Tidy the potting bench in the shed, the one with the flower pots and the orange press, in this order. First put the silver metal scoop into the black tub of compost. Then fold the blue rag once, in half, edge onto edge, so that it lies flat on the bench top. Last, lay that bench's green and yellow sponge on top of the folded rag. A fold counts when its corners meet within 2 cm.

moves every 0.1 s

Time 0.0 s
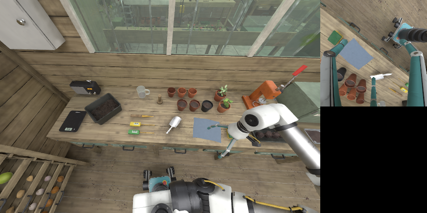C556 R591665295500600500401500489175t500404700i583548700m417548700e628609216

R499499499
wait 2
R499500498500500501500
R500501497501500502500
R500503496501499503500e511518497
R501504496501499504500e514524498
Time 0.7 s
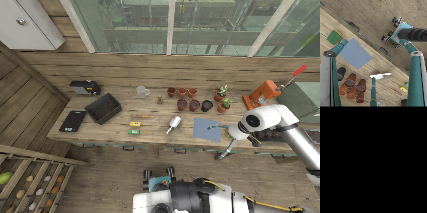C556 R591666294498600500401498489175t500404700i583548700m417548700e629611215

R501506496501498505500e515527499
R500507497501498506500e516530499
R499508497501497507500e517534501
R498509497501496508500e518538503
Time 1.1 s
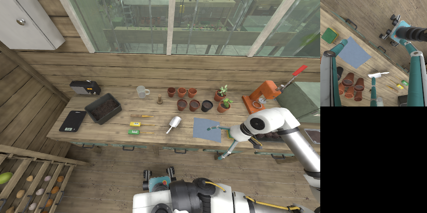C556 R591668294491600501401492486175t500404700i583548700m417548700e634619215

R496510499502495508500e518541505
R494511500502494508500e518542508
R492511501502493508500e517543512
R490511503501493508500e515541515
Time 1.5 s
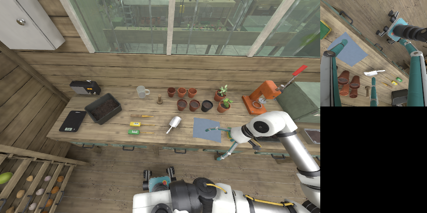C556 R590671294483598503403484481175t500404700i583548700m417548700e640632218

R489511504501492508500e513541518
R488510506501491508500e511540521
R487508507502490507500e509538522
R486506509502490507500e507534523
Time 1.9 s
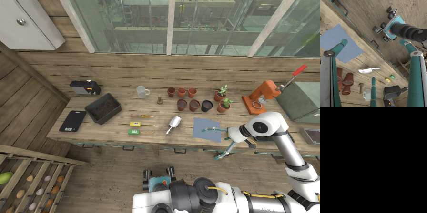C556 R586675295473596502407475472175t500404700i583548700m417548700e644646225

R485505510501490506500e505529525
R484503511501490505500e503523527
R483502511501489503500e501518530
R482500512502488502500e501515530
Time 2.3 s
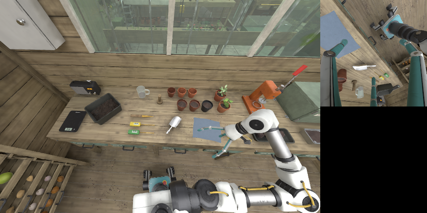C556 R580677299466594500414469460175t500404700i583548700m417548700e645654235

R481499512502488501500e500511531
R481497512502488500500e497506531
R482495512502488499500
R482493511502489497500
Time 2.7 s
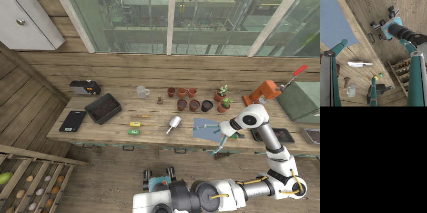C556 R575677303466594497420469448175t500404700i583548700m417548700e644657246

R483491511502489496500
R484490509502489495500
R485488509502490494500
R487487508502491493500
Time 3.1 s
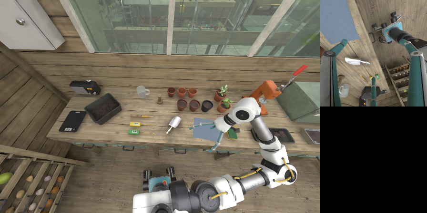C556 R570674306471596495426474438175t500404700i583548700m417548700e641656258

R489487507503492492500
R491487505503493492500
R492486504503494491500
R494485503502495491500e495465500
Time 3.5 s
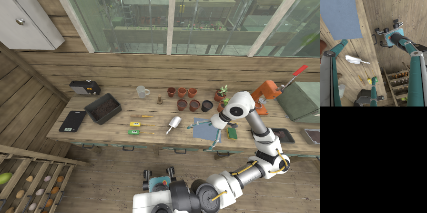C556 R568671308479598495429482432175t500404700i583548700m417548700e638651267

R496485503502496491500e497453487
R497486502502497492500e497459487
R499486502503497492500e496466490
R500487501503498492500e496475494
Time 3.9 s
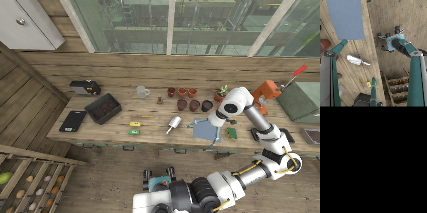C556 R567666310490599497432491428175t500404700i583548700m417548700e636638266

R500489501502499493500e497482496
R501490500502499494500e497486497
R501491499502500495500e498489496
R501492499501500496500e498491497
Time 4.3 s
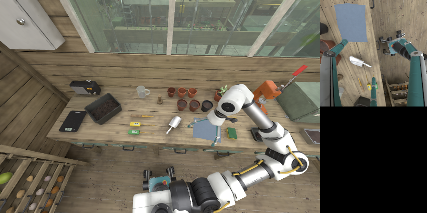C556 R569664311496600499432497427175t500404700i583548700m417548700e634632266

R500493499501500497500
hold
hold
hold
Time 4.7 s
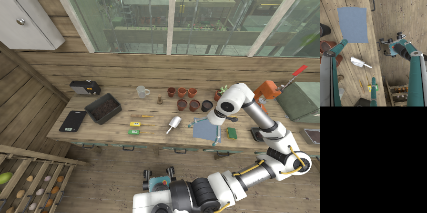C556 R569662311499600500432500427175t500404700i583548700m417548700e634630265

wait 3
R498498498
R498497498
hold
R498498498
hold
hold
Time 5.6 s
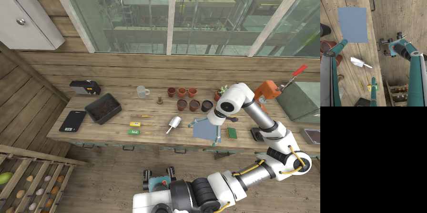C556 R569662311500600500432500427175t500404700i583548700m417548700e633629266

R490501505t500504500i497498500m503498500
R479504513t500509500i492495500m508495500
R466508523t500512500i490494500m510494500
R456511531t500511500i490495500m510495500e477479528
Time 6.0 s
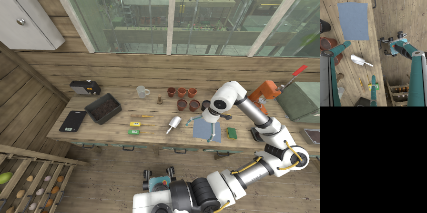C556 R564663315500600500432500427161t500413700i575543700m425543700e630626270

R450512535t500511500i490495500m510495500e472477532
R448514537t500511500i490495500m510495500
R448517536501500500500t500511500i491494500m509494500
R449522536t500511500i491494500m509494500
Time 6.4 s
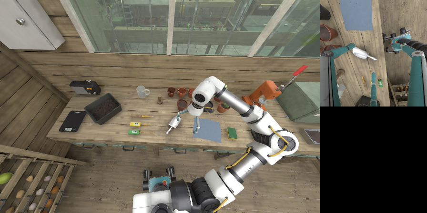C556 R546669328500600499432500427129t500430700i561535700m439535700e620618281

R453531532t500511500i491494500m509494500
R458540529t500511500i490495500m510495500
R466547523t500511500i490495500m510495500e480508527
R473549519t500511500i490495500m510494500e484510523
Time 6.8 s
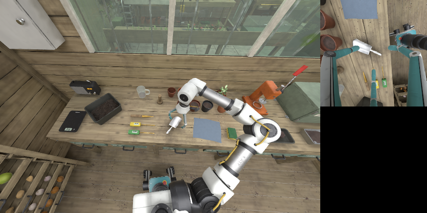C556 R533682337501600499432500427100t500444700i549529700m451529700e610617292

R480543513t500511500i490494500m510494500
R485534509t500512500i490494500m510494500
R490520505t500512500i490494500m510494500
Rt500512500i490494500m510494500
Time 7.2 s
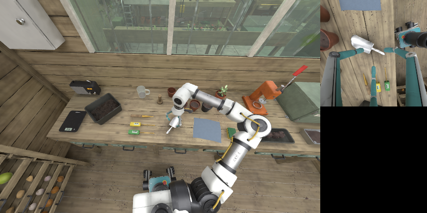C556 R529693341500600500432500427070t500460700i536521700m464521700e606620297

R498502499t500505499i494496499m506497499
Rt500517496i478487495m522487495
Rt500502500i497498500m503498500
R499499499t500511498i487492497m513492497
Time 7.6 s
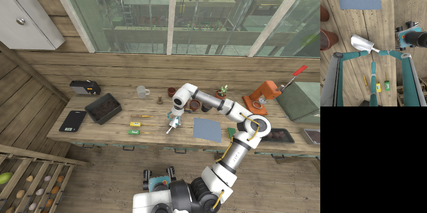C556 R528693341500600500432500427042t500471698i523513698m477513698e606620298

R498504500500499500500t500493502i509505502m491505502
R498513501500498500500
R497526502500496499500
R496538504500494499500i503502501
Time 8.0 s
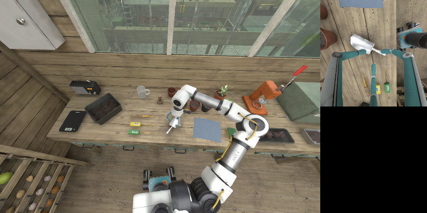C556 R528699342500600500434500425055t500466699i529517699m471517699e606622299

R495546504500493500500
R496548505500493500500e498519511
R496544504500494500500
R496535503501495500500
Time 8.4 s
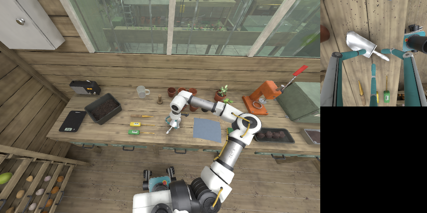C556 R527714343501600500440500420056t500466699i530517700m470517699e605627302

R497524501
R498513500
hold
hold
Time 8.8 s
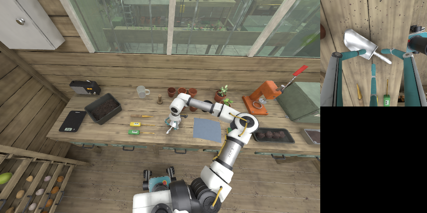C556 R527718344500600500442501419056t500466699i530517700m470517699e604630304

hold
hold
R499505499
R498512499
R498517499500501500500
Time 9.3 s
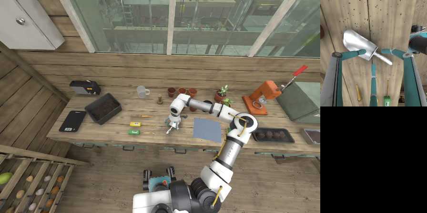C556 R526721344500600500441501419056t500466699i530517700m470517699e604630304

R498517499
R499516498
R499515498
R499510499
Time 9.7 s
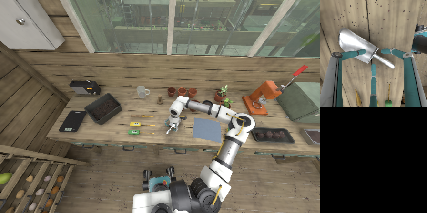C556 R526727343500600500441500419056t500466699i530517700m470517699e604633306

R499505499
hold
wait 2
R499500499t500503500i497499500m502499500
R499501499t500505500i495497500m504498500
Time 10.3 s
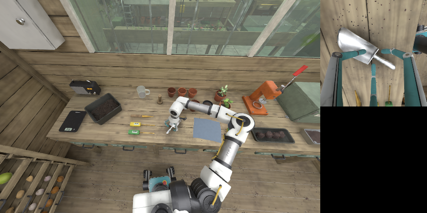C556 R526728343500600500441500419055t500467699i529517700m471517699e604633306

Rt500505500
R500502499t500505500i496497500m504498500
R500502499t500505500i495497500m504498500
R500502499t500505500
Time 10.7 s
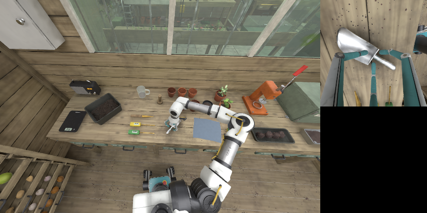C556 R526729343500600500441500419041t500474699i523513700m476514699e604634306

Rt500505500i495498500m504498500
Rt500505500i495498500m503498500
Rt500505500i496497500m503498500
R499499499t500505500i496497500m503498500
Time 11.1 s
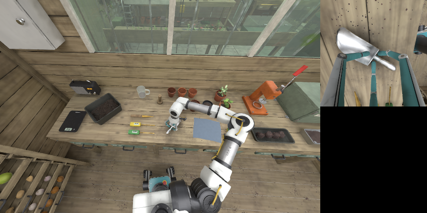C556 R526729344500600500441500419029t500480699i517510700m480512699e604634306

Rt500505500i496497500m503498500
Rt500505500i495498500m503498500
Rt500505500i495498500m503498500
Rt500505500i495498500m503498501
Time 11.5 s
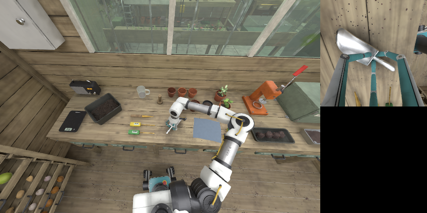C556 R526729344500600500441500419018t500487699i513507700m483509699e604634306

Rt500505500i499499500m503498501
Rt500505500m500501500
Rt500505500
Rt500505498i490495497m510495497
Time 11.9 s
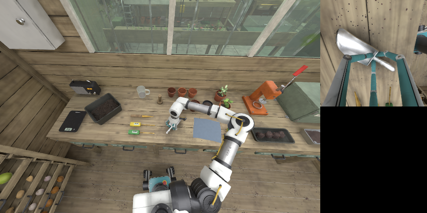C556 R526729344500600500441500419015t500492700i512507700m483510700e604634306

Rt500513494i477487490m524486491
Rt500522489i466481482m535480483
Rt500524488i464481480m535481482
Rt500523489
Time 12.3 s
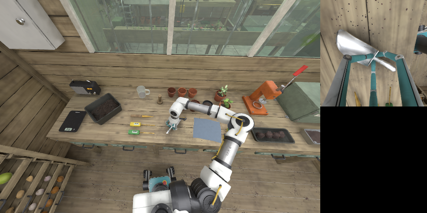C556 R526729343500600500441500419009t500495698i510505699m486507699e604634306

Rt500522490
Rm535482483
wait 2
R499489499
R499479499
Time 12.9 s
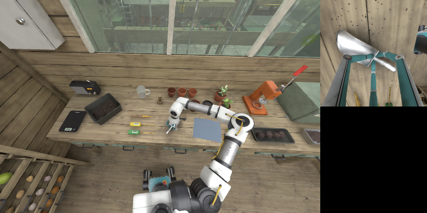C556 R526729343500600500441500419008t500495697i510506699m486507699e604634306

R499469499e503487493
R499462498t500521491i464482481m535483483
R499451499
R498442499
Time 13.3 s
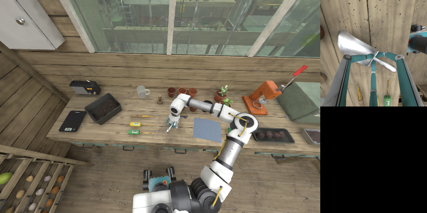C556 R526718343500600500441500419008t500495697i510506699m486507699e604629304

R493436502
R485437505e486475498
R470449512500501500500e470477509
R456464520e457481518
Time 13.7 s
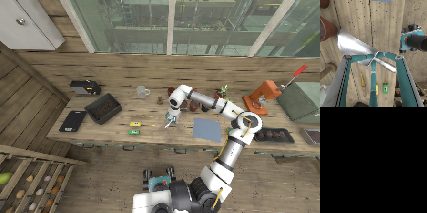C556 R524700345500600500441500419008t500495697i510506699m486507699e600621303

R444480525500502500500
R439490529500502500500t500520491i464483481m536484483
R437495529500503500500
R437496529
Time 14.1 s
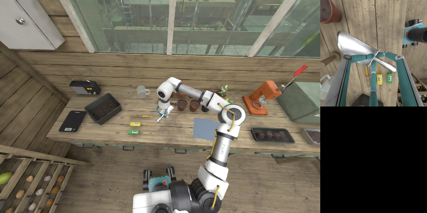C556 R504693354500600499439500421008t500495697i510506699m486507699e582618311

R437496529501502500500
R438496529501502500500
R438497529501503500500
R438497528
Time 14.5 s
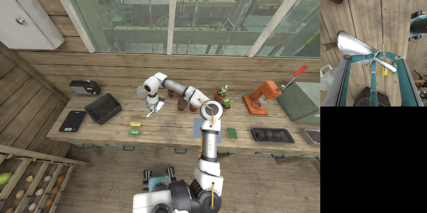C557 R485692364501600499437500423008t500496697i510506699m486508699e560620318

R439497528501502500500i463484481m536484483
R442497526501502500500
R452497522
R463497516
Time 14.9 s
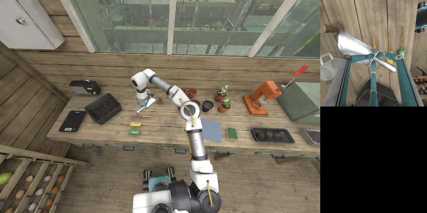C557 R466692373501600499435500424008t500496697i510506699m486508699e537625319

R478497509502501501500
hold
hold
hold
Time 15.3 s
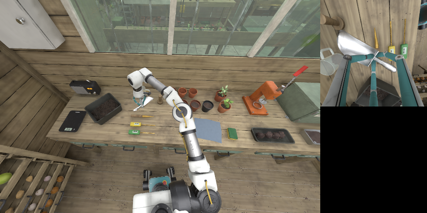C557 R461692376500600500434500425008t500496697i510506699m486508699e531627319

Rt500519492i463484480m537485483
hold
B501503501
B504511504
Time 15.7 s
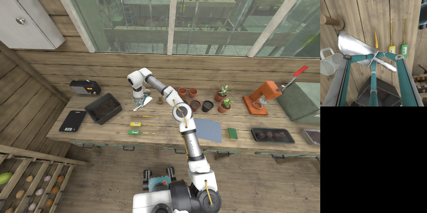C556 R461691376500600500434500425008t500496697i510506699m487508699e530627319

B509522508
R494500499 B513534513
Ri462485480 B517545517
B520552519
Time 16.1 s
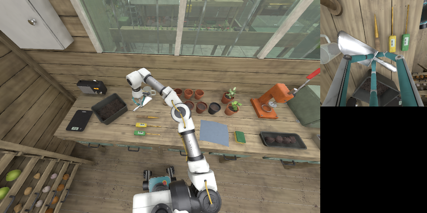C557 R457692375500600500434500425008t500496697i510506699m487508699e523628318

B522557521
B522559523
B522559523
Rt500518493 B522557522
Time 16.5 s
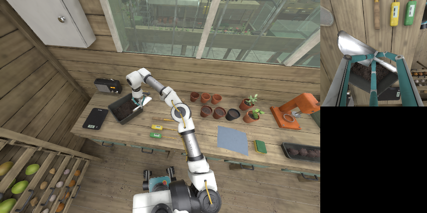C557 R459692375500600500434500425008t500496697i510506699m486508699e528627318

B521553521
B518547519
B514539515
B511528511
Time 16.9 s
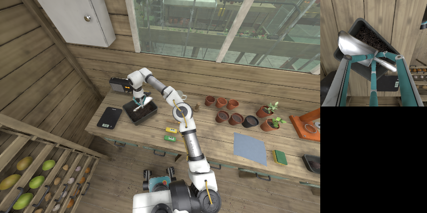C557 R462692376501600500434501425008t500496698i510506699m486508699e533627318

B507517507
Ri461486479m537484482
hold
hold
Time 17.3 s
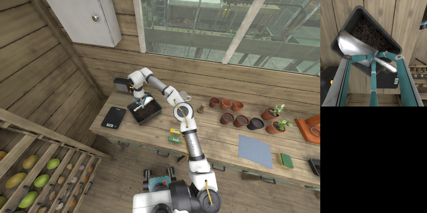C556 R463691376500600500434500425008t500496698i510506699m486508699e535627319

Rt501517493m537485483
hold
hold
hold
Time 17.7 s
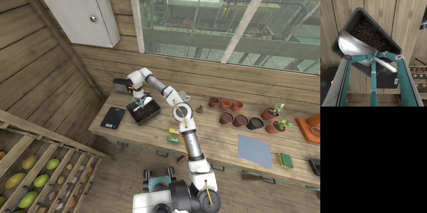C557 R461692376500600500434500425008t500496698i510506699m486508699e530627319

hold
hold
hold
R496509503500501500500
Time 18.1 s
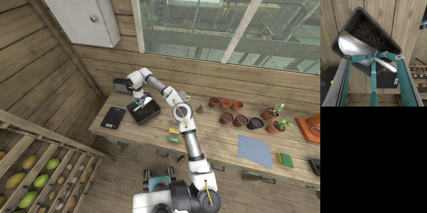C557 R461692376500600500434500425008t500496698i510506699m486508699e530627319

R493519507
R492532509500502500500t501516494i461486479
R492539509
R495543505
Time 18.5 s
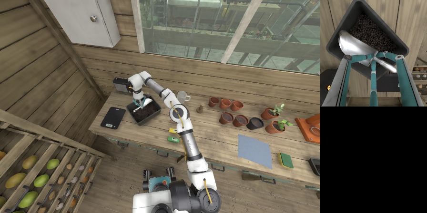C557 R459700379500600500433500426008t500496698i510506699m486508699e527633320

R497544501
R499544500
R500543499
R499536498
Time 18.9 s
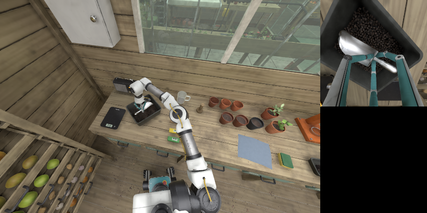C557 R458717380500600500433500426008t500496698i510506699m486508699e528640322

R499529498
R499521498
R500517498
R500510499
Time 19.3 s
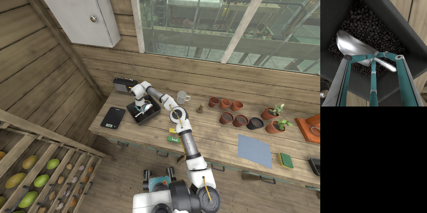C557 R458724379500600500433500426008t500496698i510507699m486508699e528644323

hold
Rt501515494i460486479m538486483
hold
hold
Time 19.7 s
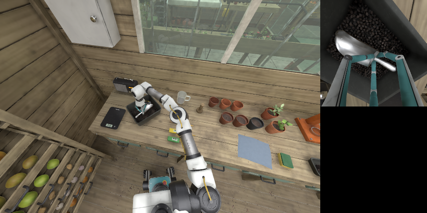C557 R458725380500600500433500426008t500496698i509507699m486508699e528644323

R499500499t501512495i467486483m532487486
Rt500505498i485495494m514495495
Rt500499500i500500501m500500501
Rt500499500i501501500m499501500
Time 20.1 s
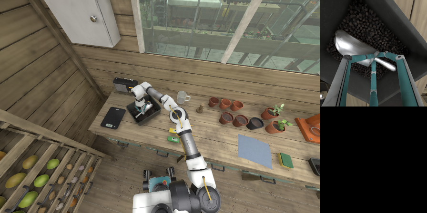C557 R458725380500600500433500426012t500495698i511508700m485509700e528645323

Rt500498500m499501500
Rt500498500i501500499m499501499
Rt500495500i503501499m497502499
Rt500486501i509504500m492504500
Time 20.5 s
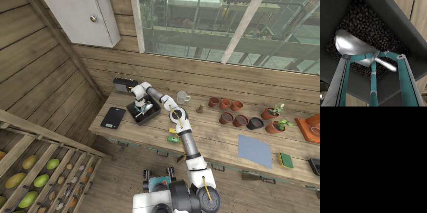C557 R458725380500600500433500426018t500491698i514509699m482511699e528645323

Rt500483501i513506500m490505500
Rt500487501i509504500m494503500
Rt500493501i503501500m499501500
Rm502499500
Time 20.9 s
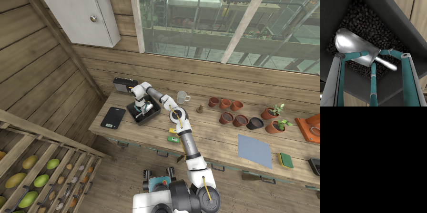C557 R458725380500600500433500426042t500475699i524514699m475514699e528645323

hold
hold
hold
Rt500499500
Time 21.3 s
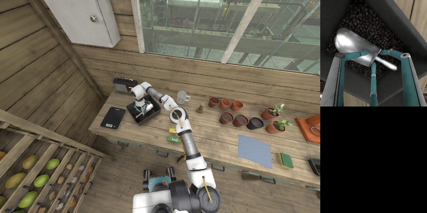C557 R458725380500600500433500426040t500474700i523513699m477514699e528645323

hold
hold
hold
R500486498t500495500i503502500m497502500
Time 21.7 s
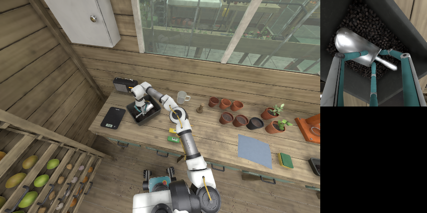C557 R458725380500600500433500426041t500473699i523513699m477514699e528645323

R500472498t500493500i504502500m496502500
R500452498t500495500
R499442498500499500500t500499500
R499441496500494500500t500501500
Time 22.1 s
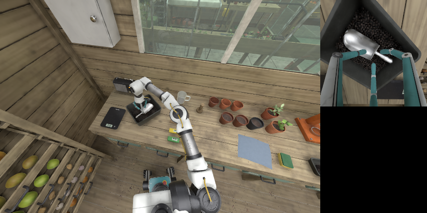C557 R458711380500600500433500426051t500467700i527515699m473516699e528639322

R499449494500489500500t500498500i503502500m497502500
R499463491500483500500t500492500i508505500m492505500
R499476490500479499500t500486500i512507500m488507500
R499487489500476499500t500484500i515509500m486508500
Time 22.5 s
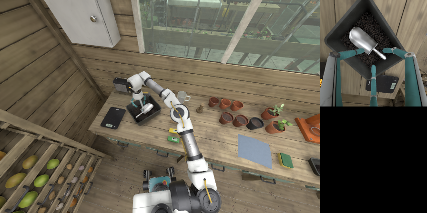C556 R458699377500600500448500414073t500457700i537521700m463521699e528633320

R499492489500475500500t500484500i514508500m486508500
R499495489500475500500
R499496489500475500500i505503500
R499497489500475500500
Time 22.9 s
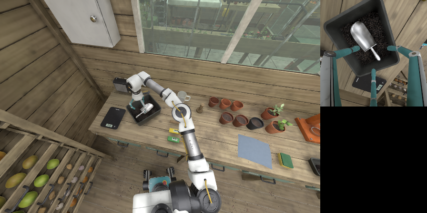C557 R458698374500600500475500403099t500444700i548528700m452528699e530631320

R499498488500475500500
R499499489500475500500
R499499489500475500500
R499499489500475500500e503497499
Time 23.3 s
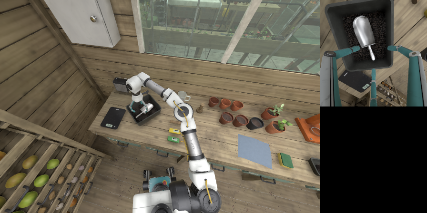C557 R458698371500600500503500400099t500444700i549528700m452528699e532630320

R499499489500475500500e502498500
R499499489500475500500
R499500489500475500500
R499500489500475500500
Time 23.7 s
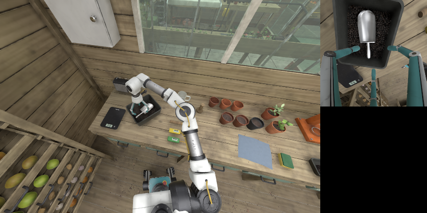C557 R458697368500600500531500405099t500444700i549528700m452528699e534629320

R499500489500476500500
R498500489500476500500
R498500489500476500500
R499500489500475499500
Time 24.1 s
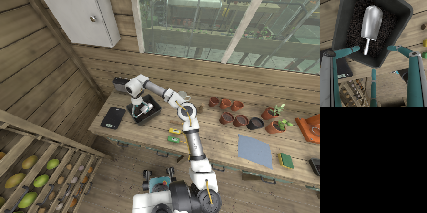C557 R458698364500600500556500417099t500444700i549528700m452528699e536629320

R499499489500475500500
R499499489500475500500
R499499489500475500500
R499500489500475500500
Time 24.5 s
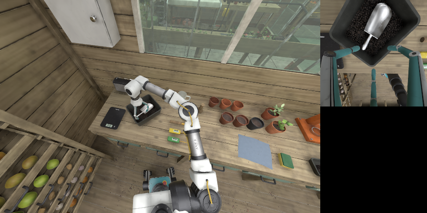C556 R458698361500600500577500436099t500444700i549528700m452528699e537629321

R499500489500475500500
R498499489500475500500
R498499489500475500500
R498499489500475500500
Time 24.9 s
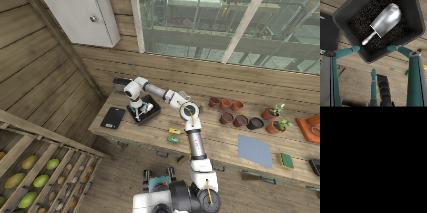C556 R457698358500600500592500460099t500444700i549528700m452528699e539629321

R499500489500475500500
R499500489500475500500
R499500489500476500500
R499499489500476500500
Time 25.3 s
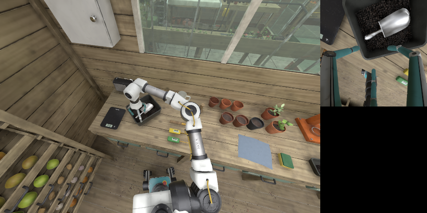C556 R457698355500600500599500487099t500444700i549528700m452528699e540630321

R499499490500477500500
R499499491500481500500
R499500493500485499500
Re500498499
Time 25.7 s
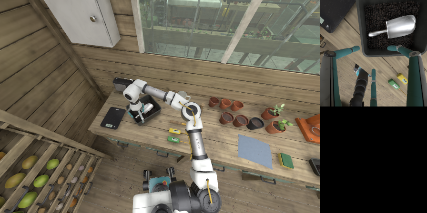C556 R457698353500600500600500507099t500444700i549528700m452528699e541630322

R499500497500495500500
R499499498
hold
hold
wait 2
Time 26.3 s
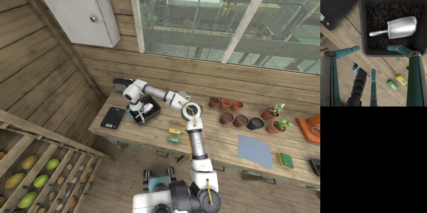C556 R457698352500600500599500511099t500444700i549528700m452528699e541630321

B499498499
B498493498
B496487497
B494481496
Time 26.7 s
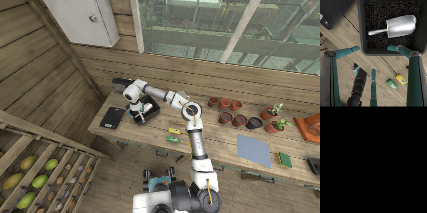C556 R458698352500600500599500511099t500444700i549528700m452528699e544630322

B492475494
B491470492
B489465491
B488461490
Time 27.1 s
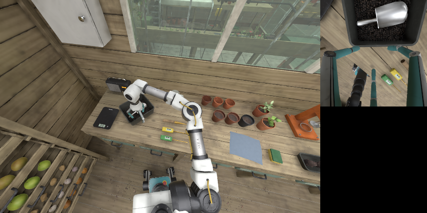C556 R459698352500600500599500511099t500444700i549528700m452528699e544630322

B486456489
B485452488
B483448487
B482444486
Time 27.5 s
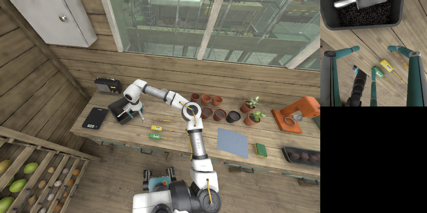C556 R458698352500600500599500511099t500444700i549528700m452528699e544630322

B481440485
B480438484
B479435483
B479433483
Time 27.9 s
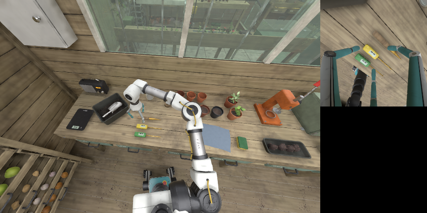C557 R458698352500600500599500511099t500444700i549528700m452528699e548630320

B478432483
B477431482
B477430482
B478429482
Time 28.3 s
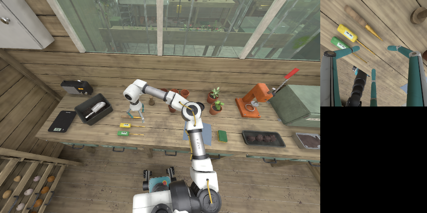C556 R458698352500600500599500511099t500444700i549528700m452528699e547630321

B478429482
B477430482
B477431483
B478433483
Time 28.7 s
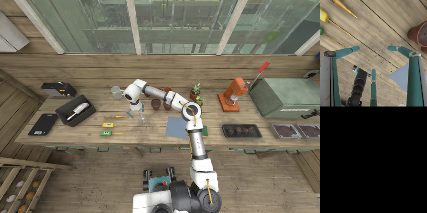C556 R458698352499600500599501511099t500444700i549528700m452528699e542630322

B479435483
B480437484
B481439485
B482443485
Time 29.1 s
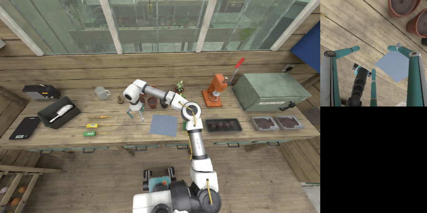C556 R457698352499600500599501511099t500444700i549528700m452528699e541630321

B483447486
B484451487
B486455489
B487459490
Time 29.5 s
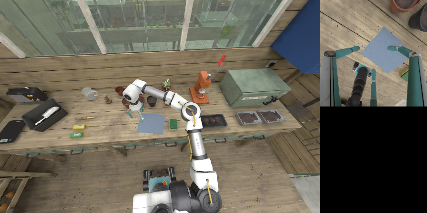C556 R456698352499600500599501511099t500444700i549528700m452528699e540630322

B489464491
B490469492
B492474493
B494479495
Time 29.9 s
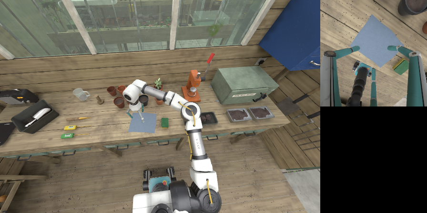C557 R456698352499600500599501511099t500444700i549528700m452528699e539630321

B496485496
B497491498
hold
hold
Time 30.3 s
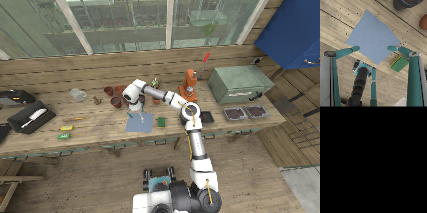C556 R456698352499600500599501511099t500444700i549528700m452528699e538630321

hold
hold
hold
hold
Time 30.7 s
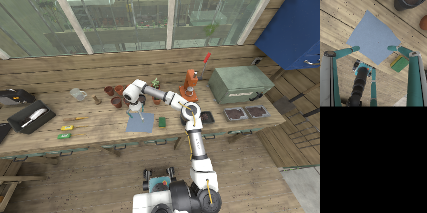C556 R457698352500600500599500511099t500444700i549528700m452528699e541630321

hold
hold
hold
R498512501500502500500t500497500i502501500m497502500
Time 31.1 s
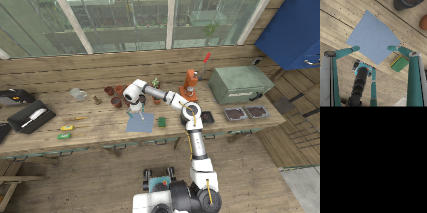C556 R457698352499600500599501511100t500444700i549528700m452528699e541630322

R497526504500504500500t500495500i504503500m495503500
R495545507500507499500
R493556510500509499500
R493562509501509500500
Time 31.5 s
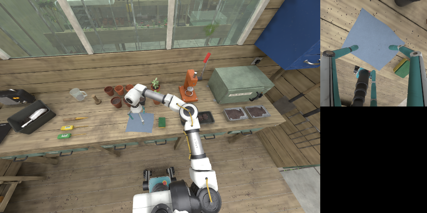C556 R456710355500600499600500505109t500439700i552531700m447531699e540636323

R495560507501507500500i501500500
R497549503
R498537501
R498525499500501500500
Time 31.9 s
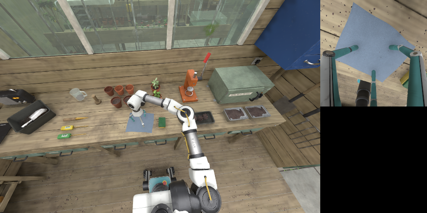C557 R455728357500600500600500499109t500439700i553531700m447531699e538645325

R499518499
R500511498500501500500
R499505498501502500500
R499502498501506500500
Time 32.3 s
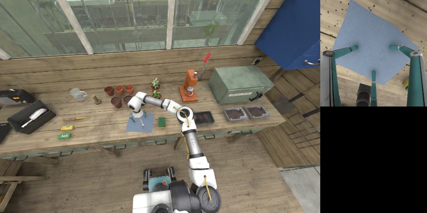C556 R455732357500600500600500497110t500439700i554530699m448531699e538647326

R499502498500511500500
R498502497500517500500
R498502496500522500500i499501500m498498501
R498502496500524500500
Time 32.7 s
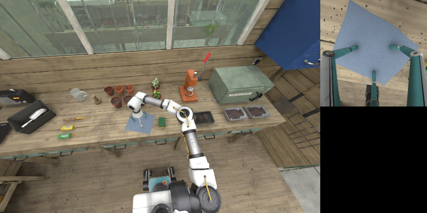C556 R455732356500600500598500479110t500439700i554530699m448532699e537647325

R498502496500526500500t500499500
R498502497500526500500m497497501e499497499
R498502497501526500500
R498502497501526500500
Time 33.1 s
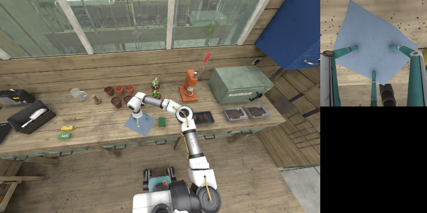C556 R454732356500600500588499453110t500439700i553530699m447532700e537646325

R498502496501526500500i499501500
R499502497501526500500m498497500
R499502497501526500500
R499502497501526500500
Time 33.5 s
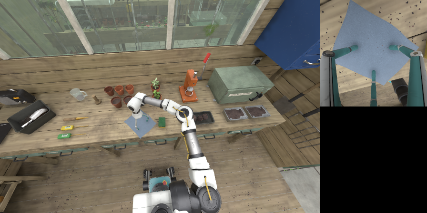C556 R454732355500600500574500433110t500438699i553531699m447531699e537645325

R499502497501526500500i500501501m498497501
R500502497501527500500
R500502497501527500500
R500502495500526500500
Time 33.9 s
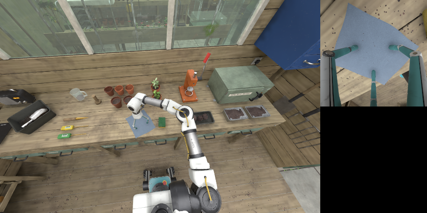C556 R454732354500600500548500412110t500438700i553530700m447530700e537644325

R499502492500526500500i500502500
R500502483501525500500m498498500
R500502474501523500500t500501500
R501502471501520500500i500502500m497500500
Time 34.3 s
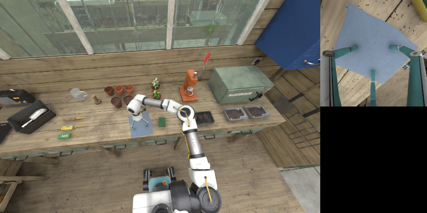C556 R454732350500600500526500404109t500438700i553531700m447527700e538642325

R500502474500516500500m497502500
R500502482m497503500
Rm498504500
Rm498504500
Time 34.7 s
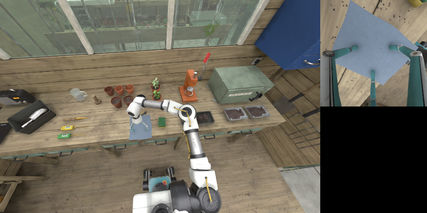C556 R454732344500600500513500401109t500439700i552530699m446528699e539640325

Ri501502500m498504500
Rm498504500
hold
R500501498m498503500
R500491497501500500500i502502501
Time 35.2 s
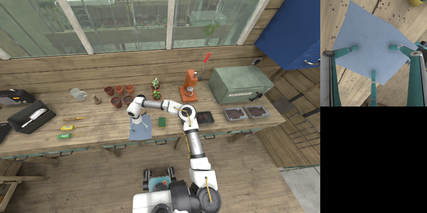C556 R454732344500600500513500401110t500439700i552530699m446531699e540640325

R500481494503500500500t500502500i498500501m501500501
R501477485509500500500t500508500i493495500m508496500e505474494
R502482473515500501500t500512500i491494500m510494500e507463490
R503491463520500502500t500512500i491494500m510494500
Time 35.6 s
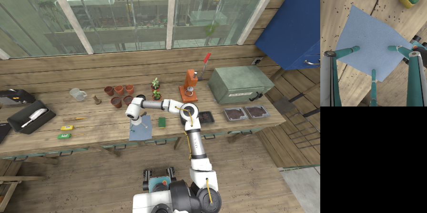C557 R455727341500600505513505401100t500444700i549529700m450529700e541633322

R504497458522500503500t500512500i490494500m510494500
R504501456523500503500t500512500i490494500m510494500
R504502456523500503500t500512500i490494500m510494500
R504503457523500503500t500512500i489494500m510494500
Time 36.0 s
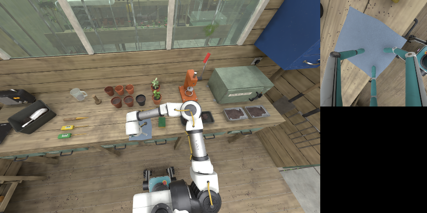C556 R456726329496594533512533406067t500462700i535521700m464521700e538620318

R504503457523500503500t500505500i490494500m510494500
R505503457523500502500t500504500i495497500m504497500e447471468
R505504458523501502500t500501500e439479466
R504508462524501502500t500515497i484491495m515491496e434494470
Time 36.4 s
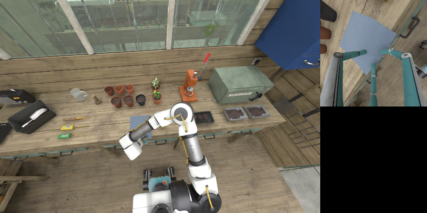C556 R458726317493582556511557418050t500470700i527516700m472516700e523609308

R504512468524500503500t500501500i499499500m502499500e434515478
R503519476524500503500e435536487
R501525484523500503500m494504502e445562503
R499526494521500503500e463579517
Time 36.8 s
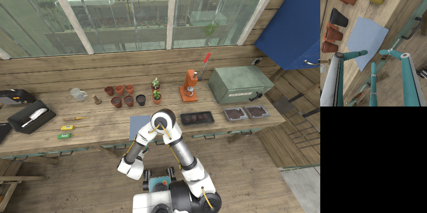C556 R460731310491564576509577436045t500471700i525514700m475514700e502618303

R497524502518500503500e482583525
R497517511513500502500e500564525
R498509518e510537518
R498504522
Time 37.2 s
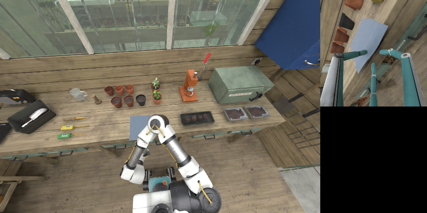C556 R459736313490551585507586449046t500471700i525514700m475515700e499640310

R498501524
R498500517
hold
hold
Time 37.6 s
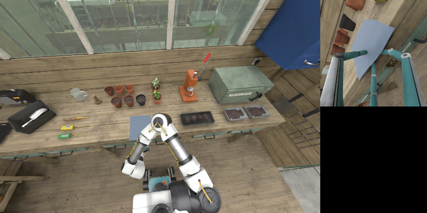C556 R458737320490550586507586450046t500471700i525514700m475515700e503640312

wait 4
R500499499
hold
hold
R500500499t500505500i495497500m505497500
hold
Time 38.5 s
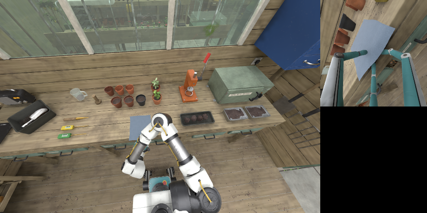C556 R458737320490550586507586450044t500472700i524514700m476514700e503640312

Rt500505500i495497500
Rt500505500i495497500m505497500
Rt500505500i495497500
Rt500505500i495497500m505497500
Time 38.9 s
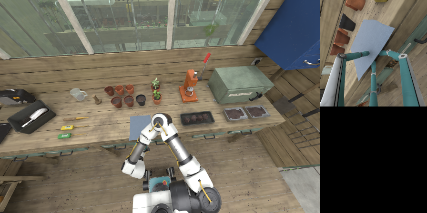C556 R458737320490550586507586450030t500478700i519511700m482510700e503640312

R499499500t500506500i494496500m505497500
Rm505497500
Rt500502499i494495499m505497500
Ri494495499m505496500
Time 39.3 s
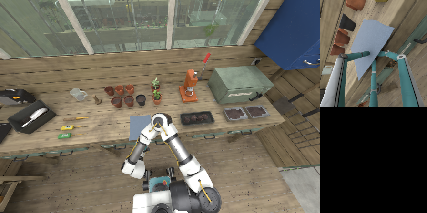C556 R458737320490550586507586450024t500479701i515510701m486509700e503640313

Ri494495499m505496499
Ri495495499m506496499
Ri495495499m506495499
Rt500501500
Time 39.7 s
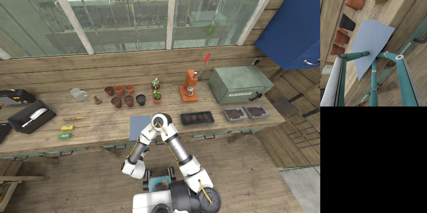C556 R458737320490551586507586450018t500479700i511508700m490507700e503640313

Ri495496500m504496500
Ri496496500m505495500
Ri495496499m505495499
Ri495495499m506495499
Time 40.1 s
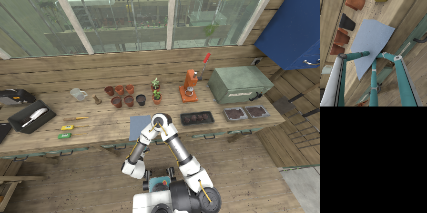C556 R458737320489551586507586450013t500479700i506505700m492506701e503640313

Ri495495499m507494498
Rm506494499
Ri495495499m506494499
hold
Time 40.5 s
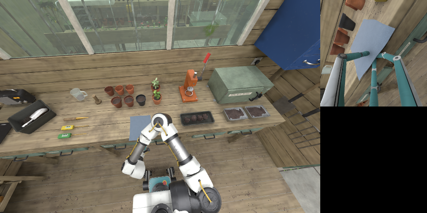C556 R458737320489551586507586450011t500478700i505505701m495505701e503640313

Ri494495499m507494498
Ri494495499
Rt500503499i496496498m505495498
Rt500508497i491493495m510492495
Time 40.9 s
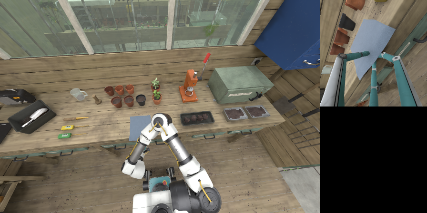C556 R458737320489551585507586450010t500479700i505505701m495505701e503640313

Rt500511497i487491494m514490493
Ri487491494
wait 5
R500499503
R500498503
hold
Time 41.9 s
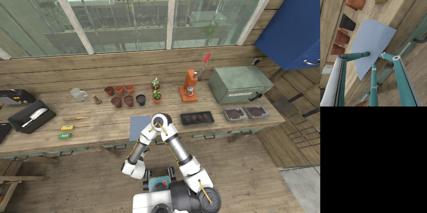C556 R458737320489551586507586450007t500481699i504503700m496504700e503640313

R500497502
hold
R500497502
R500497502
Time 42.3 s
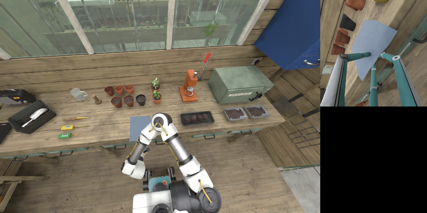C556 R458736319489551586507586450004t500484699i504502699m496503700e503640313

R500497501
R500497501
R499497501
R499496501
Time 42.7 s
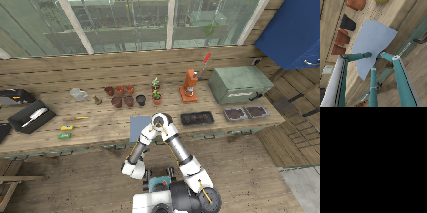C556 R458736319489551586507586450002t500487698i504501699m496501700e503639312

hold
R500497501t500503499
R500497501499500500500
R500494502495500500500
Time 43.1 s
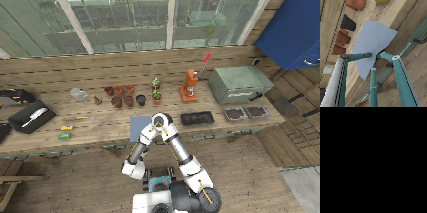C556 R458735319489551585507586450001t500487698i504500699m496501700e503639312

R500492503489500499500
R500489505484501498500
R499487507480501497500
R499486508477500497500
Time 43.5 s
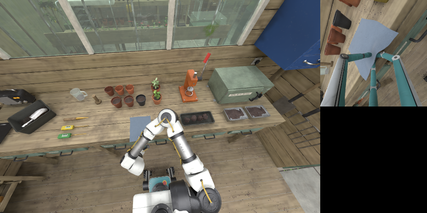C556 R459733319491563577508577437001t500487698i504500699m496502700e514635317

R498485509476500498500
R498486508475500498500e555493514
R498487507475500498500
R498488508476500498500
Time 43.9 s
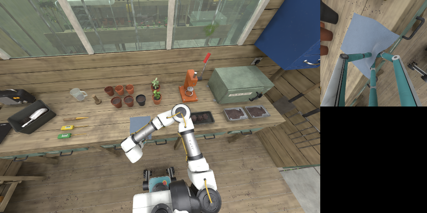C556 R458731321494580560510560421001t500487698i504500699m496500700e531632321

R498489509476499498500
R497490510476500498500
R497490511475500497500
R497491512475500497500
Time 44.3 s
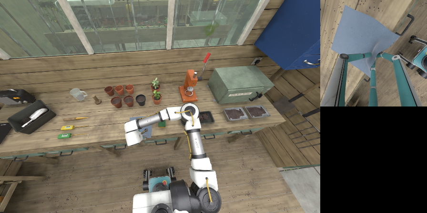C556 R458728322497595532511533406001t500487698i504500699m496500700e542636324

R497491514475500497500
R497492515476500498500
R497492516476500498500
R497493518476500498500
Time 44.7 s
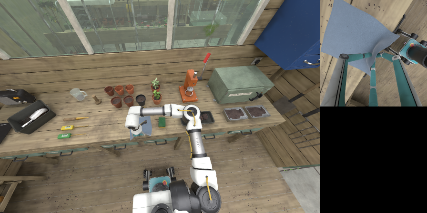C556 R457726325500600508512508401001t500487698i504500699m496500700e545644326

R496493520476500498500
R496494523476500497500
R495494526477500497500
R495495531479500498500
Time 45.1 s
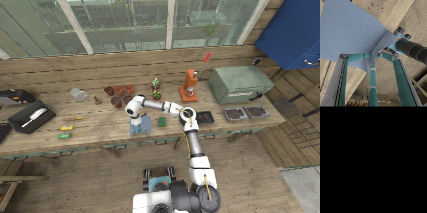C556 R456724331503597477511477403001t500487698i504500699m496500700e541652326

R495496534483500499500
R495497537488500499500
R495498538493500499500
R495498539496500499500
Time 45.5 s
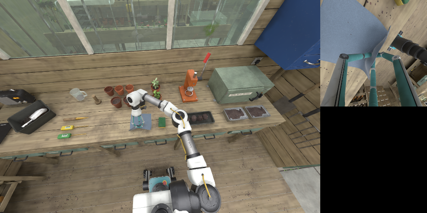C557 R455723342505592461511461409001t500487698i504500699m496500700e529656325

R495499538500500500500
R496501535503500500500
R496503530507500501500
R497505523509500501500
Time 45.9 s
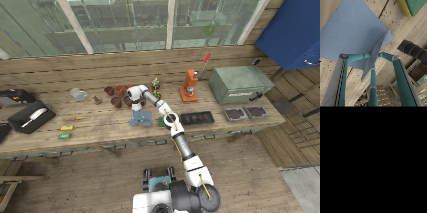C557 R454723354504592462511461408002t500486698i504500699m497500700e517658321

R497505516509500501500m513494495
R499503509507500500500
R499501503
hold
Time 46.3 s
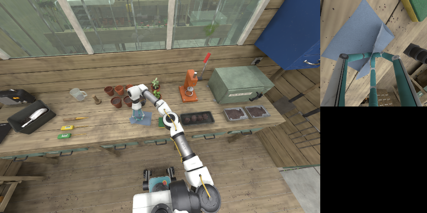C557 R453725359504595469512468406002t500486698i504499699m496499700e517657321

hold
hold
hold
hold
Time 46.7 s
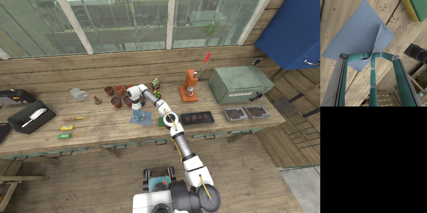C557 R453725359504595470512469406002t500486698i505499699m496499700e517657321

hold
R500499497
hold
hold
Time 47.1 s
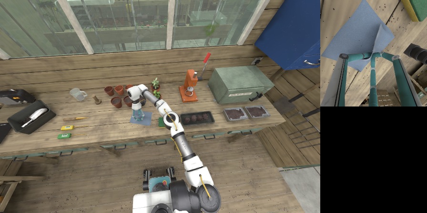C557 R453725359504595470512469406002t500486698i505499699m496499700e518656321

hold
R500498504502501500500
R500497509504503500500
R500497514506504500500
R500497515506504501500
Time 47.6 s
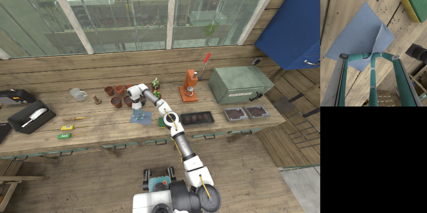C557 R453725361503596473509472404002t500486698i504499699m496499700e518656321

R500497516506504501500
R501497514506504501500
R500498509
R500498504
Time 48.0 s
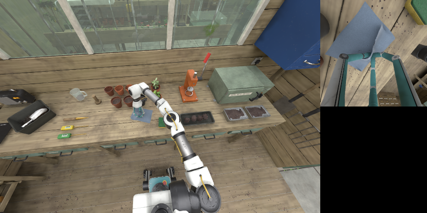C557 R453724367501598478506478403002t500486698i505499699m497499700e518655321

hold
hold
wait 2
R497501493499500500500
R495503487497500499500
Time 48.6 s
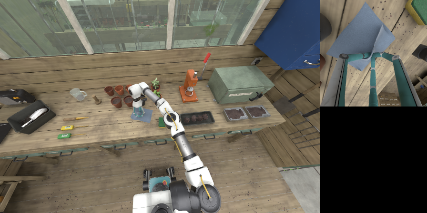C557 R453724367501598479505479402002t500486698i505499699m497499700e518655321

R493504483496500499500
R492504481496500500500
R491504481496500500500i487496495
R492504481495500500500
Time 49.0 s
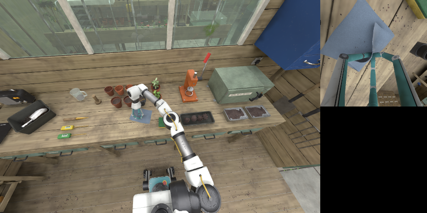C557 R451726362501597475505475403002t500486698i504499699m497499700e518656321

R492505482495500500500t500504499
R492505483495500500500
R495503488
R497501492
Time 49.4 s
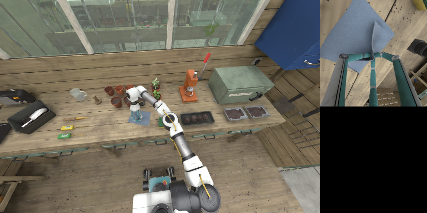C557 R448727357501595470505470405002t500486698i504499699m497499700e516658321

hold
hold
hold
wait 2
R498499491500501499500
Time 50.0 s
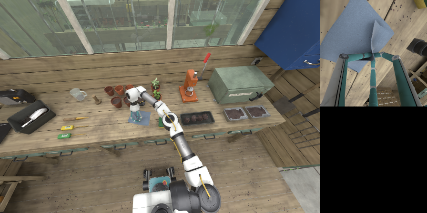C557 R448727356501595469505469405002t500486698i504499699m497500700e516658321

R495499483
R493499476500502500500
R493499473500502500500
R493499472500502500500
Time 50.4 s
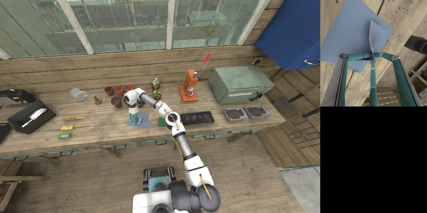C557 R446727349501595469503469405002t500486698i504499699m497500700e520658322

R493499472500502500500
R492499472500502500500
R493497475500503500500
R495490483501503500500
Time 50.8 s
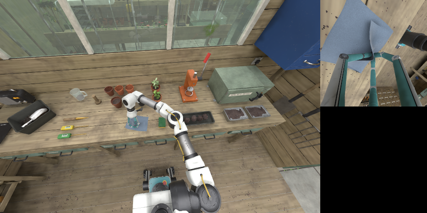C557 R444727341500595470501470405002t500486698i504499699m497499700e524657323

R497483493501503500500
R499477501503503500500
R501475506503503500500
R501475507503503500500
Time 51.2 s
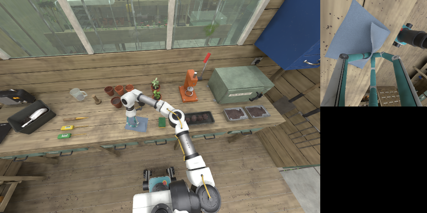C557 R444720342499596472497472404002t500486698i504499699m497499700e526653324

R501477506503503500500
R500484504
R500491502
hold
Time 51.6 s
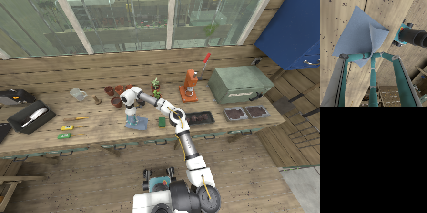C556 R444716343499597474495474403002t500486698i504499699m497499700e526650323

hold
hold
hold
hold
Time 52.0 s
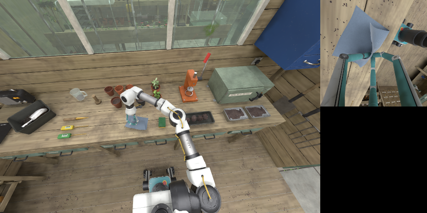C556 R444715343499597474495474403002t500486698i504499699m497499700e526650323

hold
hold
hold
hold
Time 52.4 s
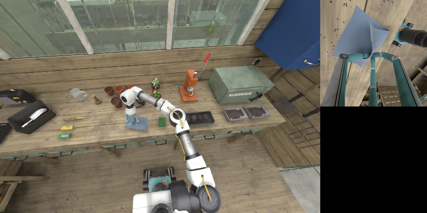C556 R444715343499597474495474403002t500486698i504499699m497499700e526650323

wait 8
R500499506500497500500
R500500514500494500500
R500501521499491500500
R500502524499490499500
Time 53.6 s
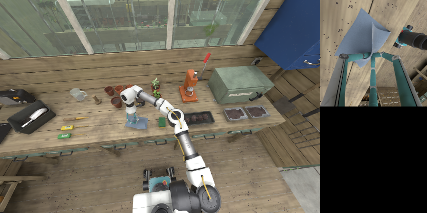C556 R445716347500597474500474403002t500486698i504499699m497499700e523650323

R500502525500489499500
R501501525500489500500
R501501523500490500500
R501501520500491500500
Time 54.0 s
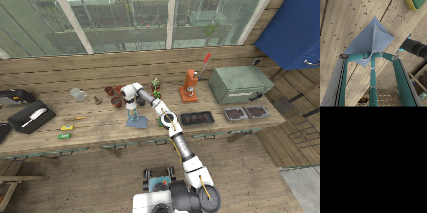C556 R445716355503596473511473404002t500486698i504499699m497499700e512652319

R500500513
hold
hold
hold
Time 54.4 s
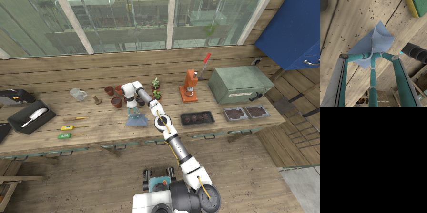C556 R445717360505596473517473405002t500486698i504499699m497499700e505653315

hold
hold
hold
hold
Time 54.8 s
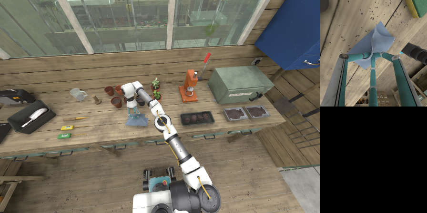C556 R445717360505596473517473405002t500486698i504499699m497499700e505653315

R501499497
R502499497
hold
hold
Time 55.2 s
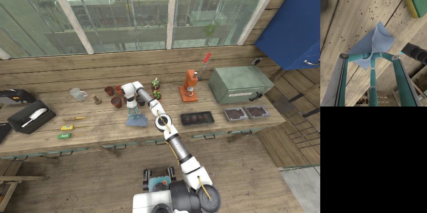C557 R446717360505596473517473405002t500486698i504499699m497499700e506653316

hold
hold
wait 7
R500504499501502500500
R500508501502504500500
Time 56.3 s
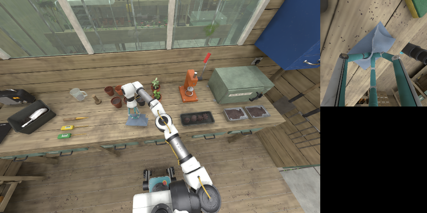C556 R446717360505596474516473405002t500486698i504499699m497499700e506653316

R501512502504505500500
R501513502504506501500
R501512502504506501500
R501511501504506501500
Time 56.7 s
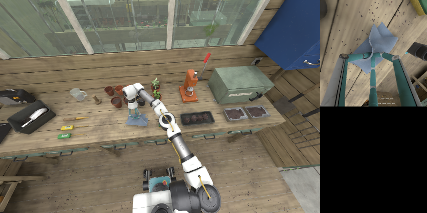C557 R446722361502597478510477403002t500486698i504499699m497499700e511654318

hold
R500504499
hold
hold
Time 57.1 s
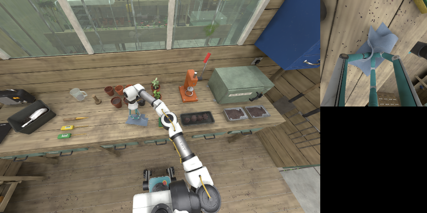C557 R446723362501598479507479402002t500486698i504499699m497499700e514654320

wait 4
R499499500
hold
hold
hold
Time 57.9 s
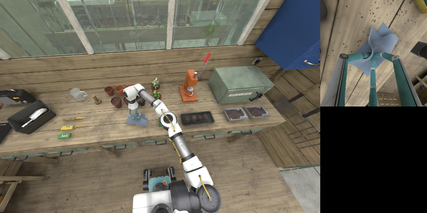C557 R446723362501598479507479402002t500486698i504499699m497499700e514654319

hold
hold
R499502495498501500500
R499504493497502500500
R498506491495503500500
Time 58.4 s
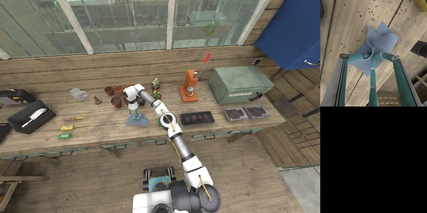C556 R445724361501597477506477403002t500486698i504499699m497499700e513655319

R498506490495503500500
R498506490495503499500
R498505490496503499500
hold
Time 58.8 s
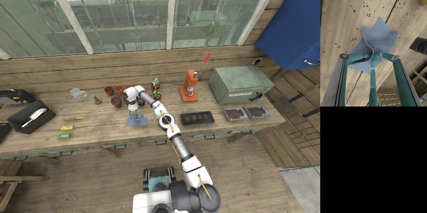C557 R445726359501596472503472404002t500486698i504499699m497499700e511658319

R500501495498501500500
hold
hold
hold
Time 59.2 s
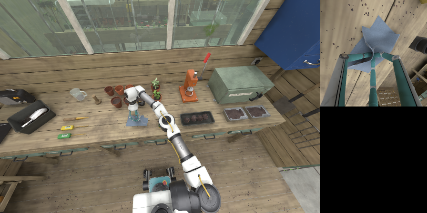C557 R445727358501596471502471404002t500486698i504499699m497499700e511658319

R501500496500504500500
R502500494500507500500
R504500492500512500500
R505500490500516500500
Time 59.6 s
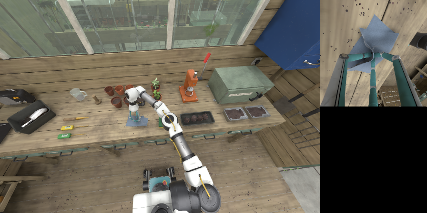C557 R445727356498596471494471405002t500486698i504499699m497499700e516658320

R506500489499518500500
R506500489499517500500
R505500491499515500500
R503500493499511501500
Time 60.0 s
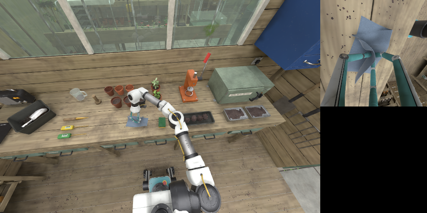C557 R447727354493595471476470408002t500486698i504499699m497499700e526658324

R502500495499507500500
hold
hold
hold
hold
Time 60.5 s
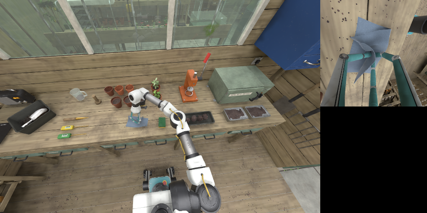C557 R447727353491595471472469409002t500486698i505499699m497499700e528659325

R497493497502496500500
R495487495504492500500
R492479492507488499500
R490474489510486498500
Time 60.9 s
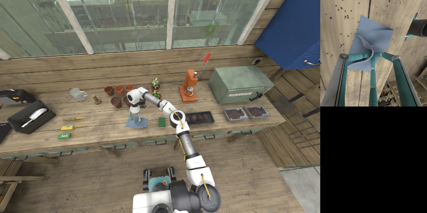C557 R446724352493596473479473406002t500486698i504499699m497499700e527656324

R489475482513487497500e496471497
R489478476516489497500e504468497
R491484470518493497500
R492489466519497498500
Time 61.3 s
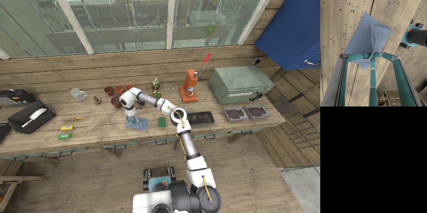C557 R443717346499599489491489401002t500486698i504499699m497499700e528646323

R494495464520499498500
R494500463521500498500
R496504463521500498500
R497508464521500498500
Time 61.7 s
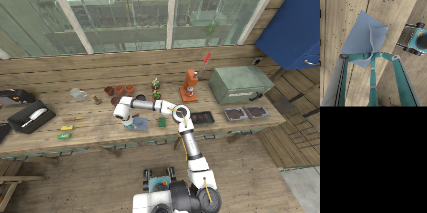C556 R442717337501599513491513401002t500486698i504499699m497499700e529636321

R498511465521500498500
R498513468520500498500
R498512473518500498500
R498510478514500499500
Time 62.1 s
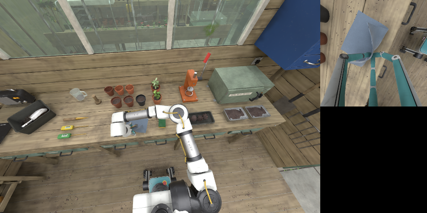C556 R442720328503594535492535407002t500486698i504499699m497499700e524629318

R499506486
R499502493504500499500
hold
hold
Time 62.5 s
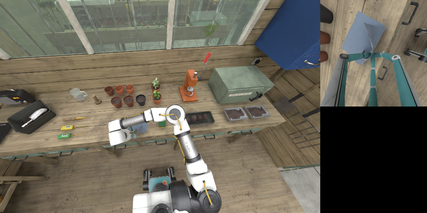C556 R442722326504591542492542410002t500486698i504499699m497499700e520627316

R500499499500500500500
hold
hold
hold
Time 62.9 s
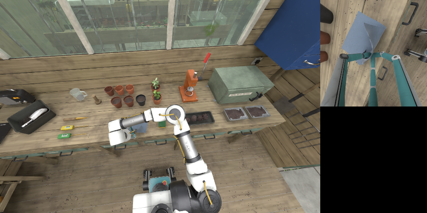C556 R442722326504591542492542410002t500486698i504499699m497499700e520627316

hold
hold
hold
hold
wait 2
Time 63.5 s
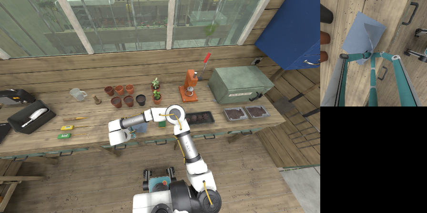C556 R442722326504591542492542410002t500486698i504499699m497499700e520627316

R500496503496499500500
R501492508491497500500
R503487514485496500500
R504484519481494500500
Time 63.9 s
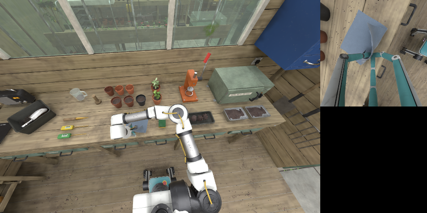C556 R442720327503594535494535406002t500486698i504499699m497499700e524628318

R505482522478494501500
R504482524477493501500
R505485526477493501500
R504488528477493500500
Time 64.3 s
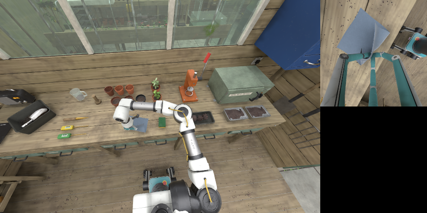C556 R444715334501600507502507400002t500486698i504499699m497499700e531635322

R505492529477493500500
R505495531477493499500
R505499533478494499500
R504502534479495499500
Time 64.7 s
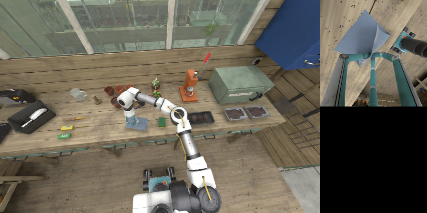C556 R445713343503598481509481402002t500486698i504499699m496499700e527644323

R504505531483497499500
R503506526487498499500
R502504516492499499500
R501501508
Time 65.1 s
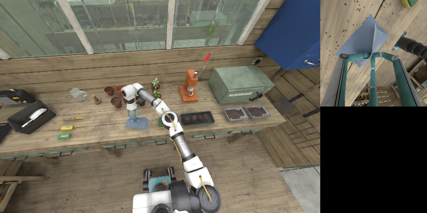C557 R447715350504594466511466407002t500486698i504499699m496499700e515651320

hold
hold
R500499499501500500500
R500499498
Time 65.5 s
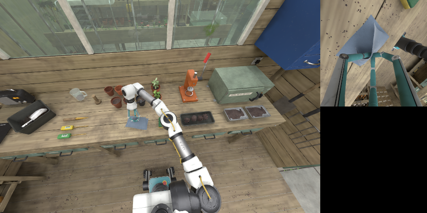C557 R447715351504594466511466407002t500486698i504499699m496499700e513652319

hold
hold
hold
hold
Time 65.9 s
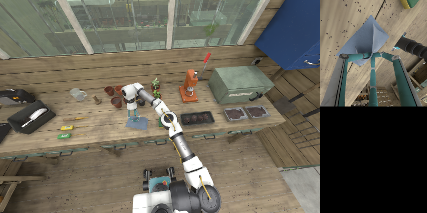C557 R447715351504594466511466407002t500486698i504499699m496499700e514652319

hold
hold
hold
hold
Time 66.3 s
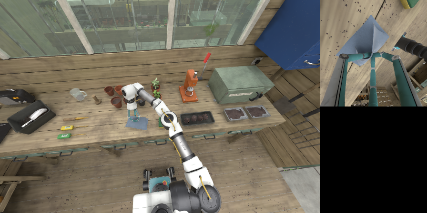C557 R447715351504594466511466407002t500486698i504499699m496499700e514652319

hold
hold
hold
hold
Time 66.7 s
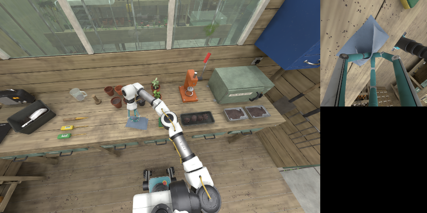C557 R447715351504594466511466407002t500486698i504499699m496499700e514652319

hold
R500500499502497501500
R500500498504494502500
R500499498508489503500
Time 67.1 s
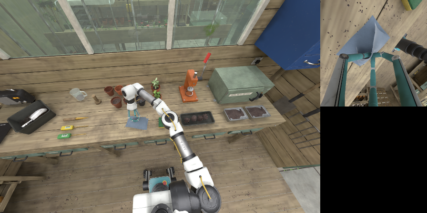C557 R447715351504595469515469406002t500486698i504499699m496499700e515651320

R500499497510486504500
R499499498512484504500
R499499498512483504500
R499500498512483504500
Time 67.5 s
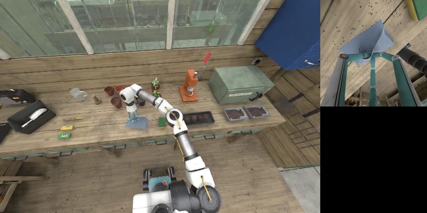C557 R447716352504598482533482408002t500486698i504499699m496499700e522647322

R500500497511484503500
R500500498509487502500
R500499498507490501500
R499500499504494501500
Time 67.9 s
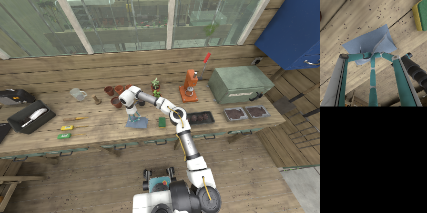C556 R447716352504600492546491412002t500486698i504499699m496499700e526644323

hold
R499499499
hold
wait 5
R500503497501502500500
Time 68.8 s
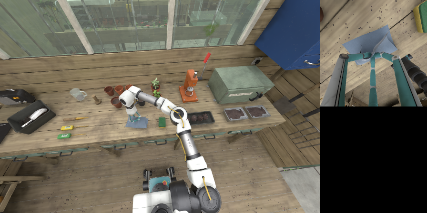C556 R447716352503600494548493413002t500486698i504499699m496499700e527644323

R502507495502504500500
R503511493502505501500
R504512493502506501500
R503512494502506501500
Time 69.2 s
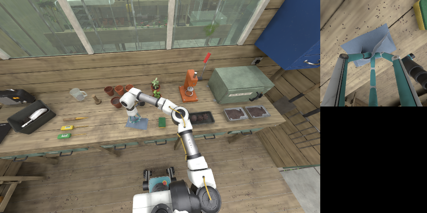C556 R448719351502600495544495410002t500486698i504499699m496499700e530645324

R503511494502506500500
R502508496501504500500
R501504497
hold
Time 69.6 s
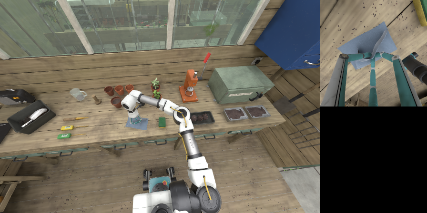C556 R449722350502600497539496408002t500486698i504499699m496499700e532646324

hold
hold
hold
hold
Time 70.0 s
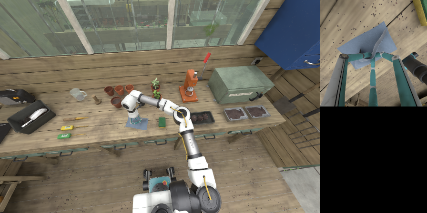C556 R449722350502600497539496408002t500486698i504499699m496499700e532646324

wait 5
R499503499500502500500
R499507498500504500500
R500510498500506500500
R500511498501506500500
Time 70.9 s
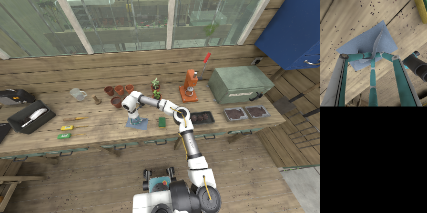C557 R449725350501600496535496406002t500486698i504499699m496499700e532647324

R500510499501506500500
R500510499500506500500
hold
hold
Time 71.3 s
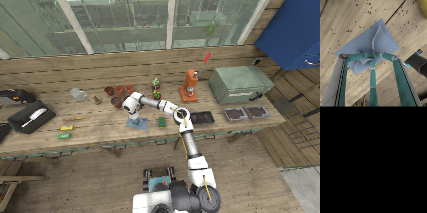C557 R449728350501600496530496405002t500486698i504499699m497499700e533648325

hold
R499500498
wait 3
R500499499499501500500
R500500498498502499500i492499497m508498496
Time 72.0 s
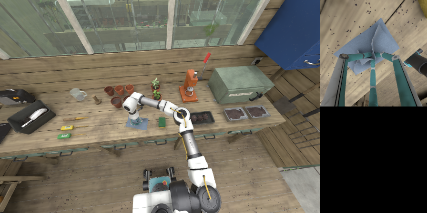C556 R449728350501600496529496404002t500486698i504499699m497499700e533649325

R500500498497503499500t500500501i502505499m498504498
R499500497497504499500t500501501i506507500m493507499
R499500497497504499500t500495501i512510500m488509500
R499499498497504499500t500499501i506504501m494504501
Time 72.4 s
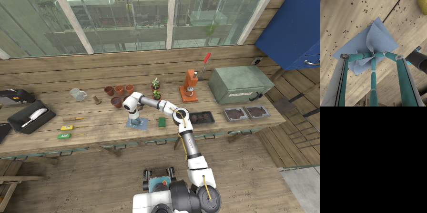C556 R449728349502600492525492403017t500484699i513507699m488507699e532650325

R499499498497504499500t500494500i507504500m493504500
R498499498496504499500t500497500i503501500m497502500
R498499498496504499500t500493500i506504500m493504500
R498499498496503499500t500498500i502502500m497502500
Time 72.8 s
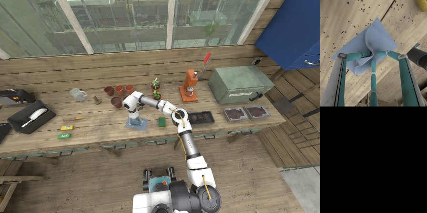C556 R449728348503599488520488403029t500478699i518511699m482510699e530651324

R499499497497503499500t500494500i506503500m494504500
R499499497497503499500t500497500i503501500m497502500
R499499497497504499500t500494500i506503500m494503500
R498499498496504500500t500498500i502502500m497501500
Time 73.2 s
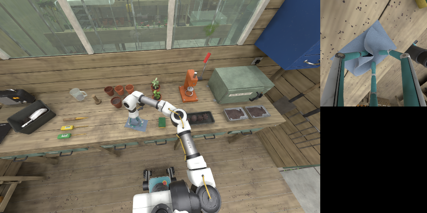C556 R449728348503599484516484403041t500473699i523513699m477513699e529652324

R498499498496504500500t500494500i505503500m495503500
R498499498496504500500t500497500i502501500m498502500
R498499498497504499500t500494500i505503500m495503500
R498499498497504499500t500498500i502501500m497501500
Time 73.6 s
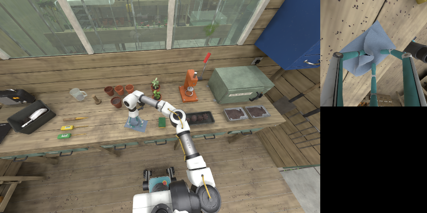C557 R448728347502598480512479403051t500467699i528516700m473516699e528653324

R498499498497503499500t500494500i505503500m494503500
R498499498497503500500t500496500
hold
R499499498
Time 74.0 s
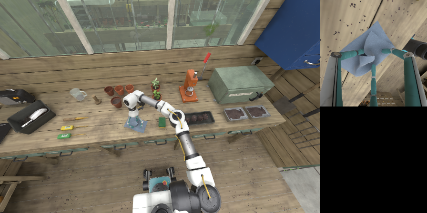C557 R448728347502597477509476403060t500463699i531518700m468518699e527654324

R499499498499501500500
hold
hold
hold
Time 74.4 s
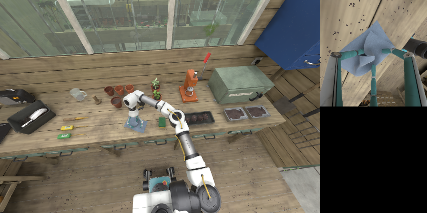C557 R448728346502597476508476403060t500463699i531518700m468518699e526654324

R498498497500505499500t500497500i503502500m498501500
R496498496499510499500
R495498495499514500500t500495500i505503500m496503500
R494498495499516500500t500498500i502501500m497502500
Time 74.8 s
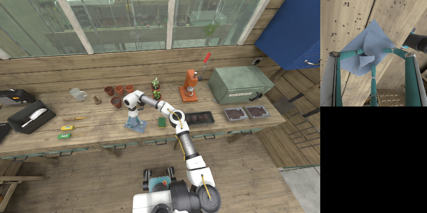C556 R447728346500597475498475403068t500459699i535521699m465520699e527655324

R495498495498516500500t500495500i504502500m495503500
R494498495498516500500t500498500i502501500m497501500
R494498496498516500500t500494500i505503500m495503500
R494497496499517501500t500498500i503501500m498501500
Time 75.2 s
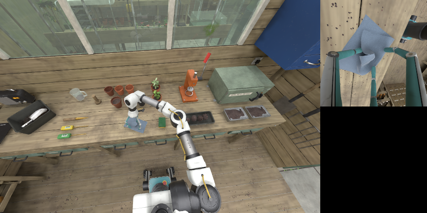C557 R445727344495596473480473406078t500454699i539523699m461523699e529655324

R493497496499517501500t500494500i505503500m495503500
R493497496499517501500t500498500i502501500m498501500
R493497497498516500500t500494500i505503500m494503500e504498500
R493497498498516501500t500498500i502502500m498501500
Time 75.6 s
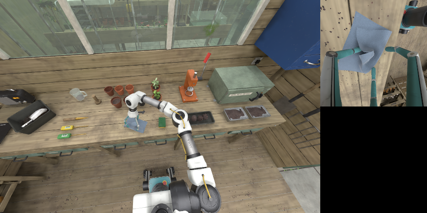C557 R442727343490596473465472411086t500450699i542524699m457524699e531655325

R493497498498516501500t500494500i506503500m494503500
R492498498498516501500t500498500i502501500m498501500
R492498498499517501500t500494500i506503500m494504500
R492498498499517501500t500498500i502501500m498502500
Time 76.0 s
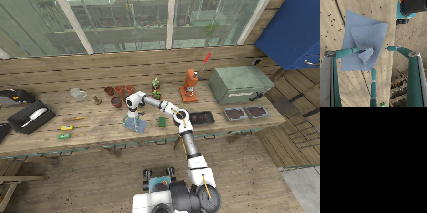C557 R439726343483595474448469420099t500444699i548528700m451528699e533654325

R492497498499516501500t500494500i506503500m495503500
R492497499499515501500t500498500i502501500m498501500
R488498497499512501500t500495500i505503500m495503500
R484499495499508500500t500498500i502502500m498501500
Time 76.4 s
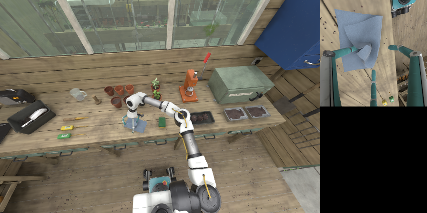C557 R436725343478595476436468430109t500439700i553530700m447530699e535654325

R481499492500505500500t500495500i504503500m496502500
R480499493500504500500t500497500
R482499498i502501500
R486499505
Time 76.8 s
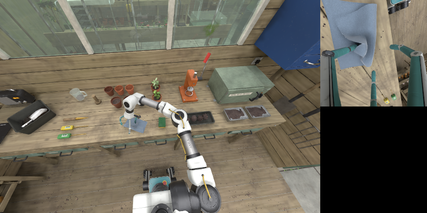C556 R430725342477595477433468433115t500436700i555532700m445532699e530654325

R488499511
R489499513
R489499514500499500500
R489499513501498500500
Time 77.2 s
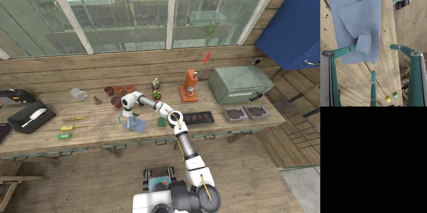C556 R427725346477594476433467433115t500436700i555532700m445532699e524655323

R489500513501497500500
R489499511501497500500
R492499508
hold
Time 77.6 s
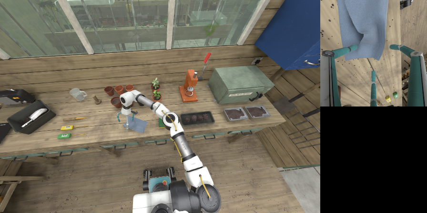C557 R424725350478595476435468431115t500436700i555532700m445532699e517657321

hold
hold
hold
R501489498501499499500
R503478498502497499500
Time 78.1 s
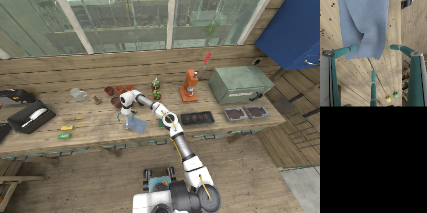C557 R424725351478595476435468431115t500436700i555532700m445532699e516656320

R508473498506494497500
R513474498510490494500
R517478498513487492500
R519480498514485491500
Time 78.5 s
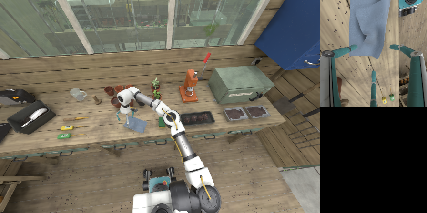C557 R427718351483597482440475424115t500436700i555532700m445532699e518649320

R519482498513485490500
R518484498512485490500
R515487499510488492500
R511490499508491493500
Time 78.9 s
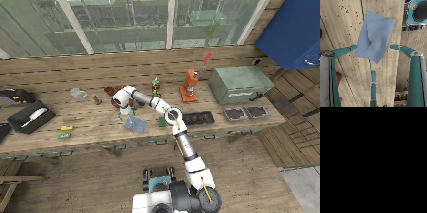C556 R434713351495600495452493413115t500436700i555532700m445532699e520640320

R507493499
R503496498502497498500
hold
hold
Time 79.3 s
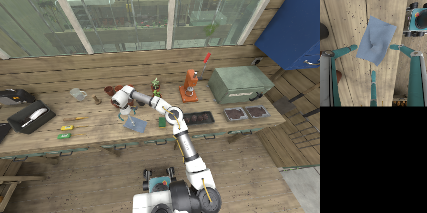C556 R437711352500600500458500409115t500436700i555532700m445532699e520638319

R499499499
hold
R500501500499499500500t500506500i495497500m506497500
R502505501495498501500t500511500i491494500m510494500
R505510503491496503500t500512500i490494500m511494500
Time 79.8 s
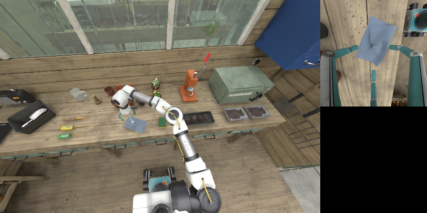C556 R437711352500600498459498409104t500442700i551529700m450529699e520639320

R508515505486494504500t500511500i490494500m505497500
R510519506483492506500t500510499i487493499m513492499
R511521506482491507500t500501500i499500500m502499500
R510522505483491507500t500506500i493496500m507496500
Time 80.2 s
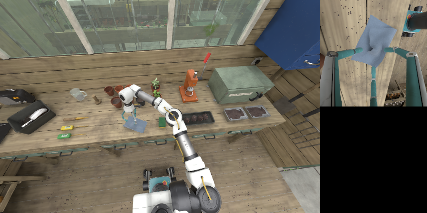C556 R440717353495598481467480408077t500454699i538522699m462522699e521648321

R510520505484492506500t500498501i503502501m497502501
R507519503488494505500t500499500i501501500
R504519502492496503500
R502517500496498502500
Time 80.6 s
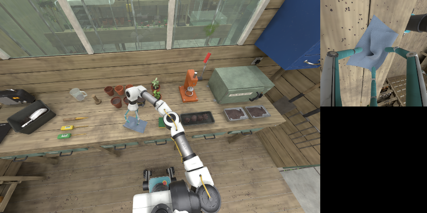C557 R442722354491594466475465410081t500453700i540523700m459523700e518657321

hold
hold
hold
hold
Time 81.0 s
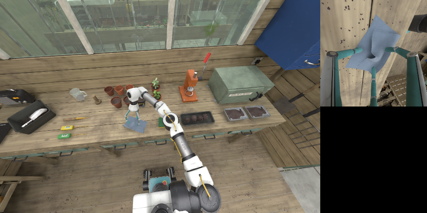C557 R442726354490593464476463410082t500452699i541524700m459524700e517659321

R498499496499500500500t500503500i498498500m502499500
R497498493t500505500i496497500m504498500
R495498490498500500500t500505500i496497500
R495497489t500505500i496498500m504497500
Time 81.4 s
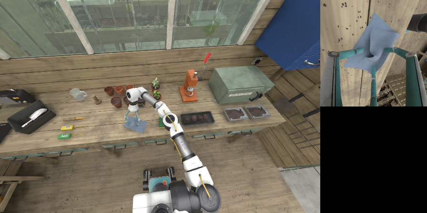C557 R441726352490592463476461411073t500457699i537521700m462522700e517659321

R495498489498500501500t500505500i496498500m504497500
R495498489t500505500i496498500m504497500
R497498490t500505500i496497500m505498500
R498499490499500500500t500505500i496497500m505498500
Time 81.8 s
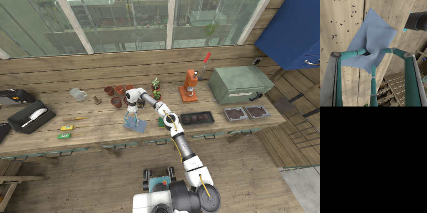C557 R440725349489592461477460411063t500463699i533519700m467519700e518659321

R500499490t500505500i495497500m505498500
R501499490499500500500t500505500i495498500m505497500
R501499490t500505500i495498500m505497500
R501499490499500500500t500505500i495497500m505497500
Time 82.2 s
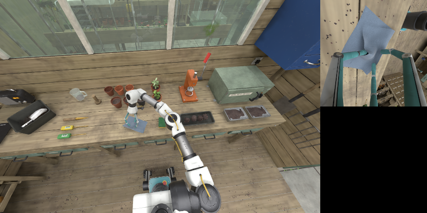C557 R440725346489591460477459412048t500470699i527516700m474515700e520659322

R501499490499500500500t500505500i495497500m505497500
R501499491t500505500i495497500m505497500
R501500494t500505500i495497500m505497500
R501500498t500505500i495497500m505497500
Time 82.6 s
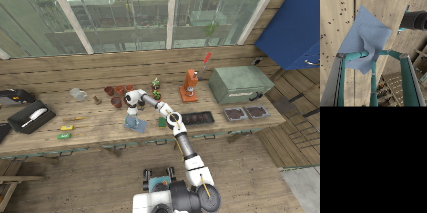C557 R441725344489591460477458412034t500477699i520512700m480512700e523659323

R500501500t500505500i495497500m505497500
R500501501t500505500i495497500m505497500
R501501501t500505500i495497500m505497500
R501501502t500505500i495497500m505497500
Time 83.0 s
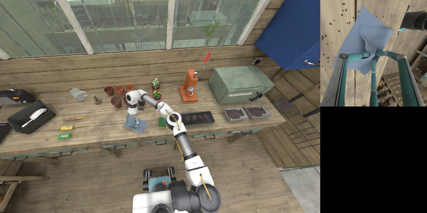C557 R441726345489591459477458412019t500483699i514508700m486508700e523660323

R501501502t500505500i495497500m505497500
R500501502t500505500i495497500m505497500
R500501502t500505500i495497500m505497500
R500501502t500505500i495497500m505497500
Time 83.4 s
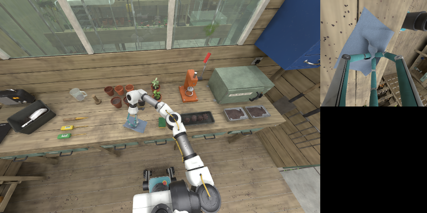C557 R441726346489591459477458412007t500489699i509505700m492505700e522660323

R501501502t500505500i495497500m505497500
R501501502t500505500i495497500m505497500
R501501502t500506499i494497499m506496499
R500501502t500507499i493496499m507496499
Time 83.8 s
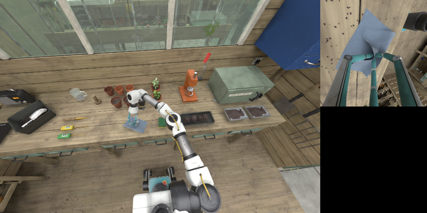C557 R442727347489591459477458412002t500492701i506504701m495504701e521660322

R500501502t500504499i496497498m504497498
R500500502t500508497i490494496m510494496
R501500501t500513495i484491493m515490493
hold
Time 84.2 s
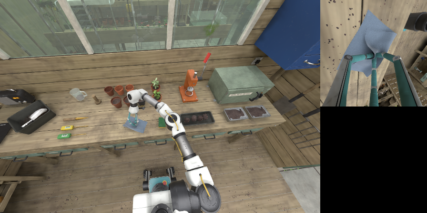C557 R442727348489591459477458412001t500492701i506504701m496504701e521661322

hold
hold
R499499499
hold
hold
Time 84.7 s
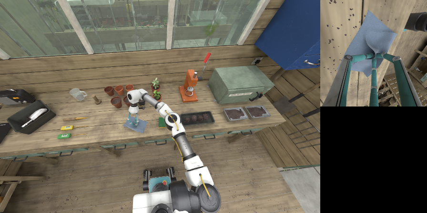C557 R442727348489591459477458412000t500492701i505505701m497504701e521661322

hold
R501499504502500500500
R503498509504499499500
R504498514505499499500
R504497515506498498500
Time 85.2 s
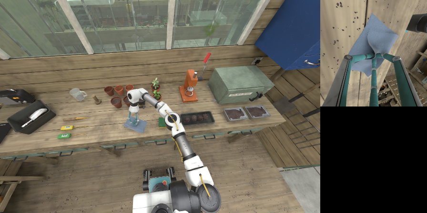C557 R443727351490592462477461411000t500492701i505505701m497504701e520660322

R504498516506499498500
R504497516506498498500
R504497516506499498500
R504497515506498499500
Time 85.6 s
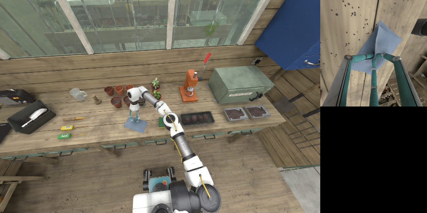C557 R444727357493594468478467408000t500492701i505505701m497504701e517658321

R502498510505499499500
hold
hold
R500499499
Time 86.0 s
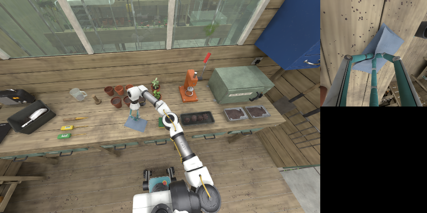C557 R445727360494596472479471407000t500493700i505505701m497504701e517657321

hold
hold
R500502499503500499500
R500505498506500498500
R500507498508500498500
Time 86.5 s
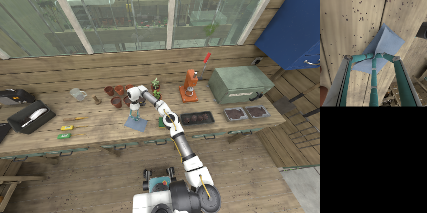C557 R445728361494596474478474406000t500493700i505505701m497504701e518657321

R500506497508500499500
R500504498506500499500
hold
hold
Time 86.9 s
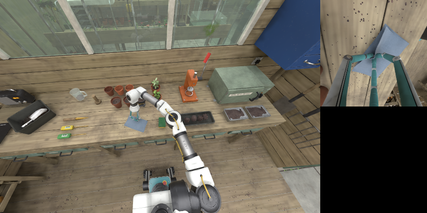C557 R445730361496598481478481404000t500493700i505505701m497504701e522655322

hold
hold
Rt500510496i489491494m510492494
R500499499t500499498i500498497m499498497
R500499499501500500500t500487499i512505498m487506498
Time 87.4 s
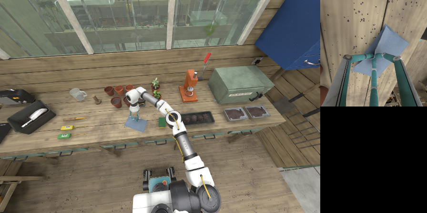C557 R445730361496598482478481404002t500491699i505504699m496504699e522655322

R500498500t500484499i517507499m483508499
Rt500486501i515508501m484509501
R500498499501500499500m492504501
Rt500499500i502501500m498501500
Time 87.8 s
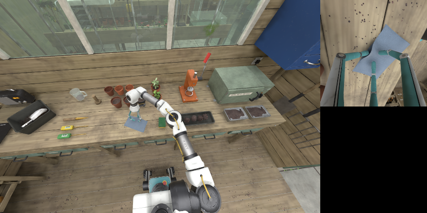C557 R446729361496598483478482404037t500475700i521512700m479512700e522655322

R499499499
R499499499501500500500
R500498500
R500498499501500500500
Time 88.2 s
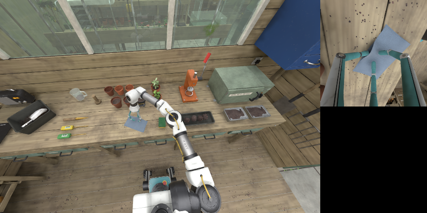C557 R446729362496599483478483404036t500476699i521512699m479512699e522654322

R500498499501500500500
hold
R500498499501500500500
hold
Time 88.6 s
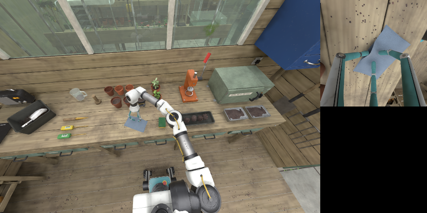C557 R446729362496599484478484404036t500476699i521512699m479512699e523654322

hold
R499499499
hold
hold
hold
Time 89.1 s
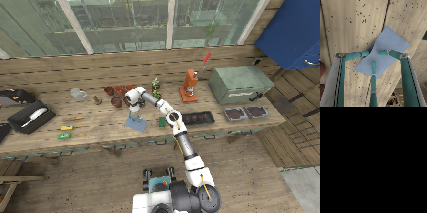C557 R446729362496599485478484404036t500476699i521512699m479512699e523654323

hold
R502496504501500499500
R504492509t500497500i503502500m497502500
R504482509503500499500t500493500i506504500m494503500
R503473504505500499500t500497500i502501500m498501500
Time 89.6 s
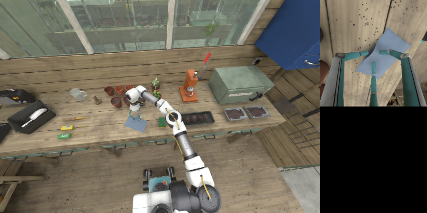C557 R447727364497599485478485404042t500473699i524514699m476514699e522653322

R503464493509500498500t500494500i505503500m495503500
R504460483511500498500t500490500i508505500m491505500
R505464478510500498500t500486500i512507500m487507500
R504473479508500498500
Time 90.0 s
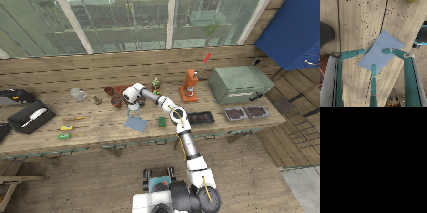C556 R448716362499600496478496403064t500461699i533519699m467519699e528643323

R502484485m495503500
Ri502501500
R500497496
hold
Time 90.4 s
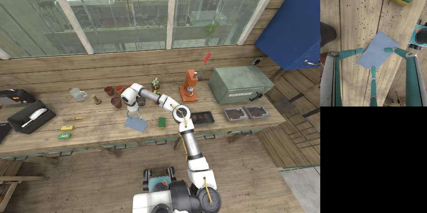C556 R449712359500600500478500403074t500457699i538522699m462522699e531639322

hold
hold
R511498497500499500500t500494500i505503500m495503500
R525497496500497500500t500489500i510506500m490506500
R544495494500495500500t500486500i512507500m488507500
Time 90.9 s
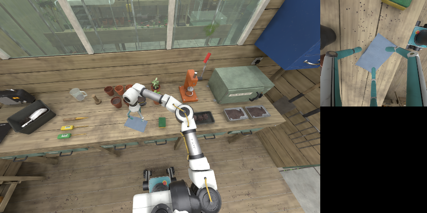C557 R454711358500600500479500402091t500448699i545526700m455526699e535638323

R557494493500493500500t500491500e558490503
R565493492500492500500
R568493491500492500500
R569493490500492499500
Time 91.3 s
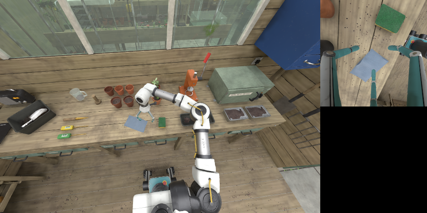C556 R474710356499600501488501401104t500442699i550529699m449529699e555635323

R569493490499492499500
R567493491499492499500
R563493492499492499500
R553494492500494499500
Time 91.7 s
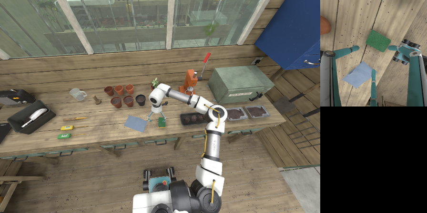C557 R496708354500600500497500400104t500442699i550529699m449529699e576634320

R540495493500495499500
R524497495
hold
hold
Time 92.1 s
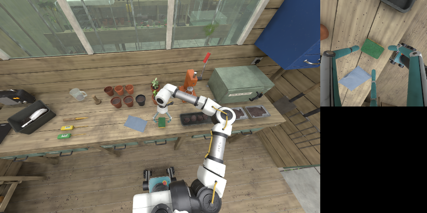C556 R504707353500600500500500400104t500442699i550529699m449529699e585634316

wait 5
R499498499
hold
hold
R498508503t500502500i498498500m503499500
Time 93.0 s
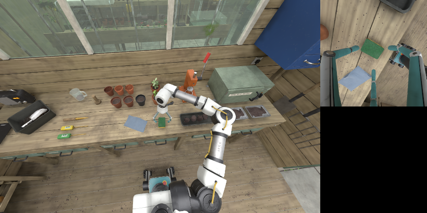C556 R504707353500600500500500400104t500442699i550529699m449529699e585634316

R498519507t500507500i492495500m508495500
R498534509t500502500i498499500m502499500
R499543509e498520506
R499544505t500498500e500521505
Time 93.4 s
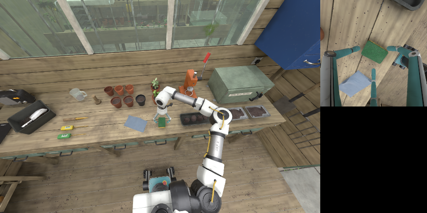C557 R504718356500600500500500400097t500445699i547527699m452527699e584639318

R500539502e500517504
R499531499
R499524499
R499515499
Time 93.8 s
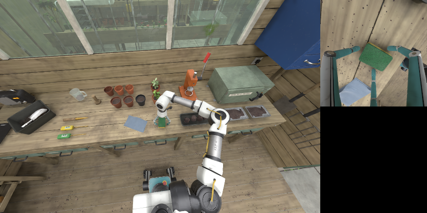C557 R504728356501600500500500400098t500445699i548528699m452528699e584643319

hold
hold
hold
hold
Rt500506500i495497500m505497500
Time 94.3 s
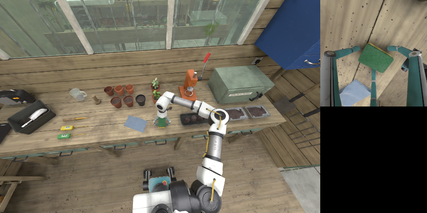C556 R504729356500600500500500400098t500445699i548528699m452528699e584644319

Rt500511500i490494500m510494500
Rt500512500i490494500m511494500
Rt500512500i490494500m510494500
Rt500501500i499499500m501499500
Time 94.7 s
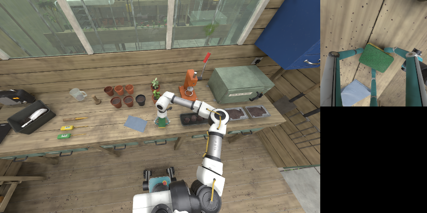C556 R504729356500600500500500400073t500458700i537522700m463522700e584644319

Rt500505499i493496499m507496499
Rt500509498i488493498m512493498
hold
Rt500509499i489494498m511494498
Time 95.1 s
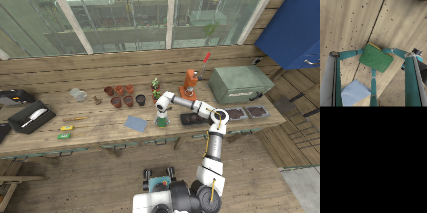C556 R504729356500600500500500400062t500462698i532519699m468519699e584644319

Rt500508500i490494499m510494499
Rt500508500i490494499m510494499
Rt500508500i490494499m510494499
Rt500508499i490494498m510494498
Rt500509499i489494498m511494498
R499497499t500506499i493496499m507496499
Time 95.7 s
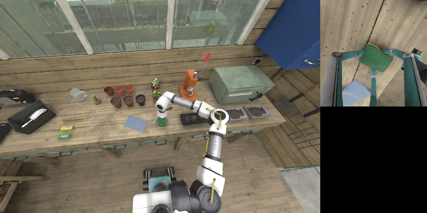C556 R504729356500600500500500400053t500467699i529516699m471517699e584644319

R499487499t500504499i495497499m505497499
R498475499t500503500i496498500m504498500
R494460499500501500500t500502500i496498500m504498500
R487452498500502500500i496498500m504498500
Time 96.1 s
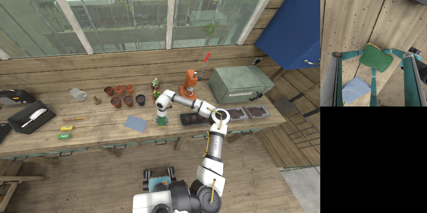C557 R503723356500600500500500400057t500466700i531518700m469518700e583641319

R470459499500505500500i496498499m504498499
R453472499500507500500t500503500
R440486499500509500500i496498499m504497499
R434494499500509500500t500505499i493496499m506496499e442496512
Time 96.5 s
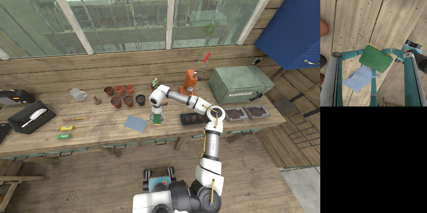C556 R491713356500600500493500400060t500465700i532519700m468519700e572637321

R432498499500510500500t500508498i490494498m510494498e438498510
R432500499500510500500t500510498i487493497m512493497
R432501499500510500500t500508499i489493498
R433501499501510500500t500505499i493495498m508495498
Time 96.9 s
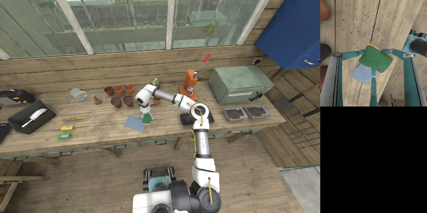C556 R470713357501600499482499402054t500468699i529517699m471517699e552636324

R434501499501509500500t500503499i495497499m505497499
R438500498501509501500t500502500i496498500m504497500
R448500499501507501500i496498500m504498500
R461500499501506501500t500503500i496498499m504498499
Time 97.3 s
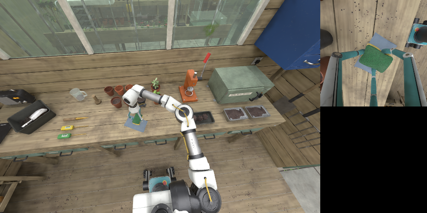C557 R450713357501600499472500404058t500465700i531518700m469518700e532638323

R477499499t500503500m504498499
R489499498i496498499
R496499499t500505499i494496499m506496499
Rt500509498i489494498m511493498
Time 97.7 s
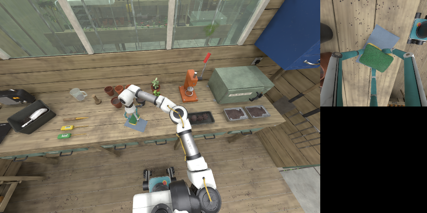C556 R444713357500600500469500405060t500465700i532518700m468519700e527639322

Rt500510498i487493498m513492498
Ri488493498m512493498
R499501499t500505499i492495498m508495498
R499510499i494496499m506497499
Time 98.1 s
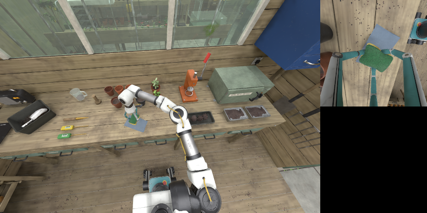C556 R444714357500600500469500405053t500468699i529517700m471517700e527639322

R499521499t500503500i495497499m505497499
R499531499t500503500i496498499m504498499
R500535499t500503500i496498499m504498499
R500532499i496498499m504498499
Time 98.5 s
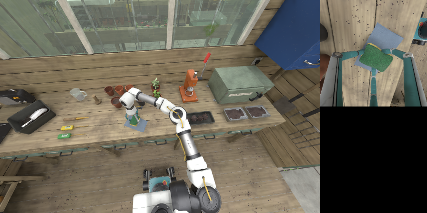C557 R444722357500600500469500405057t500466700i531518700m470518700e527644323

R500525499t500503499m504497499
R499515499i496497499
hold
R499502499t500506499i493496499m507496499
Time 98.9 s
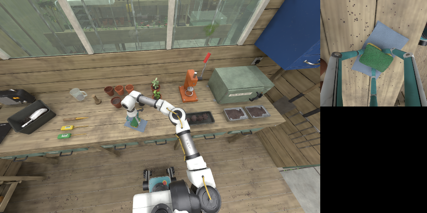C557 R444729357500600500469500405059t500465699i532518700m468518700e527647323

Rt500510498i487493497m512493497
Rt500511498i485492497m514492497
Ri488493498m512493498
Rt500506499i492495498m508495498
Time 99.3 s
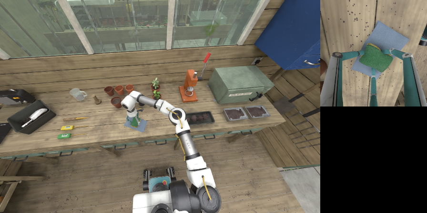C556 R444729357500600500469500405051t500469699i528516699m472516699e527647323

Rt500498500i499499499m501499499
Rt500488501i509505500m492505500
Rt500484500i513507500m488507500
Rt500487500i511506500m489506500
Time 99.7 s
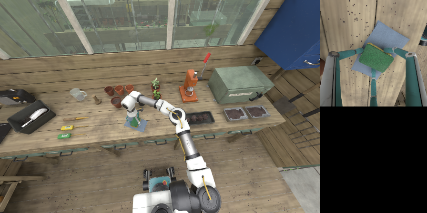C556 R444729357500600500469500405077t500454699i539522700m462522699e527647323

Rt500493500i507504500m493504500
Rt500499500i502501500m498502500
hold
Rm501500500
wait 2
R499489499
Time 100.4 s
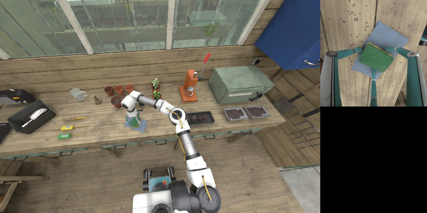C556 R444729357500600500469500405085t500451699i543524700m458525699e527647323

R499478498t500497500i502501500m497501500
R499462496t500492500i507504500m493504500
R500453492t500491500i508505500m492504500
R501447484
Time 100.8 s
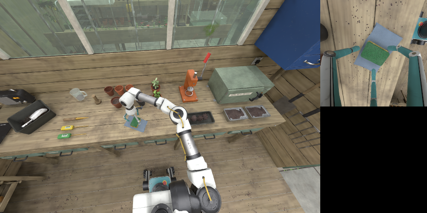C557 R444720356500600500469500405099t500444699i548528700m452528699e527642322

R502447475
R503451468
R504456467
R503465470
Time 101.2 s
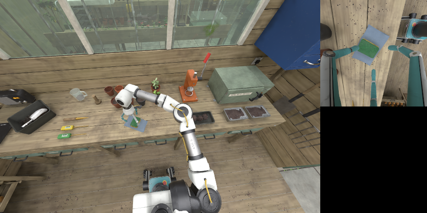C556 R445702347500600501469501405104t500442699i551529700m450529699e531633321

R502473477
R501483485
hold
hold
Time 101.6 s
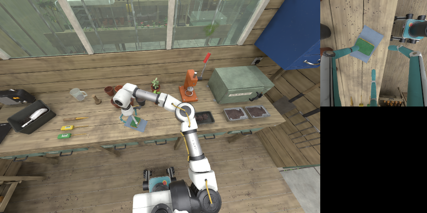C556 R446697342500600500469500405104t500442699i551529700m450529699e532628320

hold
hold
hold
hold
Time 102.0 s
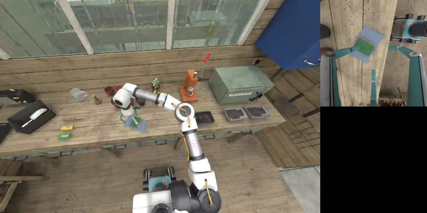C556 R446697342500600500469500405104t500442699i551529700m450529699e532628320

hold
hold
hold
hold
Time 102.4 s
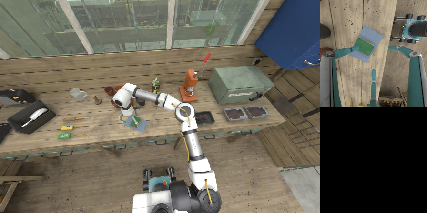C556 R446697342500600500469500405104t500442699i551529700m450529699e532628320

done
